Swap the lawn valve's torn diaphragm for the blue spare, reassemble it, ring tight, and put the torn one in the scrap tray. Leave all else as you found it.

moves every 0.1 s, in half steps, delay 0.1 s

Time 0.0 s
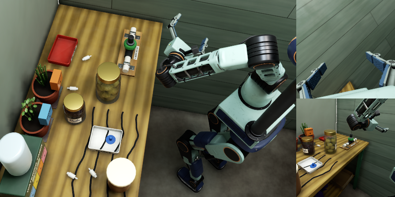C560 R573764484539507592582542461138e607697408

hold
R489500499498500501500
R472502497495502504500
R459504497490504510500
R452506495484506518500
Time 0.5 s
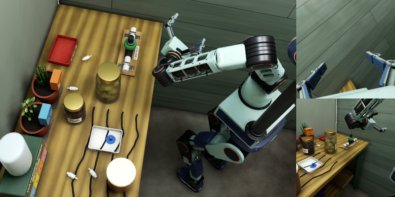C560 R569764484540510591581543459138e605698408

R452506495478508523500
R451506493474510526500
R451506490476510527500
R452506488476508527500
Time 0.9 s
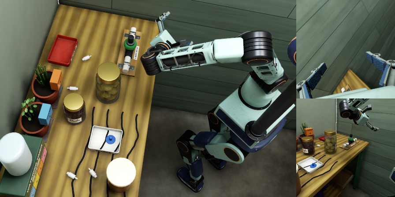C560 R558765482543533584569548446138e603698412

R452506488476508527500
R452506488474508526500
R453506486474508526500
R453506484476510527500
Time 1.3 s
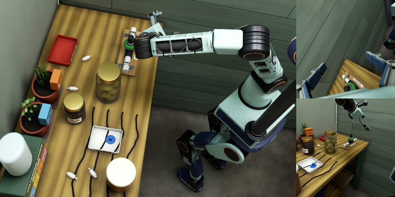C560 R547767479540556573555549432138e602697416

R454506481476510527500
R452506479476508527500
R455506480474508526500
R457506478474508526500
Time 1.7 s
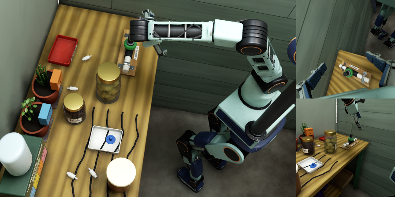C560 R537768474531576557540544420138e600697421

R456506477476510527500
R456506474476510527500
R457506473474508526500
R457506473474508526500
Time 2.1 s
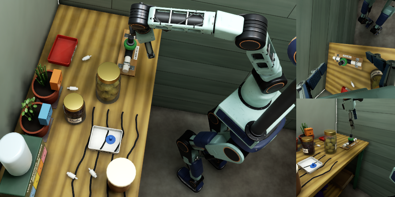C560 R527769469518590539525534410138e600696425

R457504473476510527500
R458504470474510529500e513490510
R459506469474510529500
R459506469474510526500
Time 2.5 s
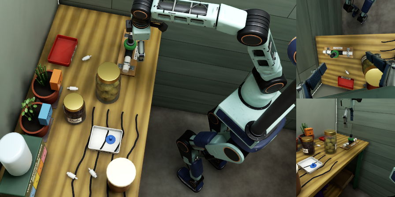C560 R518770462501598520513520403138e602695429

R457504465476508524500
R452506459478506523500
R453506458485506517500
R462506469493504508500
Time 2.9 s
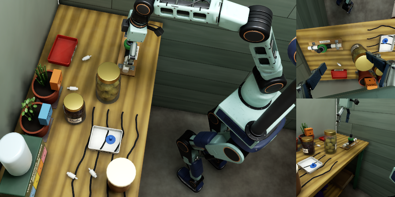C560 R508771454485599504504504400138e604693431

R474504477
R487500490
R496500495
R499500498
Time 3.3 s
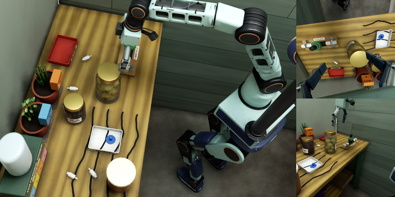C560 R503772450483599502503503400138e601695431

hold
hold
R504502517500502500460
R506504539499506498460
R510508564496518495460
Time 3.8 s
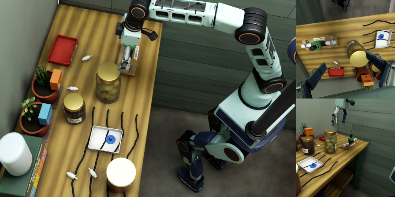C560 R503772451483599502503503400138e601695431

R512512582497528493461
R516516593497532490500
R517520597496534488500
R519524597497534490500
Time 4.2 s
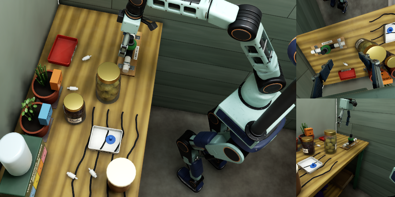C560 R506775468489599502484500401092e596698437

R522530595497534490500
R522538585497530490500e466534535
R519544572497526493500e471532528
R514540546499516496500
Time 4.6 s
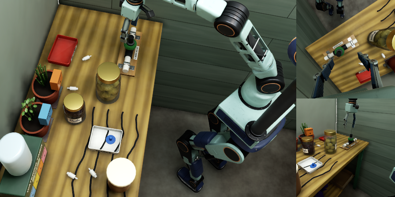C560 R510781488498600501460500408092e588705445

R510532528
R503522510500502500500
R501512504500508500500
R500504503500542500500
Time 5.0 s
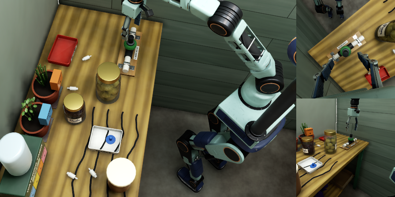C560 R512789495500600499453500412092e586709449

R500502500501582502500
R499500498501600502500
R500500497500602500500
R500500500500602500500
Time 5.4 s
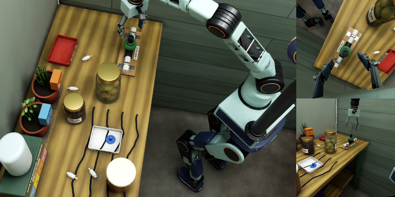C560 R512789496500600500415500447092e585709446

R500500500500600500500e485512478
R500498500500602500500
R499500498500602500500
R500500500500602500500
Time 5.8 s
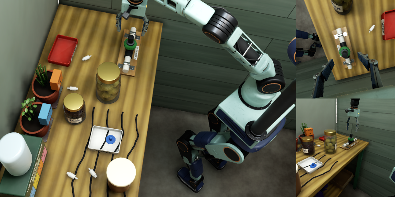C560 R512789496500600500402500522092e581712442

R500500500501602502500
R500500500501602502500
R500500500500602500500e486518483
R500500500500602500500
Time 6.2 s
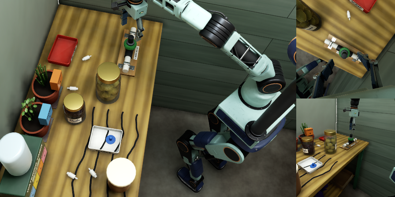C560 R512789496500600500438500579092e579714439

R500500500500594500500
R500500500500558500500
hold
R500500500500502500500
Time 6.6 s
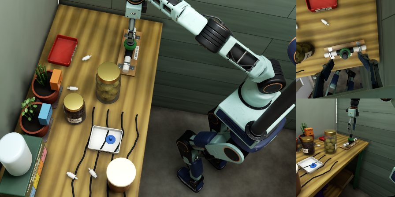C560 R512789496500600500507500600092e577717437

hold
hold
R502512499500500500487
R505528496
R506546495
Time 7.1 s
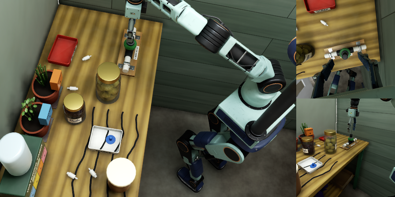C560 R512790495500600500509500600092e577717436

R505562496
R502570499e487522484
R502568499
R500552500
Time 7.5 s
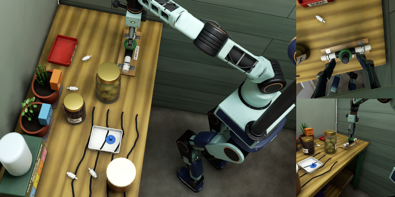C560 R513803495500600500509500600079e575720434

R500532500
R500516500
hold
R500500500
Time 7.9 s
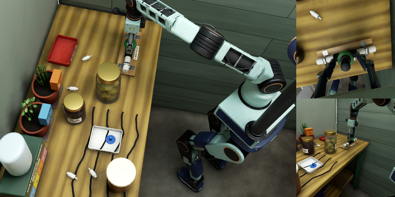C560 R513811495500600500509500600079e573723433

R500498500501500502460
R500498500501498502460
R500500500500498500460
R500500500499500498460
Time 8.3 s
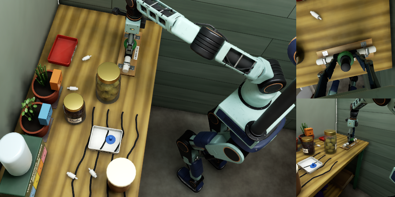C560 R513811495500600500508500600071e574723433

R500500500500502500460
R500500500500500500490
R500500500500500500490
R500500500500500500490
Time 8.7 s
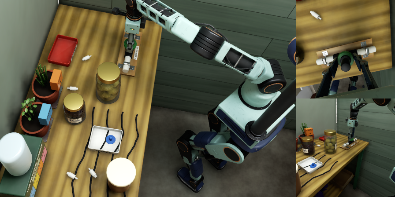C560 R513811495500600500508500600057e573723433

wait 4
R500500500500462500500
R500500500500422500500
R500500500499402498500
R500500500499394498500e511486517
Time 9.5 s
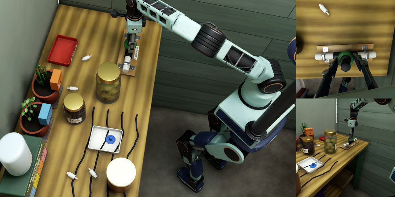C560 R513811495500600500480500598057e575721435

R502500499499392498500
R502500499500390497500
R502500499500390497500
R502500499499388498500
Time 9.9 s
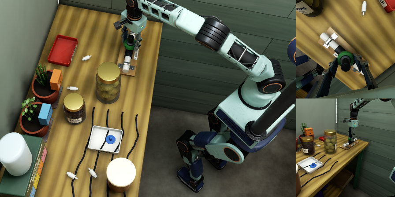C560 R513811495500600500415500553057e577717439

R502500499499392498500e509490521
R502500499500390497500
R502502499500390497500
R502502499500390497500
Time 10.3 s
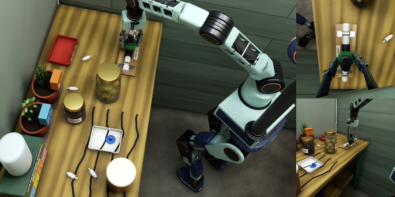C560 R513811495499600500404499472057e580714444

R502502499500390497500
R502502499502390496500
R503502500502392496500e507496518
R503502500503392497500
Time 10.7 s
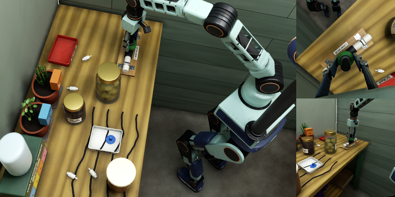C560 R513811495499600499457499410057e583711450

R503502500503392497500
R503502500503390497500
R503502500503390497500
R503502500504390499500e508496514
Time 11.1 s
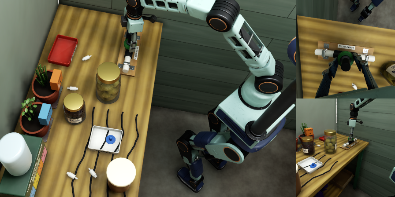C560 R513810495499600498538499408057e586710456

R503502500503392500500
R503502500503392500500
R503502500503390500500
R503502500501392502500
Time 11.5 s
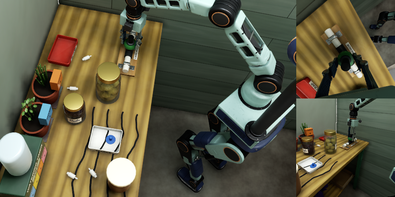C560 R513810494501600499594499467057e588710460

R503502500501390502500
R503502500501390502500e511496517
R503502500500390500500
R503502500500394500500
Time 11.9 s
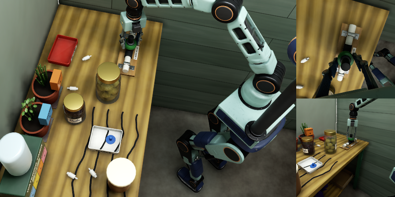C560 R513810494500600500588500547057e590709465

R502504499500424500500
R502504499500456500500
R502504499499468498500e506504521
R502504499499470498500e514510540
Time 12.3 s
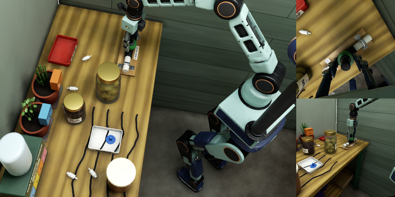C560 R513810495500600500547500588057e592709469

R502506499499470498500e521518561
R502506499499472498500e522526569
R500506497499476498500e519530562
R500506497499480498500e516532551
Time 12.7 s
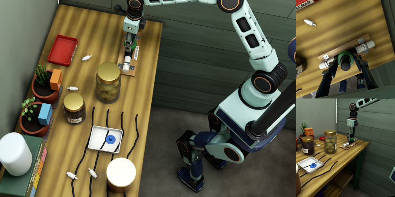C560 R513810495500600500526500597057e596713480

R502506496499482498500e512532547
R500506497499484498518e510532544
hold
R500504500500498500500
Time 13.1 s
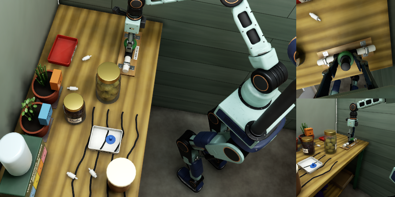C560 R514810495500600500511500599060e599719491

hold
hold
hold
R500500500500546500500
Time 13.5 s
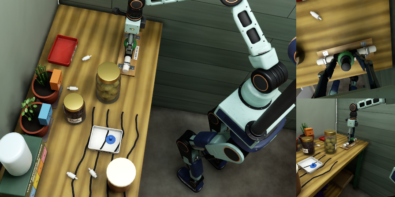C560 R513810495500600500510500600075e599719491

R500500500500592500500
R499500498500608500500e495488481
R500500500500610500500
R501500502500610500500
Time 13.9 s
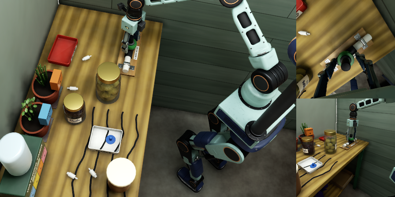C560 R513810494500600500561500580075e598717488

R500500500501610502500
R500500500501608502500
R500500500500610500500
R500500500500608500500
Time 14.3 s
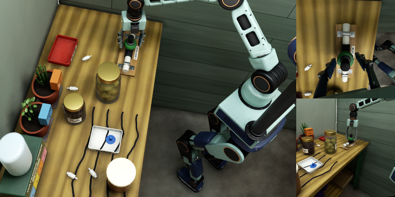C560 R514811495500600500600500508075e597714483

R500500500500608500500
R500500500500610500500
R500498500501610502500
R500500500501610502500
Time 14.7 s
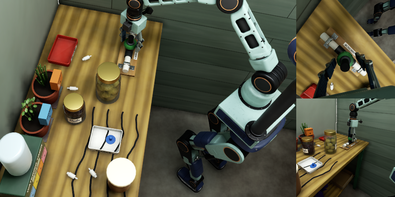C560 R514811495500600500573500432075e595712477

R500500500500608500500
R500500500500608500500
R500500500500610500500
R500500500500610500500
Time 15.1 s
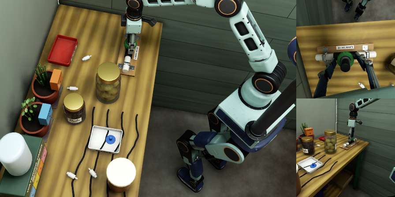C560 R513811495500600500499500400075e593710471

R500500500500608500500
R500500500501610502500
R500500500501610502500
R500500500500608500500
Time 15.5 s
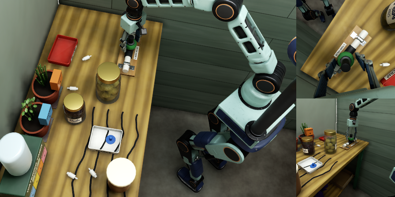C560 R514811494500600500424500435075e590709466

R500500500500608500500
R500500500501608502500
R500500500501608502500
R501500502500608500500
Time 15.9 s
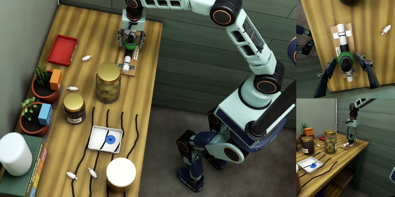C560 R513811494500600500401500512075e588709460

R501500502500608500500
R500500500500608500500
R499500498500610500500
R500502500501608502500e493504482
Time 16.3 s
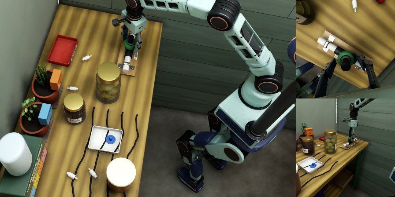C560 R514811495500600500434500575075e586710455

R500500500501600502500
R500498500500564500500
R499500498500520500500
hold
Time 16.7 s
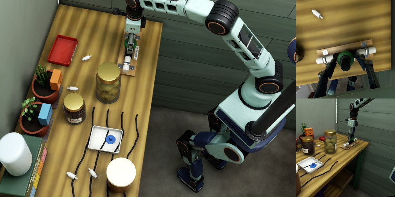C560 R513811494500600500507500600075e584711452

R500500500500498500460
R500500500500498500460
R500500500500500500460
R500500500500500500460
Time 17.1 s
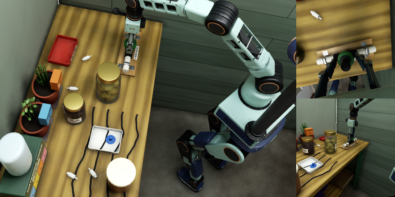C560 R513811494500600500508500600069e584711451

R500500500500500500460
R500500500500500500490
R500500500500500500490
R500500500500500500490
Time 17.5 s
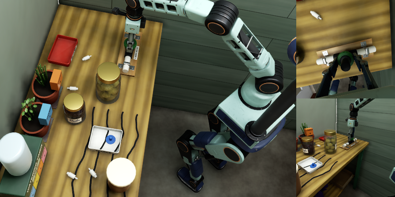C560 R513811495500600500508500600057e584711451

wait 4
R500500500500462500500
R500500500500422500500
R500500500500402500500
R500500500499394498500
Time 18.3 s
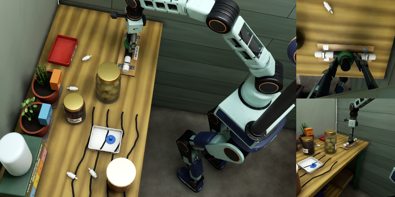C560 R513811495500600500470500595057e585710453

R500500500499392498500
R502500499502390499500
R502500499502390499500
R502500499499392498500
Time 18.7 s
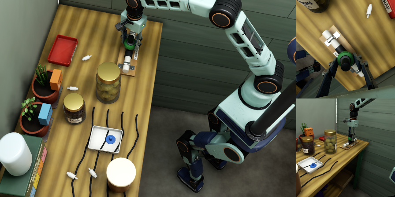C560 R513810495500600500409500542057e588709458

R502500499499392498500
R502498499500390497500
R502498499500390497500
R502498499500392497500
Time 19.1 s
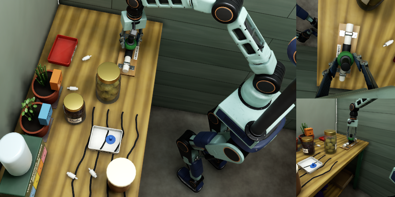C560 R513810495499600500408499461057e590709464

R503498500500392497500
R503498500500392497500
R503498500502392499500
R503498500503390497500
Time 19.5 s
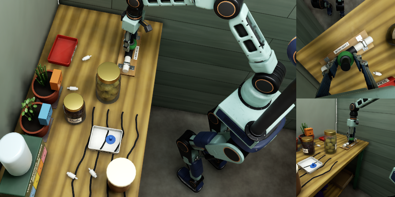C560 R513810495499600499467499406057e592710469

R503498500503390497500
R503498500502392499500
R503498500502390499500
R503498500502392499500
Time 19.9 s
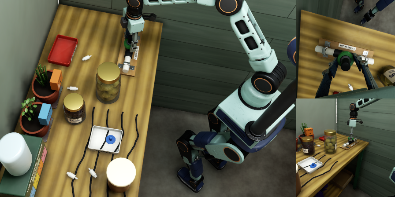C560 R513810495500600499548499412057e594711475

R504498502503390500500
R504498502503392500500
R504498502503390500500
R501498502503392500500
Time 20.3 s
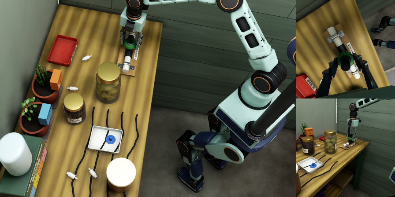C560 R513810495500600499597499477057e596713480

R501498502501392502500
R501498502500392500500
R501498502500392500500e511514530
R501498502500392500500
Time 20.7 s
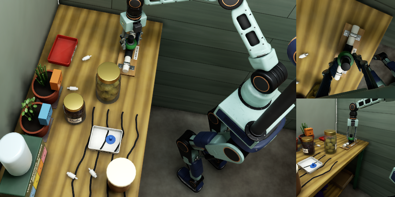C560 R513810495500600500582500557057e597716485

R501498502500400500500
R501498502500408500500
R501498502500430500500
R501498502500456500518
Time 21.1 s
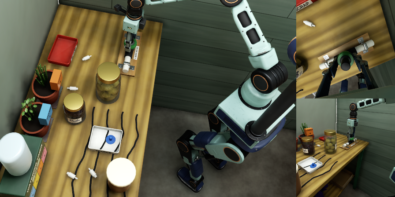C560 R514810495500600500524500597057e599719490

R501498502500478500500e503508510
hold
R499498498
R499500498
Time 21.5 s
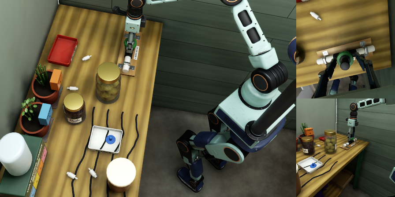C560 R514809495500600500510500600075e600720492

hold
hold
hold
R500500500500546500500
R500500500500592500500
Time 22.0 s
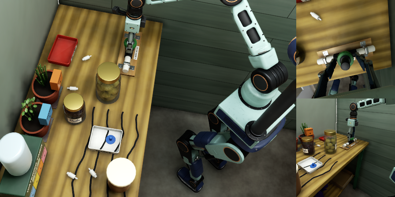C560 R514809495500600500515500599075e600720492

R499500498500606500500
R502500499500608500500
R500500500501610502500
R500500500501610502500
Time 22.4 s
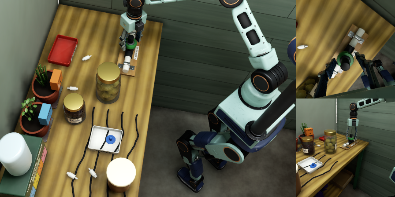C560 R514809495500600500582500557075e598717487

R499500498500608500500
R499500498500608500500
R500500500500608500500
R502500499500610500500
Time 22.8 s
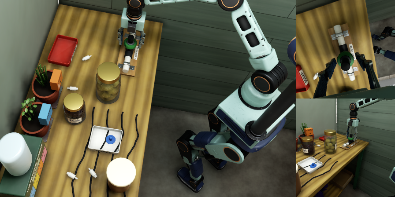C560 R513809495500600500597500477075e596713481

R500500500501610502500
R500500500501608502500
R500500500500608500500
R500500500500608500500
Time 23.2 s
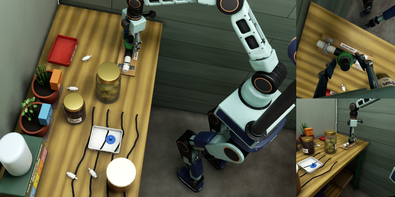C560 R514810495500600500548500412075e595711476

R500500500500608500500
R500500500500608500500e493498482
R500500500500608500500
R500500500500608500500
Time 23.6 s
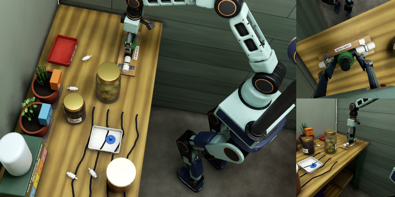C560 R513810495500600500467500406075e593710471

R500500500501608502500
R500500500501610502500
R502500499500610500500
R500500500500608500500
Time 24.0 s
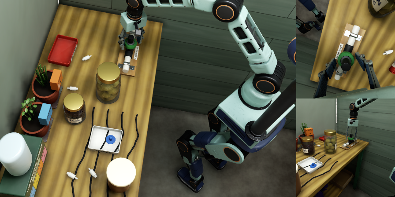C560 R514810495500600500412500452075e591709465

R500500500500608500500
R499500498501608502500
R499500498501608502500
R500500500500608500500
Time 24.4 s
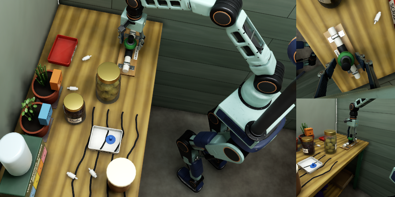C560 R513810494500600500409500542075e588709460

R501500502500608500500
R500500500500608500500
R502502499500608500500
R500502500501602502500
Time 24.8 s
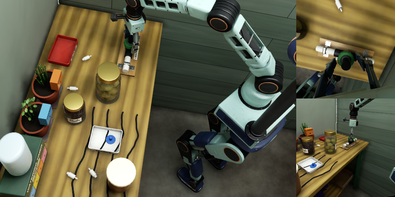C560 R514810494500600500460500592075e586710455

R500500500501564502500
R499498498500520500500
R500500500
R500502500500500500460
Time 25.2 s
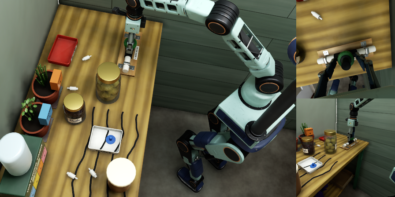C560 R513810494500600500509500600075e584710451

R500500500500500500460
R500498500500500500460
R500500500500498500460
R500500497500498500460
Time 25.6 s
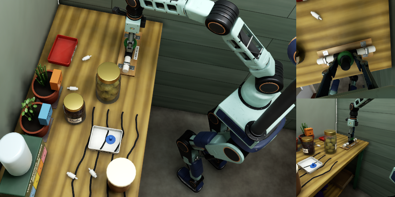C560 R514810495500600500509500600057e584711451

R500500497500500500490
R500500497500500500490
R500500497500500500490
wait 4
R500500497500462500500
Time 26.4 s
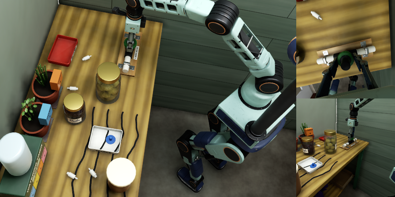C560 R514810495500600500508500600056e584710451

R500500497500422500500
R500500497499402498500
R500500497499392498500
R500500497499390498500
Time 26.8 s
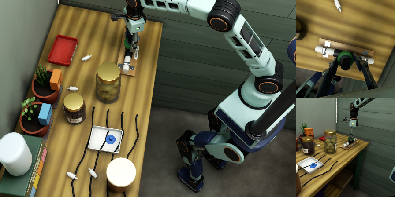C560 R513810495500600500452500588056e586710454

R500500497499390498500
R500500497499390498500
R499500496500390497500
R501500494500388497500
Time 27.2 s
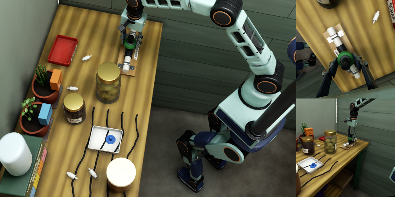C560 R513810495500600500403500524056e588709460

R502500496499390498500
R502500496499388498500
R502500496500388497500
R502500496500390497500
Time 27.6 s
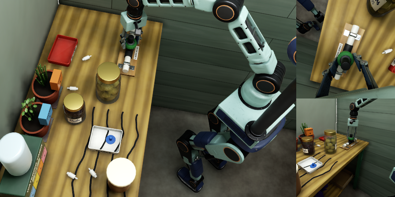C560 R513809495499600500412499453056e591709465

R502500496500388497500
R502500496500390497500
R502500496502388496500e508508529
R503500497503388497500
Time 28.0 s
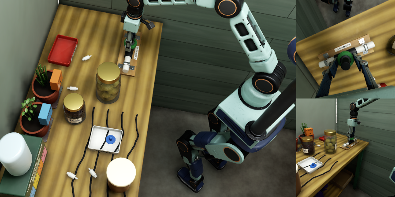C560 R513809495499600499486499401056e593709470

R503500497503390497500
R503498497503390497500
R503498497502390499500
R502498499502390499500
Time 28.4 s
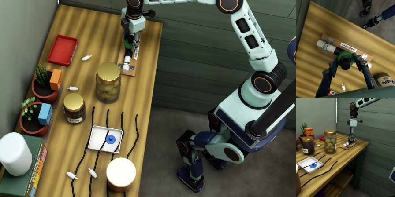C560 R513809495500600499565499424056e595711477

R502498499503390500500
R502498499503388500500
R502498499501390502500
R502498499500392500500
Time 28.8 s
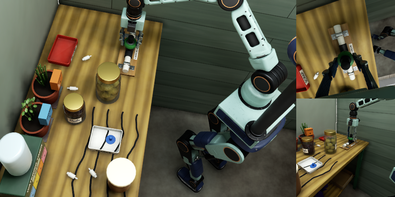C560 R513809495500600500600500498056e596714482

R500498500500392500500
R500498500500392500500
R499496498500392500500
R499494498500398500500
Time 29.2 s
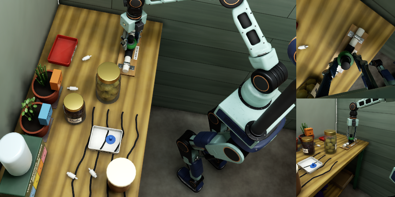C560 R513809495500600500570500572056e598716487

R499494498500408500500
R499492498500432500500
R499492498500456500500
R497492497500476500500
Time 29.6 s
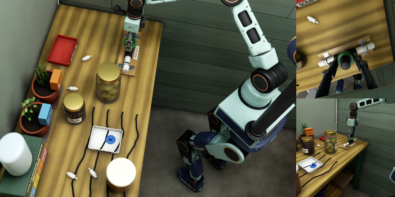C560 R514809495500600500520500598056e600719491

hold
hold
R497492497500502500518
hold
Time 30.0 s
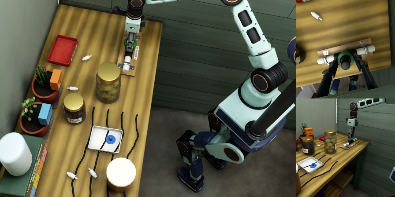C560 R514809495500600500510500600056e600719491

hold
hold
hold
hold
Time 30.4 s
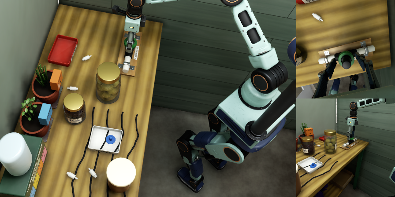C560 R513808494500600500510500599075e600719491

R500500500500508500500
R500502500500546500500e499498496
R501502502500586500500
R501502502500604500500
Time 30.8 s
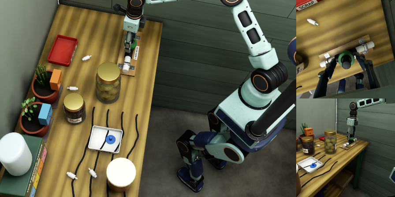C560 R513808494500600500534500594075e599719491

R500500500500608500500
R500500500500612500500
R500500500500610500500
R500500500501610502500
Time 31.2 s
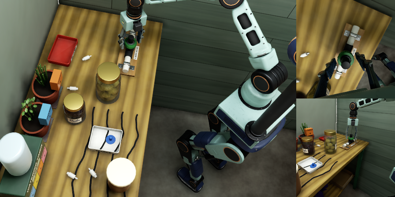C560 R513808495500600500592500539075e598716486

R500502500501608502500
R500500500500608500500
R500500500500608500500
R500500500500608500500
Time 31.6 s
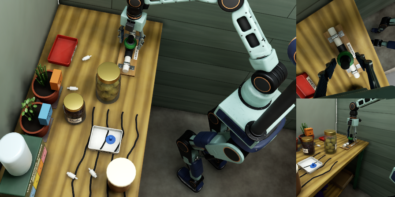C560 R513808494500600500594500467075e596712480

R502502499500610500500
R500502500500608500500
R500500500500600500500
R500500500500562500500
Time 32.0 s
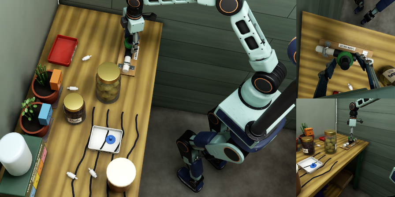C560 R513809494500600500530500405075e594711474

R500500500
hold
R500500500500498500460
R500500500500500500460
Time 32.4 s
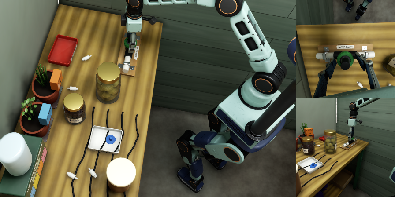C560 R513809494500600500513500401075e593710473

R500500500500500500460
R500500500500500500460
R500500497500500500490
R500500497500500500490
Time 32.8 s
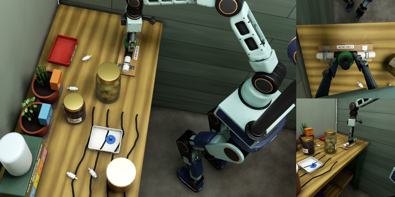C560 R513809495500600500512500401057e594710473

R500500497500500500490
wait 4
R500500497500460500500
R500500497500422500500
R500500497500402500500e510508528
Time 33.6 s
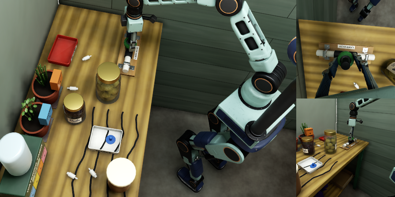C560 R513809495500600500532500405057e594710473

R500500497500394500500
R502500499499390498500
R500500497499390498500
R500500497500390500500
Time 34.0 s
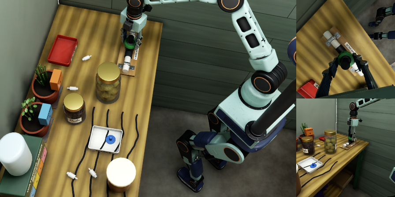C560 R513808495500600500590500457057e596712479

R500500497500388500500
R500500497499390498500
R500500497499390498500
R500498497500390500500
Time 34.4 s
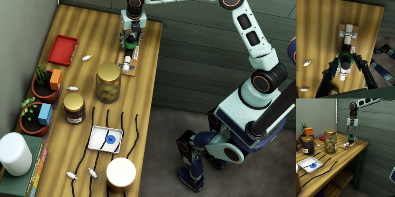C560 R513808495500600500596500528057e597715484

R500498497500390500500
R500496497499398498500
R500496497499410498500
R500498497500434500500
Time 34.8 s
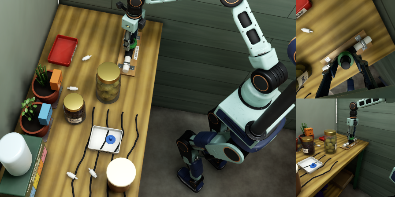C560 R513808495501600500538500593057e599718489

R500498500500456500500
R500498503500478500500
R500500503500494500500
hold
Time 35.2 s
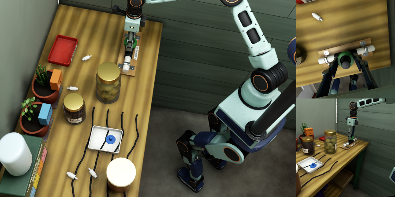C560 R513807495500600500510500599057e599719491

hold
R500502500
R502506499500500500518
hold
hold
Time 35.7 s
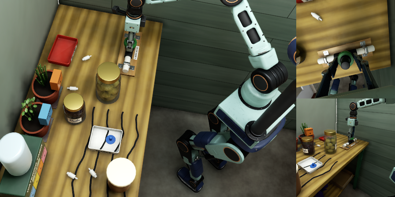C560 R514808495500600500510500600063e599719491

hold
hold
R498498501501504504500
R498494501503508510500e519486505
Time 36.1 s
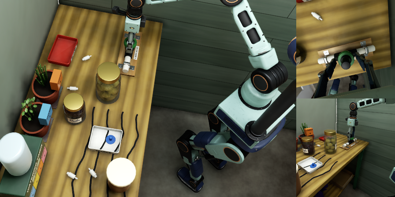C560 R513808494500600500510500600075e599719491

R500492500505514516500
R498492501509518521500
R498490501512520524500
R500490500511522527500
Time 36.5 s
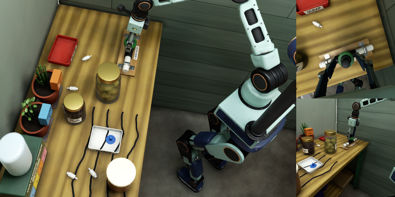C560 R513807495487599507522496598075e606714491

R501490502511522527500
R502490499511522527500
R500490497510522525500
R502490499510522525500
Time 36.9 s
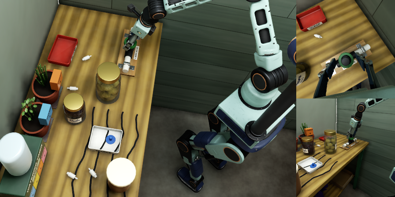C560 R513805495469593519539494592075e614703483

R501492502511522527500
R502492499511522527500
R503492497509520524500
R503492497508518522500
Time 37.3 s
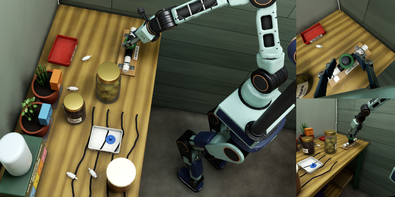C560 R513803494455583532554497584075e616694470

R503494497507514518500
R503494497504510512471
R503496497502506506500
R503498497501504502500
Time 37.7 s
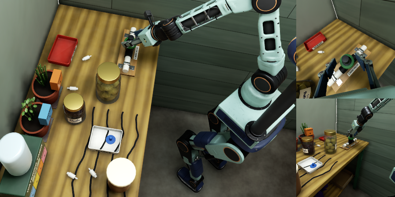C560 R514801494449576540562500578073e616691461

hold
hold
hold
hold
hold
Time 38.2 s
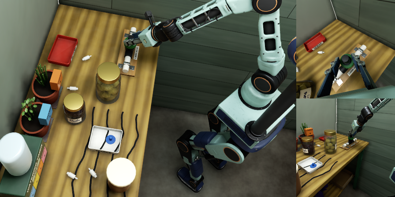C560 R514801494450576541563500578046e616691461

R500502503500500500460
R500504503500500500460
R500502503500500500460
R500500500500500500466
R500500500
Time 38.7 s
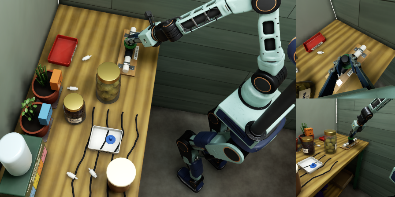C560 R514802494450576541563500578025e616691461

hold
hold
hold
R500496500
R500490500
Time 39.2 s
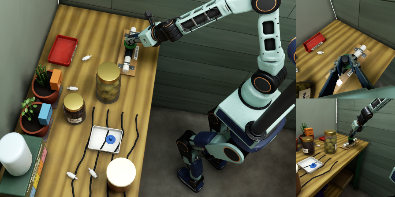C560 R514802494450576541563500578024e616691461

R500480500
R500474500
R499470498
R497468500
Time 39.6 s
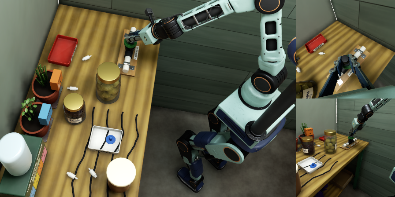C560 R514797494450576541563500578024e618690460

R485472504
R465476508
R440488512500498500500
R424502515501496502500
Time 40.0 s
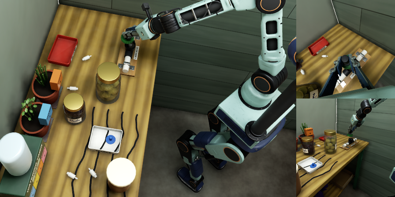C560 R509792495450576541563500578024e619690460

R422528514501496502500
R430552512
R451572509501498502500
R468580505501496502500
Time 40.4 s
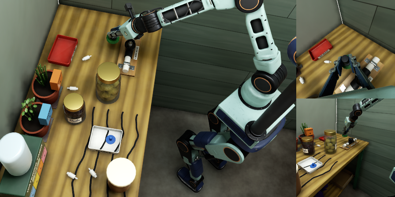C560 R493800498449577540562500579024e605699468

R484572503
R496558501
R502540499
R502526499
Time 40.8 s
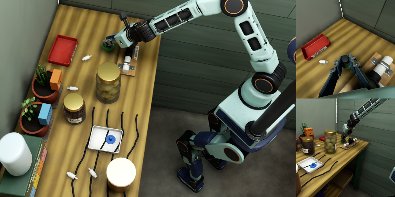C560 R490815498448576539560500580024e596706470

R500516500
R500512500500500500521
hold
hold
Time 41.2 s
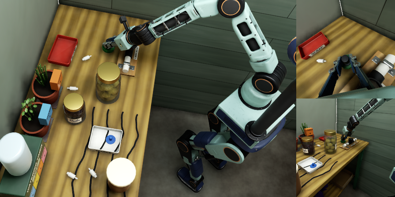C560 R490818498448576539560500580031e594708469

hold
hold
hold
R500488500
R500476500
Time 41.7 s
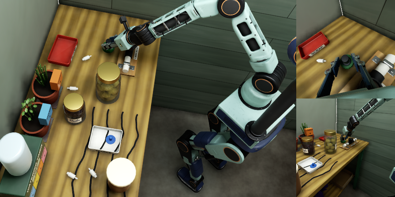C560 R490818498448576539560500580046e594708469

R502462499
R503454500500500500487
R514456499
R532464495499502498500
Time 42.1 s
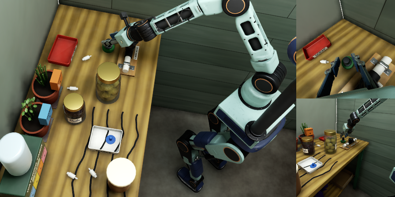C560 R490810498448576539560500580045e597705469

R555466489
R574466487500504500500
R580472484500504500500
R574484487499504498500
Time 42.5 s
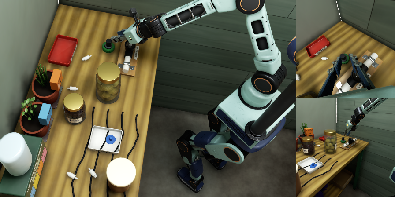C560 R501802496449576540561500579033e608696464

R554498490
R532508495
R514510499
R504508499
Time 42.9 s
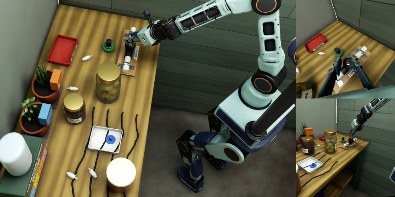C560 R514801494449576541563500578033e616690459

hold
hold
hold
R500508500
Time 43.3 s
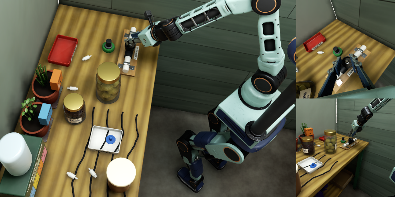C560 R514802494450576541563500578033e616691459

R502514499
R502520499
R502520499
R500516500
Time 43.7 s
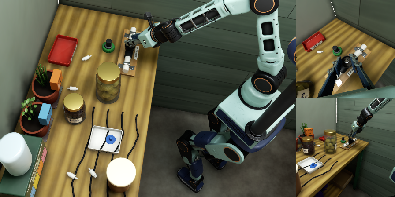C560 R514804494450576540563500578033e614691460

R501508502e498504510
R501504502
hold
hold
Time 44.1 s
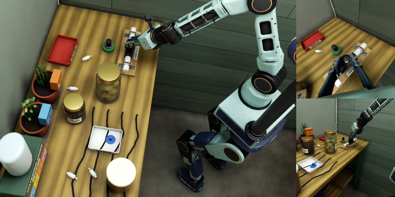C560 R515807494450576541563500578033e613692461

R499500498500500500467
hold
hold
hold
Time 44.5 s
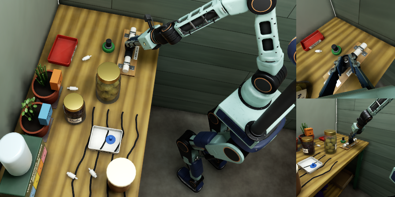C560 R514807494450576541563500578018e613692461

hold
hold
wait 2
R500496500
R500490500
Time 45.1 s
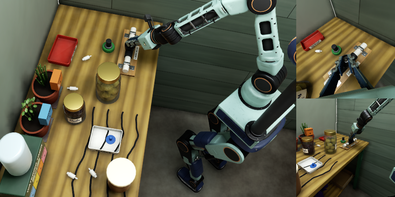C560 R514807494450576541563500578017e613692461

R500482500
R500476500
R500470500
R497468500
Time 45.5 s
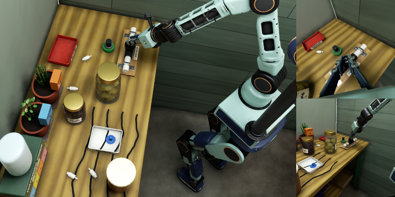C560 R514803494450576541563500578017e615691460

R488472494500498500500
R473478486500496500500
R453496474500494500500
R439516462500492500500
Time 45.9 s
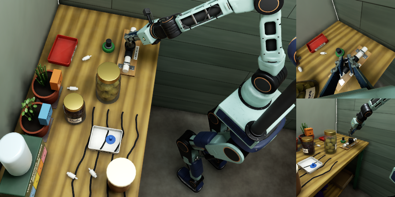C560 R512797492449577540562500579017e617690460

R433536459501490502500
R436548459501488502500
R446560464500488500500
R456568471498490501500
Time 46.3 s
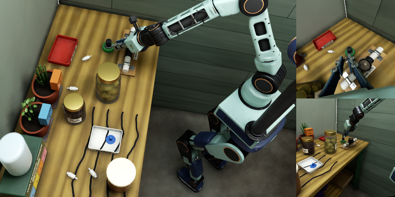C560 R499802485447577537557499582017e605697462

R472564481500494503500
R486552488501496502500
R497538497500498500500
R500528500
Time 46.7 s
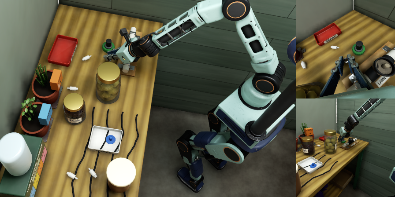C560 R491817479445576534552500586017e594705463

R501518502
R500510500500500500516
hold
hold
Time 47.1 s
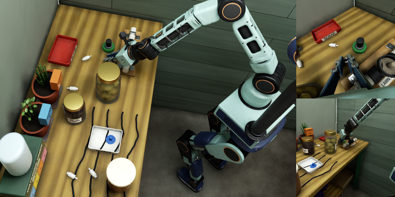C560 R491822479445576533551500586017e592707464

hold
hold
hold
R500494500
R500488500
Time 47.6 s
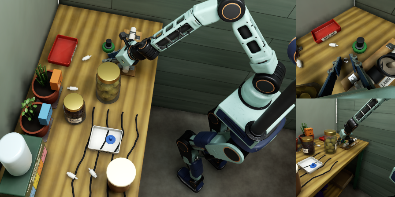C560 R491822479445576533551500586033e592707464

R500478500
R501470502
R507456505500502500500
R517444512501506502500
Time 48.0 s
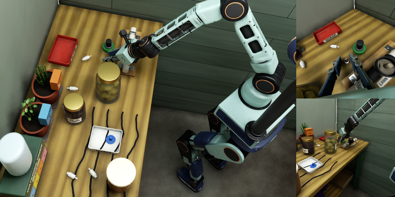C560 R491817479445576533551500586033e594705463

R535438521501508502500
R549438532501510502500
R562444542503512503500
R568458543503512503500
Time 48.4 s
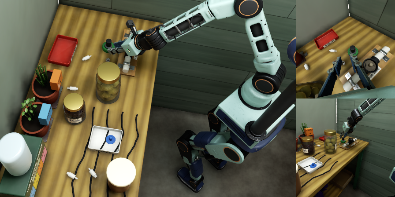C560 R498804484446575537556500583033e605696460

R565480540501510502500
R557500536500508500500
R537514524
R518518509
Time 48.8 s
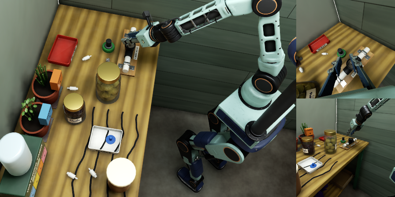C560 R512799492447574542562500578033e616690457

R507516502
R501510502
R500506500
hold
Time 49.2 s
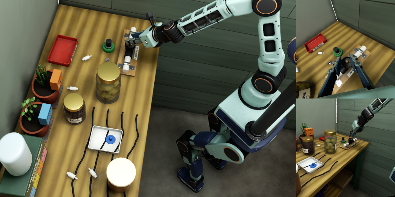C560 R514802494447574542563500578033e616690458

hold
hold
R498506501500500500494
R496512501
R497518500e490508513
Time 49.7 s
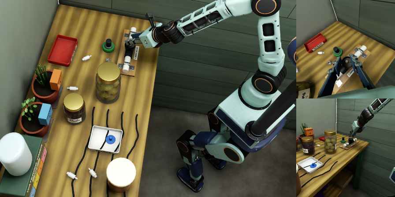C560 R514802494447574542563500578033e615690458

R500518500
R501516502
R500510500
hold
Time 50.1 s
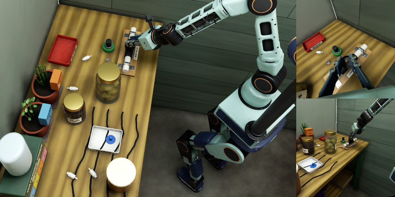C560 R514806494448574542563500578027e613692460

hold
hold
R500500500500500500473
hold
hold
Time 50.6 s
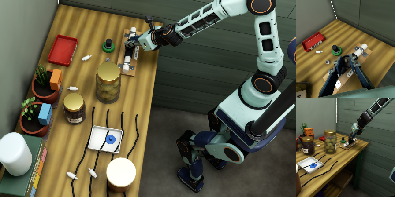C560 R514807494447574542563500578026e612692460

hold
hold
hold
hold
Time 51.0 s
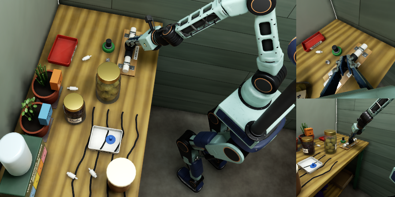C560 R514807494447574542563500578011e612692460

hold
R500496500
R500492500
R500486500
R500480500
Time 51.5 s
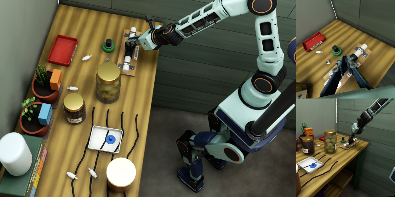C560 R514806494448574542563500578010e613692460

R499476498
R496476498
R479474499
R456472500501496502500
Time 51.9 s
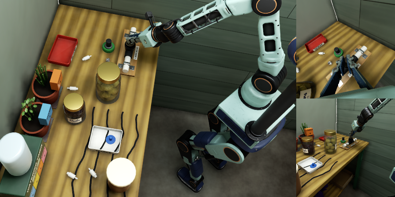C560 R513800494448574542563500578010e615690458

R427480495500490500500
R404488493500484500500
R394496493501482502500
R393500491501480502500
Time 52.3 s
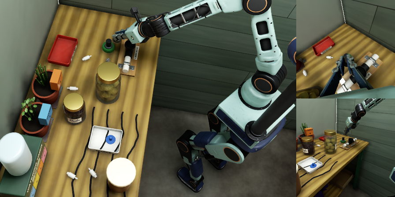C560 R496796492445574538556500583010e609694462

R392504490500480503500
R393508491500482503500
R396512492503482503500
R394514490503480503500
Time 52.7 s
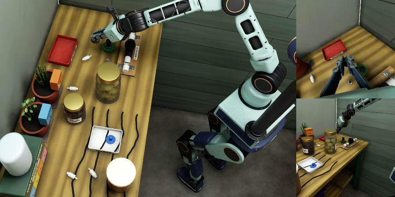C560 R473798490440575529544500590010e596707471

R395520487500480503500
R396526489501482502500
R406534491503486503500
R417540490503488503500
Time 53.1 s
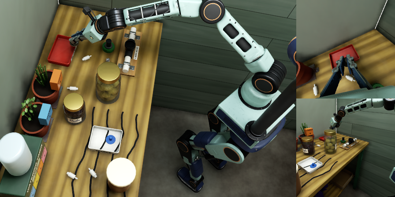C560 R450803488437575521531500595010e582726476

R444538494
R469532497
R489518499
R496510498
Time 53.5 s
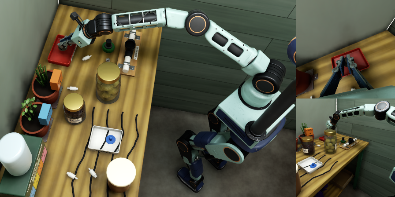C560 R440811486435574519528500596010e572743473

R498504501
R500502500
hold
R500500500
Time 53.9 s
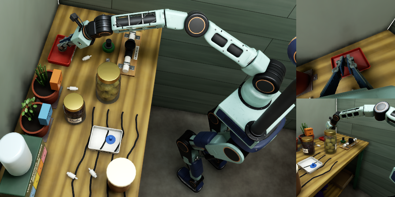C560 R439812486435574519528500596010e571744473

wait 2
R501508504
R501516507
R500524510
R501528507
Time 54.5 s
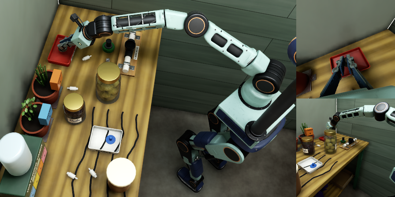C560 R440813487435574519528500596010e571745473

R500528503
R500522500
R500514500
R500510500500500500516
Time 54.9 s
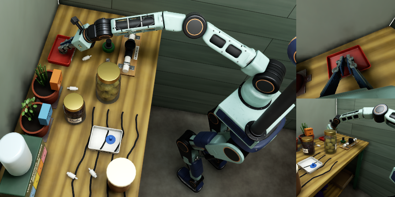C560 R439819488435574519528500596010e571747473

hold
hold
hold
hold
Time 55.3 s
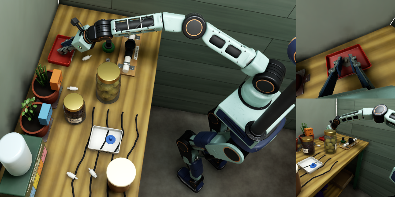C560 R439820488435574519528500596027e571748473

hold
R500494500
R500486500
R500476500
R502466499500500500512
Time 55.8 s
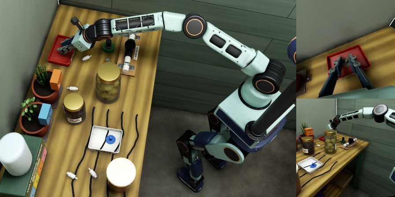C560 R439818488435574519528500596027e571747473

R504448492
R509436480500498500500
R517428458499496498500
R526426440499494498500e526438497
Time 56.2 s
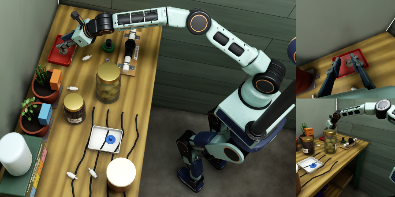C560 R441806485435574518527500596039e573741473

R530430429499492498500
R532436425499492498500
R536444420499494498500
R539450417500492497500
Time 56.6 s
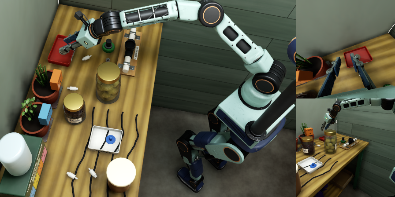C560 R448791469434574514522500598039e579726471

R540454416500492497500
R542458415499492498500
R543462414499492498500
R543466414500492497500
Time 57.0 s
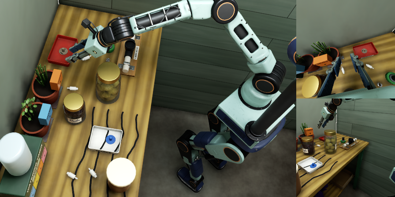C560 R457781450434574511516500599039e586714466

R547472411500492497500
R548476410499492498500e528466477
R549480411499492498500e526470479
R551488413499492498500
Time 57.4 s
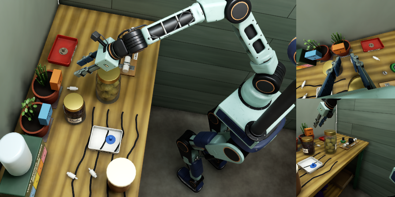C560 R468775431434575507510500600039e593704459

R551494410499492498500
R553500413500494497500
R555510412500492497500
R555520415499492498500
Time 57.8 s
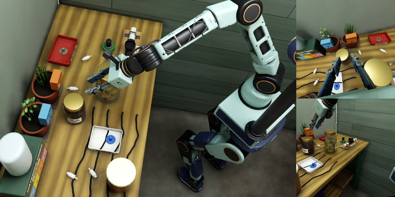C560 R480774411435576503504499600039e599698452

R553532419499492498500
R551544423500492497500
R547560431500492497500
R542572441499492498500
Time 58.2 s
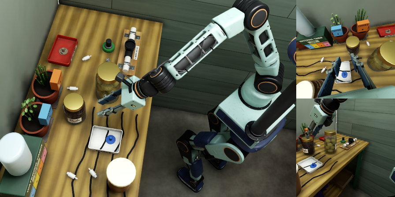C560 R492782393435576499498499600039e601695445

R534584452499494498500
R527592463499496498500e465522479
R518594475499496498500
R511586488
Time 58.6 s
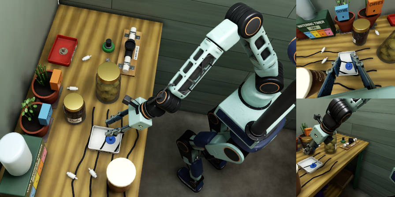C560 R499801383436576496494500600039e597698439

R507566492
R505544496
R501522502
R500510500
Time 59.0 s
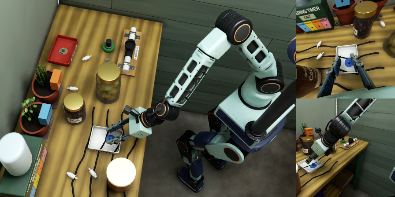C560 R500814382436577496493500600039e590703436

hold
R500500500
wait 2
R499508506500500500488
R499514508
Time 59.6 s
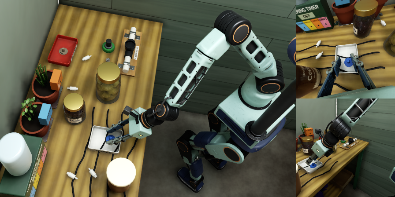C560 R500815382436577495493500600039e589704436

R501518507
R500518503
R500516500
R499510498
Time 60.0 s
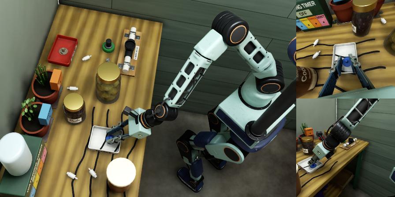C560 R500819384436577496493500600027e588705436

R502504499
hold
R500500500
R500500500500500500473
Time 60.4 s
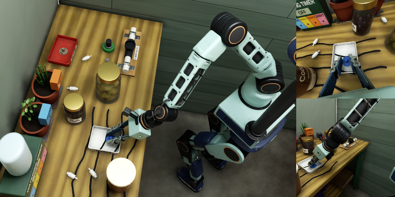C560 R500820383436577496493500600027e587706436

R500500500
hold
hold
hold
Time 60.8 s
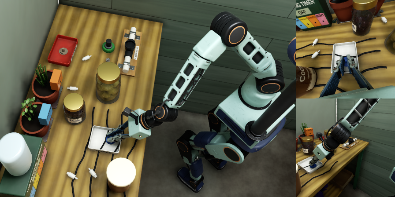C560 R500820383436577496493500600011e587706436

hold
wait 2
R500496500
R500490500
R500482500
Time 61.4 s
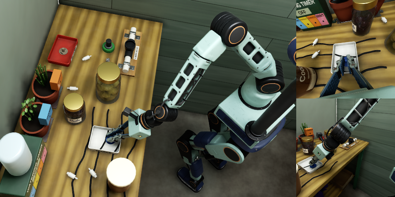C560 R500820383436577496493500600011e587706436

R500476500
R500472500
R501468504
R511458520500502500500
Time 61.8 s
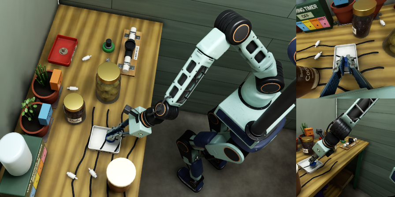C560 R500815383436577495493500600011e590703436

R523452541500506500500
R536456566502512499500
R541464585502520499500
R542470594500524500500
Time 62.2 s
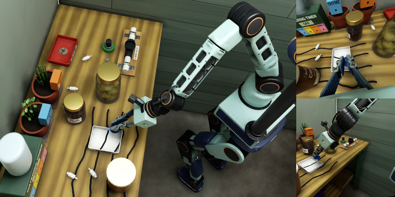C560 R505805392436576499498500600011e600696439

R539476597500524500500
R536478602502524499500
R532482603500524497500
R528486605500524497500
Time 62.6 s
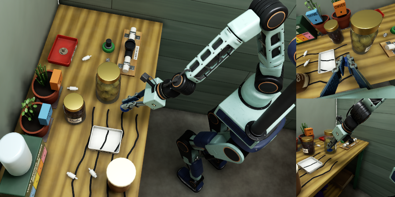C560 R513799414436576510515500599011e615688441

R524488606502524499500
R518488606500524500500
R514490607500524500500
R508492606503522500500
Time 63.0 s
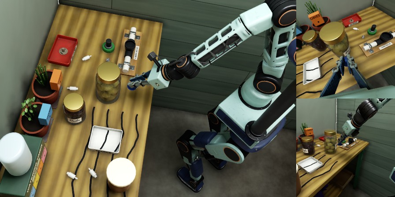C560 R518796437439577521533500594011e624684443

R504496607503522500500
R497498608500524500500
R495500609500524500500
R493504609500522500500
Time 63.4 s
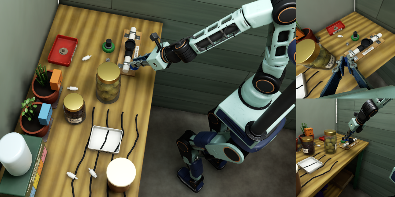C560 R519795461444577531549500587011e625684446

R486506604501520502500
R482514602501516502500
R482520592502510499500
R486522565e473518537
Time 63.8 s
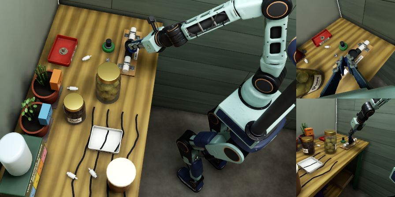C560 R516797484449577539561500579011e620687453

R490522536501502502500e482514525
R496516514
R498510504
hold
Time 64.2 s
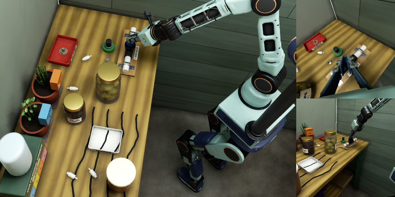C560 R514801494450577540563500578011e615690459

hold
hold
R500506500
R501510502
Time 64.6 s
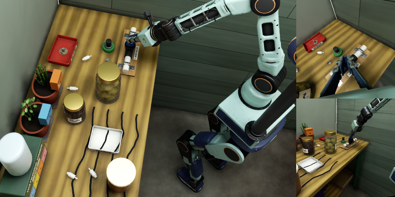C560 R514802494450577541563500578011e615691459

R501512502
R502514499
R502514499
R500512500
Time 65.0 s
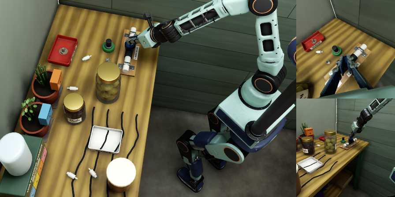C560 R514805494450577540563500578011e613691459

R500510500
R500508500500500500516
hold
hold
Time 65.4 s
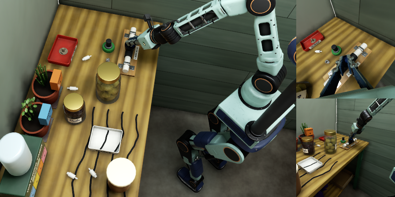C560 R514807494450577541563500578017e612692460

hold
hold
hold
R500496500
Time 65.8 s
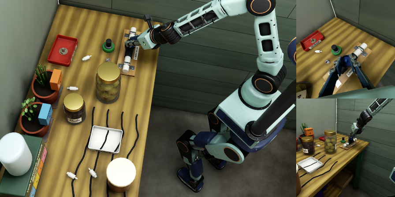C560 R514807494450577541563500578026e612692460

R500490500
R498478501
R497470500500500500506
R485468491500498500500
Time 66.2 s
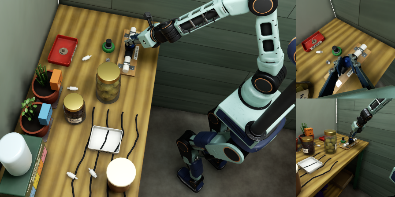C560 R514804494450577541563500578027e613691459

R471472483500496500500
R446488469500492500500
R431508458500490500500
R426530452500488500500
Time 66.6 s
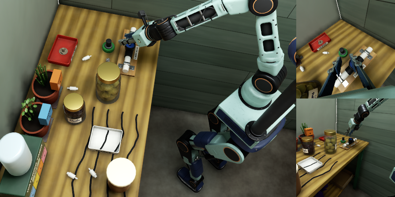C560 R505799489448577538559500580033e613692459

R432546457501488502500
R448556467501490502500
R464558475501492502500
R482546487500494503500
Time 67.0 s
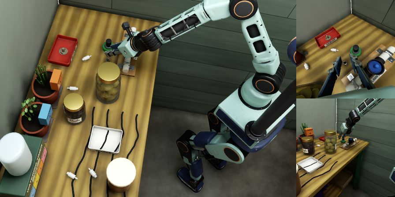C560 R492810480446577535553499585033e600700461

R492530493498496501500
R499516498
R500508500
R500504500
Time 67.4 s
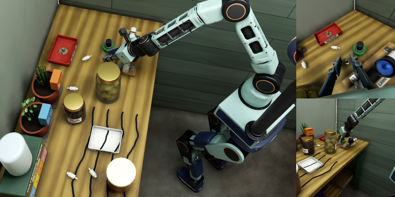C560 R490816479445576533551500586033e595704461

hold
R500502500
hold
hold
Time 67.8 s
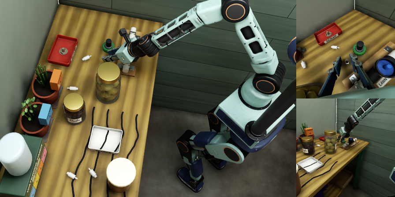C560 R490817479445576533551500586033e594704461

hold
R500506500
R500512500
R500518500
R500518500
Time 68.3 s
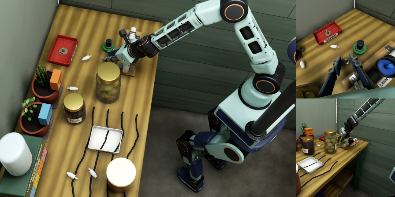C560 R490818479445576533551500586033e593705461

R500514500
R500510500
hold
hold
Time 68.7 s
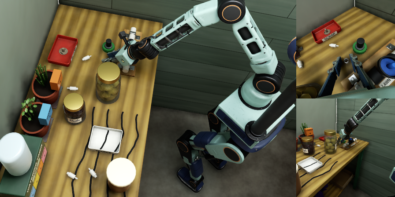C560 R490821479445576533551500586033e592706461

hold
R500500500500500500467
hold
hold
hold
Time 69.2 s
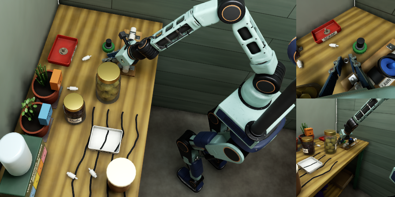C560 R490821479445576533551500586022e592706461

hold
hold
hold
hold
R500496500
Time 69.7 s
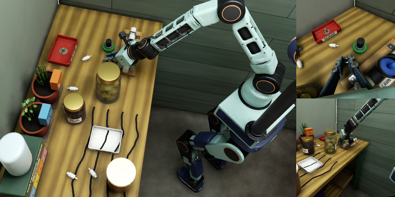C560 R490821479445576533551500586017e592706461

R500490500
R500482500
R500476500
R500470500
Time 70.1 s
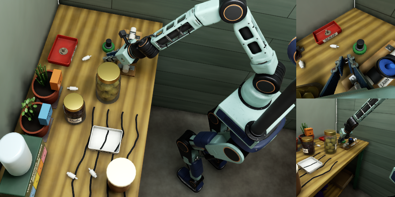C560 R490819479445576533551500586017e593705461

R501466502
R515454509500504500500
R530440522500508500500
R553434534500510500500
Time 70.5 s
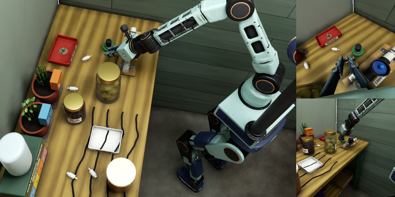C560 R492810480445576534553500585017e598701460

R569438544500514500500
R577452548500514500500
R576470547500512497500
R557496536500508497500
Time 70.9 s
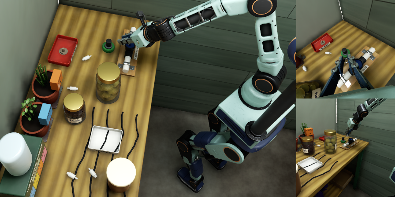C560 R507797490448576539560500580017e612692458

R535516521
R515520509500502500500
R504512502500502500500
hold
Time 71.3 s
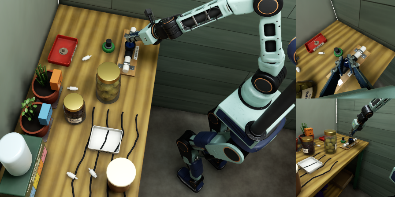C560 R514799494450576540562500578017e617689457

R498502501
hold
hold
hold
R500506500
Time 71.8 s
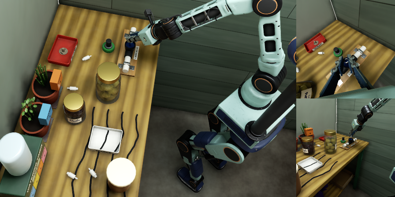C560 R514800494450577541563500578017e616690457

R499514498
R497518500
R498518501
R501518502
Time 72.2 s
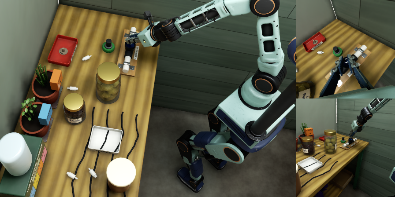C560 R514803494450576541563500578017e614691458

R502518499
R500514500
R500508500500500500516
R501504502
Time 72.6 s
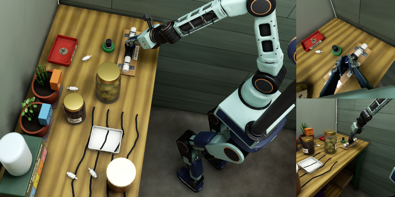C560 R514806494450576541563500578017e612692458

hold
R500500500
hold
hold
R500494500
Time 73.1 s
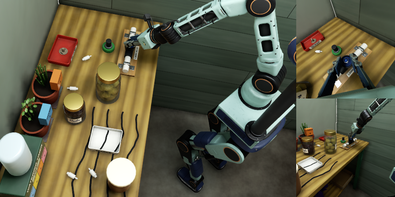C560 R514807494450576540563500578033e612692458

R500486500
R500478500
R497472503500500500513
R483474504
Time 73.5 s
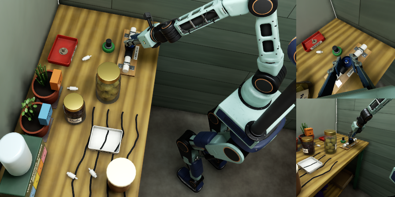C560 R514804494450576540563500578033e613691458

R464480506
R436490510500498500500
R417500515501496502500
R416516517501496502500
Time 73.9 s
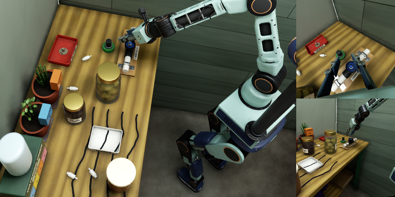C560 R506799496450577540562500578046e611693460

R428526512
R451530506501498502500
R477526503
R493516501
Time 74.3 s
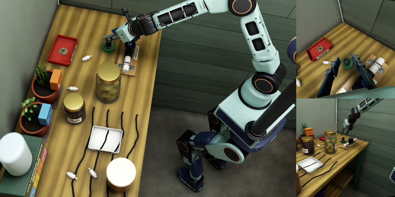C560 R491804498449577539561499579046e599702466

R500510500
hold
R500502500
hold
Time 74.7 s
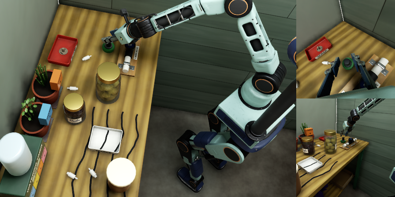C560 R490807498448576540561500580046e598703466

hold
R499510498
R499520498
R500530500
R501536502
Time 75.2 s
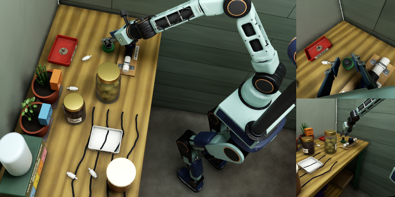C560 R489809498448576540560500580046e597704466

R500532500e488514507
R500526500e491512508
R501518502e494506502
R499508498e496502498
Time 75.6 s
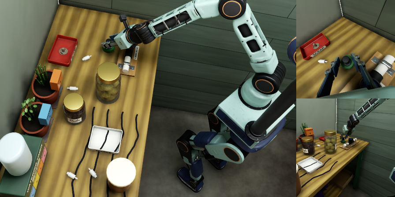C560 R490815498448576540561500580046e594707467

R500504500
hold
hold
R500498500500500500460
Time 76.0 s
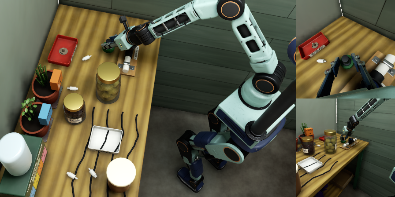C560 R490817498448576540561500580046e593707466

R500498500500500500460
R500500500500500500460
R500500500500500500461
hold
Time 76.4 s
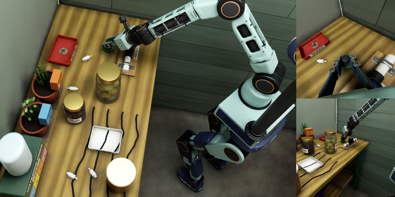C560 R490817498448576540561500580025e593707466

hold
hold
hold
R500496500
R500490500
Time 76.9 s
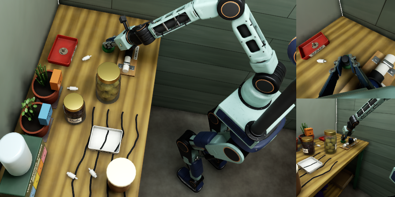C560 R490817498448576540561500580024e593707466

R500482500
R500476500
R500470500
R500464500
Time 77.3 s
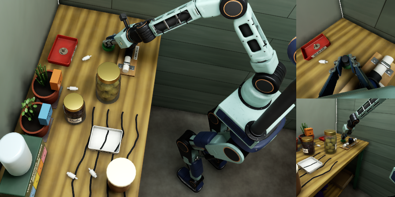C560 R490814498448576540561500580024e595706466

R504452499
R512440498
R529430495500502500500
R545426492
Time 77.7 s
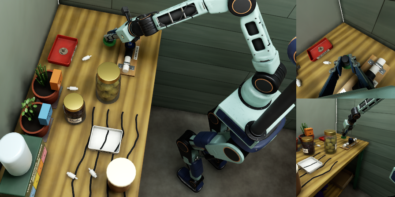C560 R492802498448576540561500579024e600701466

R565438489500502500500
R577460487499504498500
R576486485
R567510487
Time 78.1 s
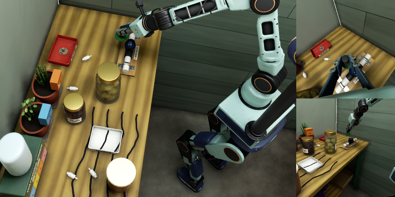C560 R506790496449576541562500578024e615691460

R543524493
R519524495
R506518498
R503510500
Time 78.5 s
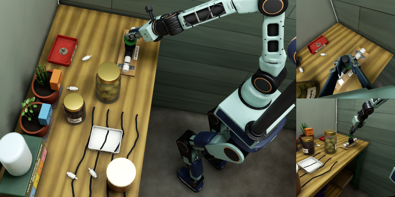C560 R514794494449576541562500578024e620688456

R500504500
hold
hold
hold
R500506500
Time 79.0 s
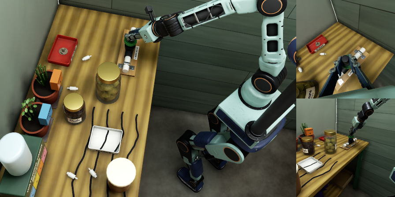C560 R514795494450576541563500578024e619688456

R500514500
R500518500
R500518500
R500516500
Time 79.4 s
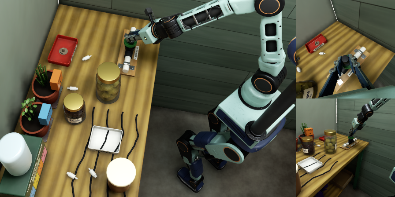C560 R514798494450576541563500578024e617689457

R500516500
R500514500
R500512500500500500521
R500504500
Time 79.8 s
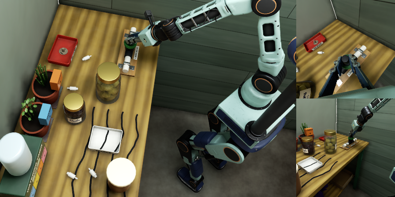C560 R514802494450576541563500578024e615690457

hold
hold
hold
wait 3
R501496502497498497533
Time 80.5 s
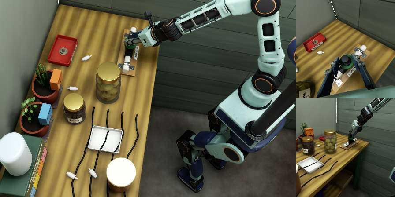C560 R514802494450576541563500578046e615690458

R498492501494496489500
R495492504491490482500
R493496503487486474500
R495504504485484471500
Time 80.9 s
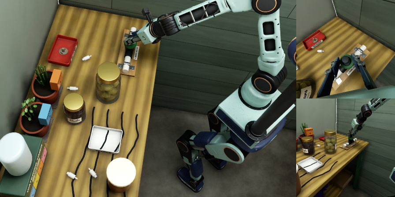C560 R514800494453580537561499579046e616691461

R496512501482482471500
R497516500482482471500
R499518498485482471500
R499518498485482471500
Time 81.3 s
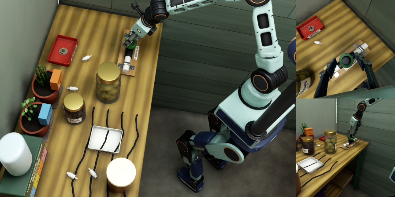C560 R513802495471594520548497587078e613698476

R500516500485482471500
R501516502485484471500
R500516500487486474500
R499516498491490482500
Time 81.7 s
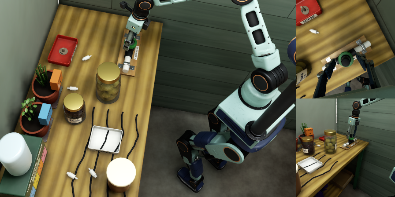C560 R513805495490599505536498593079e604710485

R502514499494494489500
R503508500
hold
R500500500500500500460
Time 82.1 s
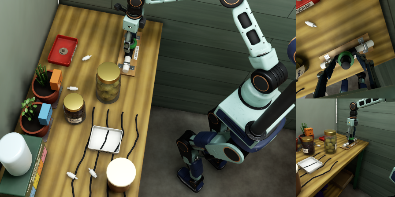C560 R513808495500600500531500595079e599716487

R500500500500500500460
R500500500500500500460
R500500500500500500460
R498500501500500500460
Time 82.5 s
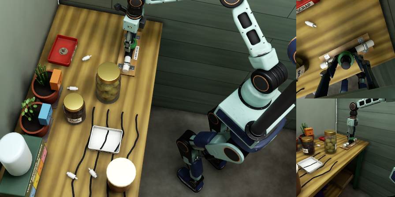C560 R513808495500600500531500595059e599716487

R499500498500500500490
R499500498500500500490
R499500498500500500490
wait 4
R499500498500538500500
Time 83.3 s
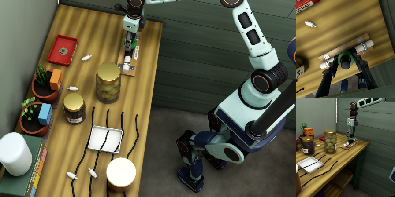C560 R513808495500600500531500595056e598716487

R499500498500578500500
R499500498500598500500
R499500498500606500500
R499502498500608500500
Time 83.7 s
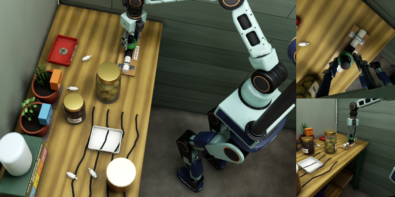C560 R513808495500600500578500562056e597715484

R499502498500610500500
R499502498500608500500
R499502498501608502500
R499502498501610502500
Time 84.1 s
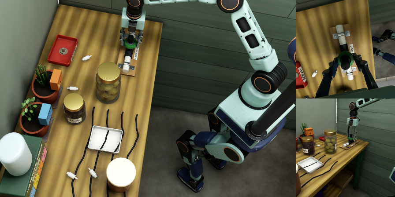C560 R513809495500600500599500485056e595712478

R499502498501612502500
R499502498501610502500
R499502498501608502500
R499502498501610502500
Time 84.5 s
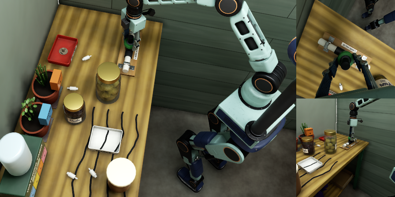C560 R513809495500600499554499416056e593710473

R499502498501608502500
R499502498503610500500
R499502498503610500500
R499502498503610500500
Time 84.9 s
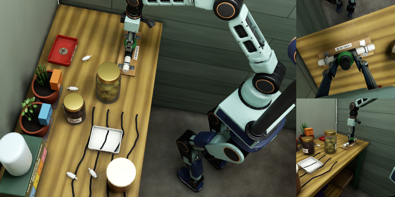C560 R513809495500600499474499403056e591710468

R499502498503610500500
R499502498503608500500
R499502498502610499500
R499502498502610499500
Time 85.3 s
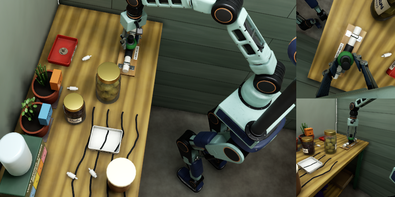C560 R513809495500600499416499445056e589709463

R499502498502610499500
R499502498502610499500
R499502498502608499500
R499502498502610499500
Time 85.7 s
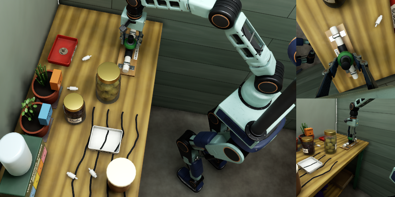C560 R513809495500600500406500535056e587709457

R499504498500610500500
R499504498500610500500
R499504498500610500500
R499504498500602500500
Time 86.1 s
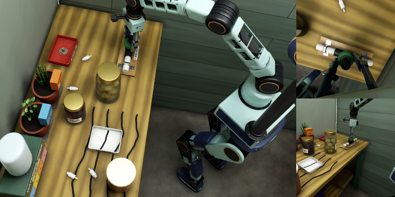C560 R513809495500600500463500593056e584711452

R499504498500592500500
R499504498500566500500
R499502498500544500519
R499502498500522500500
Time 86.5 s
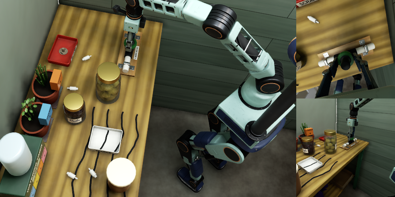C560 R513809495500600500523500597056e582712448

hold
hold
hold
hold
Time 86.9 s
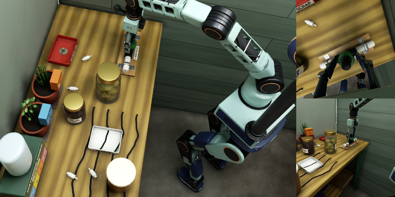C560 R513810494500600500529500596075e582713447

hold
R501500502500454500500
R501500502500408500500
R500500500500392500500
R500500500500390500500
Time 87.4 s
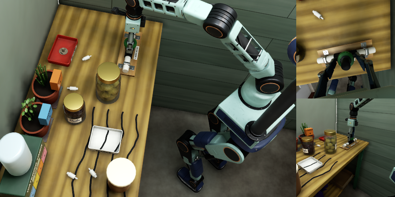C560 R513810495500600500495500600075e583711449

R500500500500390500500
R500500500500390500500
R500500500500392500500
R500500500499392498500
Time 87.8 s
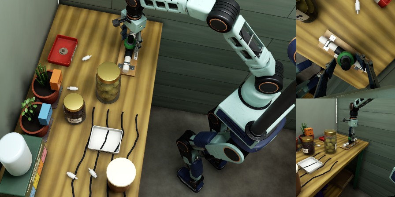C560 R513810495500600500422500563075e586710455

R500500500500390497500
R500500500500390500500
R500500500500390500500
R500500500500392500500
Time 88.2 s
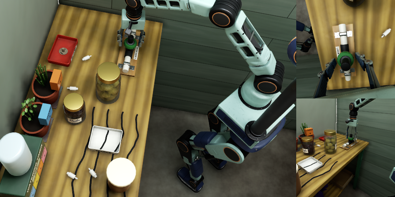C560 R513810494500600500401500485075e588709460

R497500500500392500500
R500500500499392498500
R500500500499392498500
R500500500500392500500
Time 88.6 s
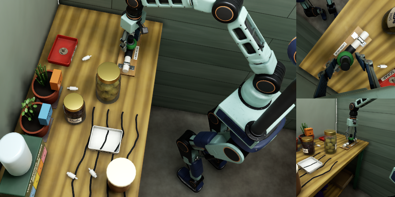C560 R513809494500600500437500422075e590709465

R500500500500390500500
R500500500500392500500
R500500500500390500500
R502500499499390498500
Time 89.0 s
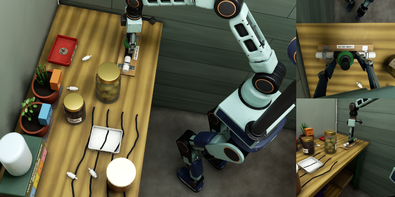C560 R513809495500600500525500403075e593710470

R500500500499392498500
R498500501500394500500
R500500500500390500500
R502500499500390500500
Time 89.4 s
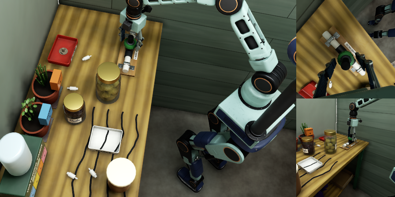C560 R513809495500600500589500454075e594711476

R500500500500392500500
R500500500500392500500
R500500500500392500500
R500500500500392500500
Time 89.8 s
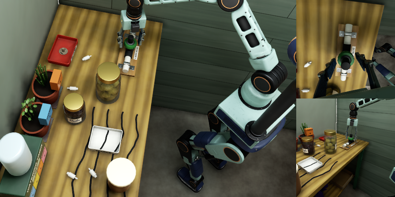C560 R513809495500600500594500535075e596713481

R500500500500392500500
R500500500500398500500
R500502500500436500500
hold
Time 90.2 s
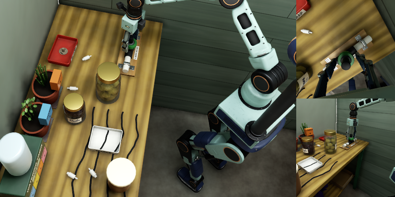C560 R513809495500600500539500592075e598716486

hold
R500500500500500500460
R500500500500500500460
R500500500500502500460
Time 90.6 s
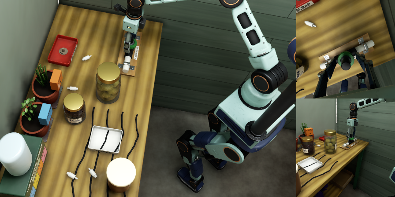C560 R513809495500600500530500595075e598717487

R500500500500502500460
R499500498500500500460
R499500498500500500490
R499500498500500500490
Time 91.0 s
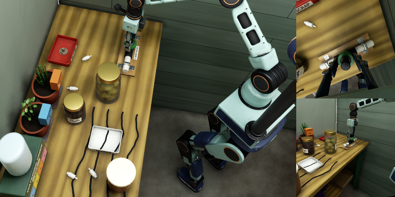C560 R513809495500600500531500595056e598716487

R499500498500500500490
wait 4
R499500498500538500500
R499500498500578500500
R499500498500596500500
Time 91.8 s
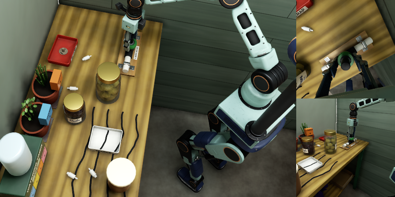C560 R513809495500600500549500587056e598716486

R499500498500606500500
R499500498500608500500
R499500498500610500500
R499500498501608502500
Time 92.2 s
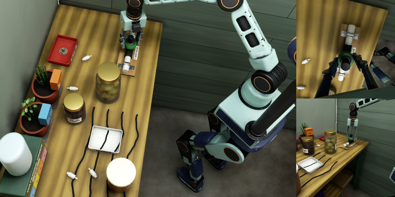C560 R513809495500600500597500525056e596713481

R499500498501608502500
R499500498501610502500
R499500498501608502500
R499500498501608502500
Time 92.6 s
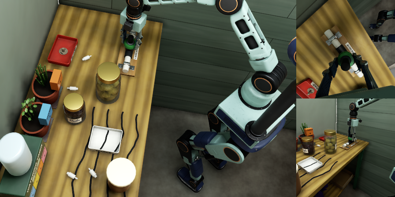C560 R513809495501600500589499454056e594711476

R499500498501610502500
R499502498501610502500
R499502498501610502500
R499502498503610500500
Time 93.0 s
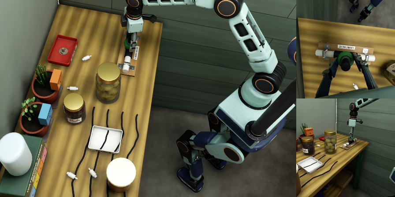C560 R513810495500600499516499401056e592710470

R500502500503610500500
R500502500503608500500
R500502500503610500500
R500502500503610500500
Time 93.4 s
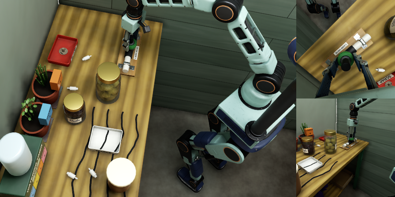C560 R513810495500600499437499422056e590709465

R500502500502610499500
R500502500502608499500
R501502502502608499500
R501502502502608499500
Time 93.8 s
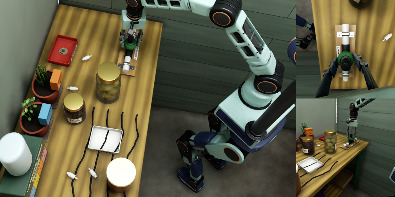C560 R513810494500600499400500495056e588709460

R501502502502610499500
R501502502500608500500
R501502502500608500500
R501502502500610500500
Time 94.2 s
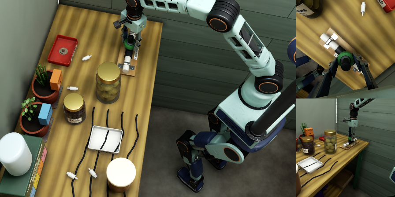C560 R513810494500600500429500570056e585710454

R503502500500610500500
R503502500500600500500
R503502500500590500500
R503502500500568500500
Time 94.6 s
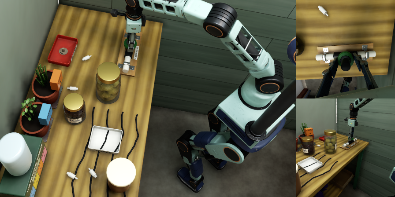C560 R513810495500600500500500600056e583712449

R503502500500546500519
R503502500500522500500
R500502500500506500500
R500500500
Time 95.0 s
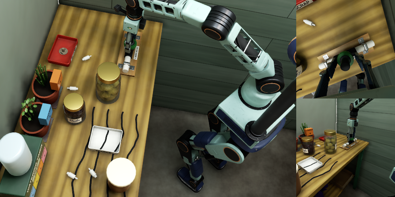C560 R514811495500600500529500596074e582713447

hold
hold
hold
R500500500500454500500
R500500500500408500500
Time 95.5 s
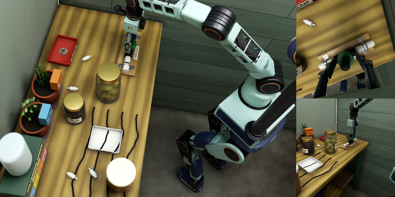C560 R514811495500600500529500596075e582713447

R498498501500392500500
R498500501500392500500
R500500500500390500500
R500500500500392500500
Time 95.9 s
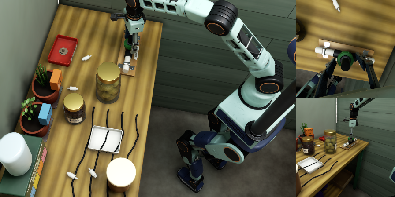C560 R513811495500600500454500589075e584711452

R499498498500392500500
R500500500499392498500
R500500500499392498500
R500500500500390500500
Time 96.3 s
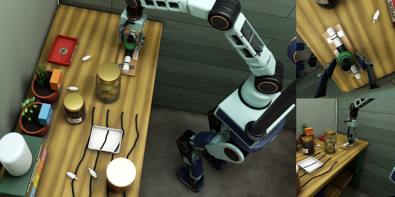C560 R513810495500600500404500526075e587710457

R500500500500390500500
R500500500500392500500
R498500501500392500500
R500500500500390500500
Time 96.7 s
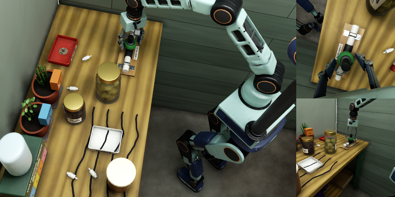C560 R513810495500600500411500455075e589709462

R500500500500392500500
R500500500502390499500
R500500500500390497500
R500500500499390498500
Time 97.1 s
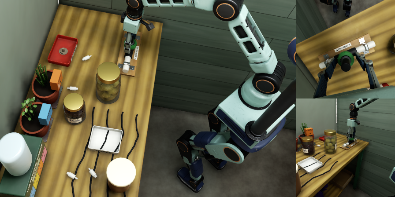C560 R513810495500600500484500401075e591709468

R500500500499390498500
R502500499500392500500
R499500498500392500500
R500500500500392500500
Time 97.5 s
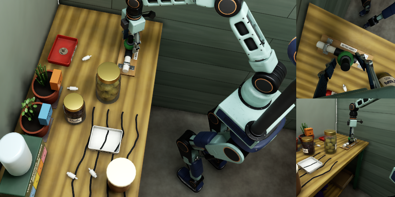C560 R513810495500600500562500422075e593711473

R500500500499392498500
R500500500499392498500
R498500501500390500500
R500500500500390500500
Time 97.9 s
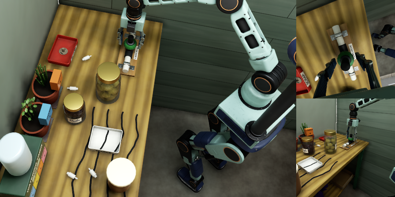C560 R513810495500600500600500493075e595713479

R500500497500390500500
R499502498500390500500
R500500500500392500500
R500500500499400498500
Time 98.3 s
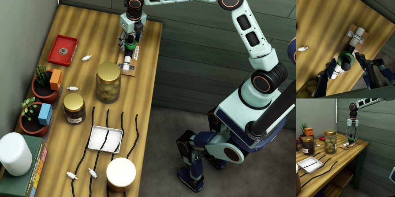C560 R513810495500600500571500570075e597715484

R500500500499436498500
R498500501500478500500
R500500500
R500500500500502500460
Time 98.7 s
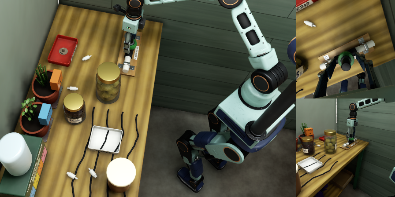C560 R513810495500600500530500595075e598717487

R500500500500502500460
R500500500500500500460
R500500500500500500460
R500500497500500500490
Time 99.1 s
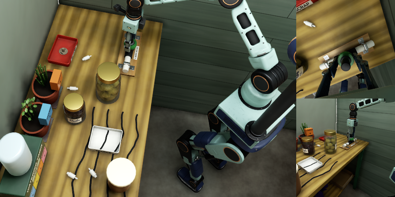C560 R513810495500600500530500595057e598717487

R500500497500500500490
R500500497500500500490
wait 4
R500502497500540500500
R502502499498580501500
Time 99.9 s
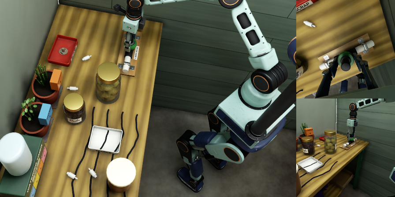C560 R513810495500600500530500595057e598717487

R500502497500598500500
R500502497500606500500
R500502497500610503500
R500502497501610502500
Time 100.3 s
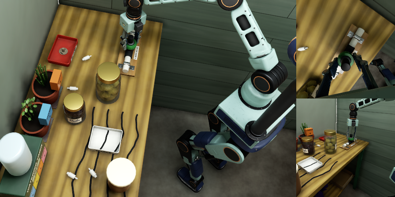C560 R513810495501600500584499554057e596714482

R500502497501610502500
R500502497501610502500
R499502496501610502500
R497502497501608502500
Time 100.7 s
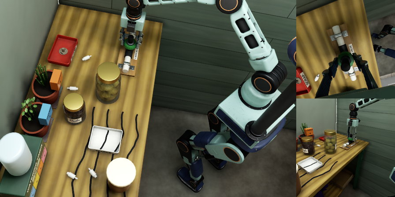C560 R513810495501600500596499473057e594712477

R497502497501610502500
R497502497501610502500
R497502497501612502500
R499502498503610500500
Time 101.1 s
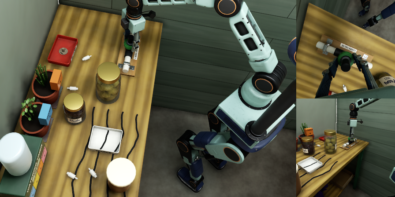C560 R514810495501600499545499411057e592711472

R499502498503608500500
R499502498503610500500
R497502500503612500500
R497502500503608500500
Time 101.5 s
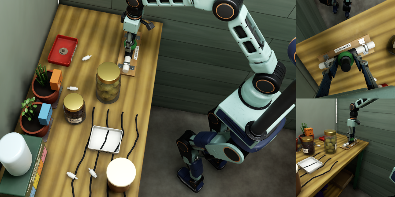C560 R514810495500600499463499407057e591710466

R497504500503610500500
R498504501502610499500
R498504501502608499500
R500504500502610499500
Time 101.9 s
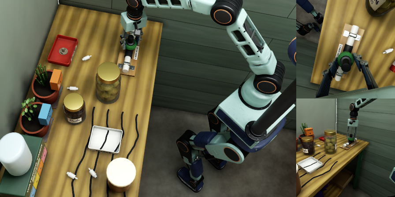C560 R513810494499600499407499464057e588709461

R500504500502610499500
R501504502502610499500
R501504502502602499500
R501504502502590499500
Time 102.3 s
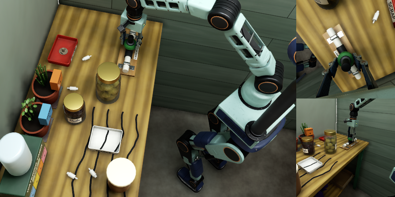C560 R513811494499600500411499546057e586710455

R503504500502570499500
R503504500500544500518
R503504500500522500500
R501502502
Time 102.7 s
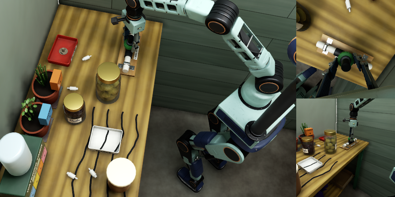C560 R513811494499600500446500584059e584711452

hold
R500500500502500499500
R500500500
hold
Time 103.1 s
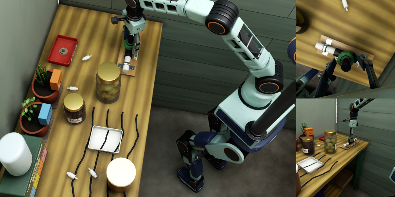C560 R513811494500600500449500586075e584711452

hold
R500500500499470498500
R500500500499436498500
R501500502500414500500
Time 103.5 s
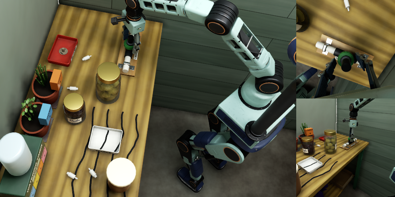C560 R513811494500600500441500581075e584711452

R500498500500398500500
R500498500500392500500
R498500501500394500500
R500500500499406498500
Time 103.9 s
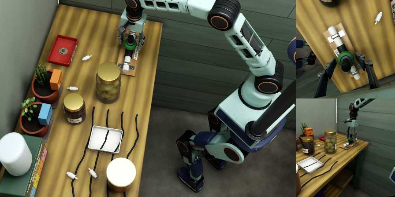C560 R513811494500600500405500531075e587710457

R500500500499428498500
R500500500500458500500
R500500500
R500500500500498500500
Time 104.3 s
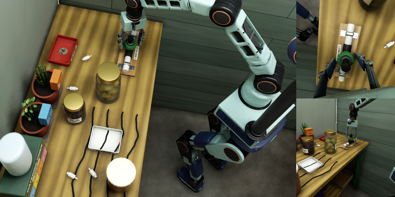C560 R513811495500600500406500467075e588709461

R500500500500500500460
R500500500500500500460
R500500500500500500460
R500500500500500500460
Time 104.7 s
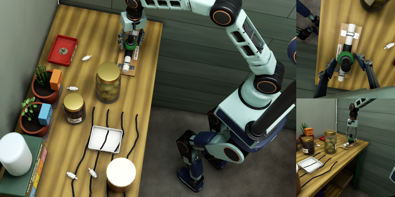C560 R513811495500600500406500466069e588709461

R500500500500500500460
R500500500500500500490
R500500500500500500490
R500500500500502500490
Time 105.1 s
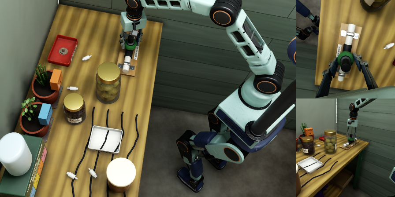C560 R513811495500600500406500465056e588709461

hold
R500500500500500500500
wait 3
R500502500500540500500
R500502500500584500500
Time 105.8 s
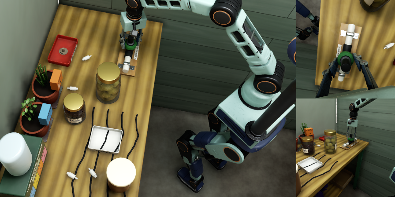C560 R513811495500600500406500466056e588709461

R500502500500602500500
R500502500500606500500
R500502500501608502500
R501502502501610502500
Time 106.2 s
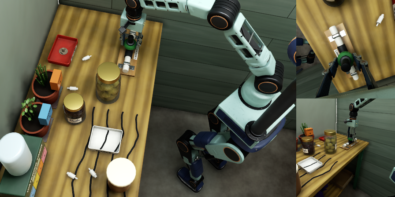C560 R513811495500600500407500536056e586710456

R503502500501604502500
R503502500501596502500
R502502499501582502500
R502500499501570502500
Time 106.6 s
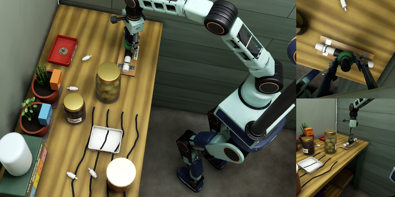C560 R513811495500600500458500591057e584711451

R503500500500560500500
R503500500500550500500
R500500500500532500500
hold
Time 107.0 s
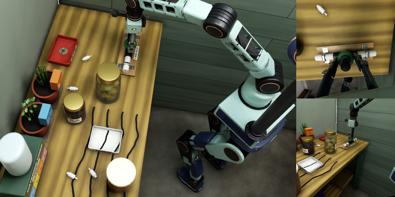C560 R514811495500600500496500600057e583712449

hold
R497500500500506500524
hold
hold
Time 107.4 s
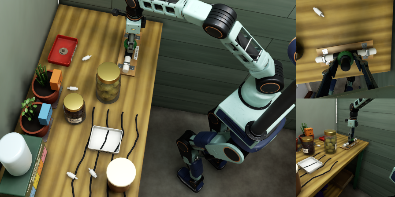C560 R513811494500600500501500600060e582712449

hold
hold
hold
R500486500501500504529
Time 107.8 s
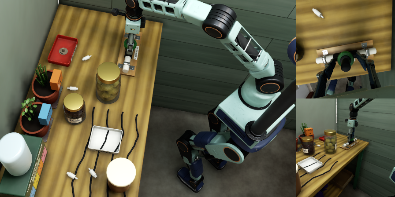C560 R513811494500600500503500600080e582712448

R501468502503500507500
R504444499507500515500
R507428497509500524500
R513418494513500528500
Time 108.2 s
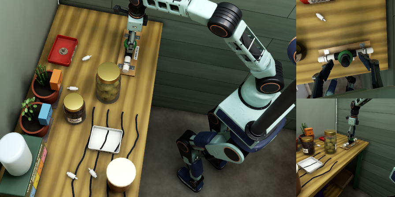C560 R513806495496600502503498600095e587707446

R521420491513500528500
R530430486511500527500
R539444484510500522500
R536460484506500513500
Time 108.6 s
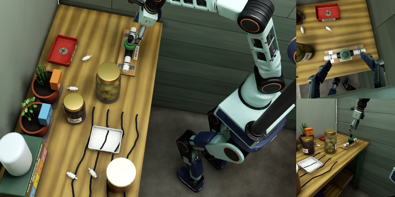C560 R518787493472595512504489599109e608691440

R528476487502500506500
R513492494
R504498499
hold
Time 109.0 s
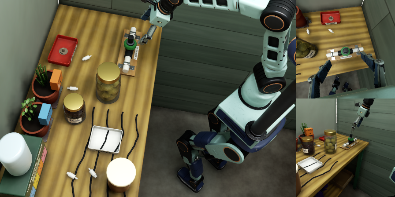C560 R524781490465592515506486599109e620686438

hold
R500500500
hold
hold
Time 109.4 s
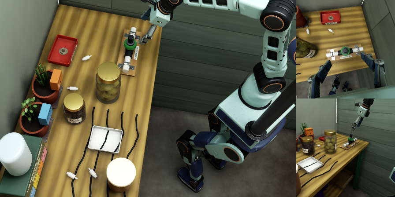C560 R524781490465593515505486599109e620686438

hold
hold
hold
hold
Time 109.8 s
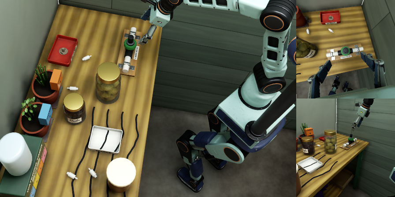C560 R524781490465593515505486599109e620686438

hold
hold
hold
hold
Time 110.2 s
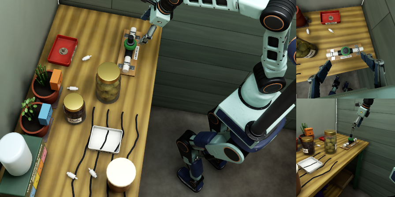C560 R524781490465593515505486599109e620686438

done
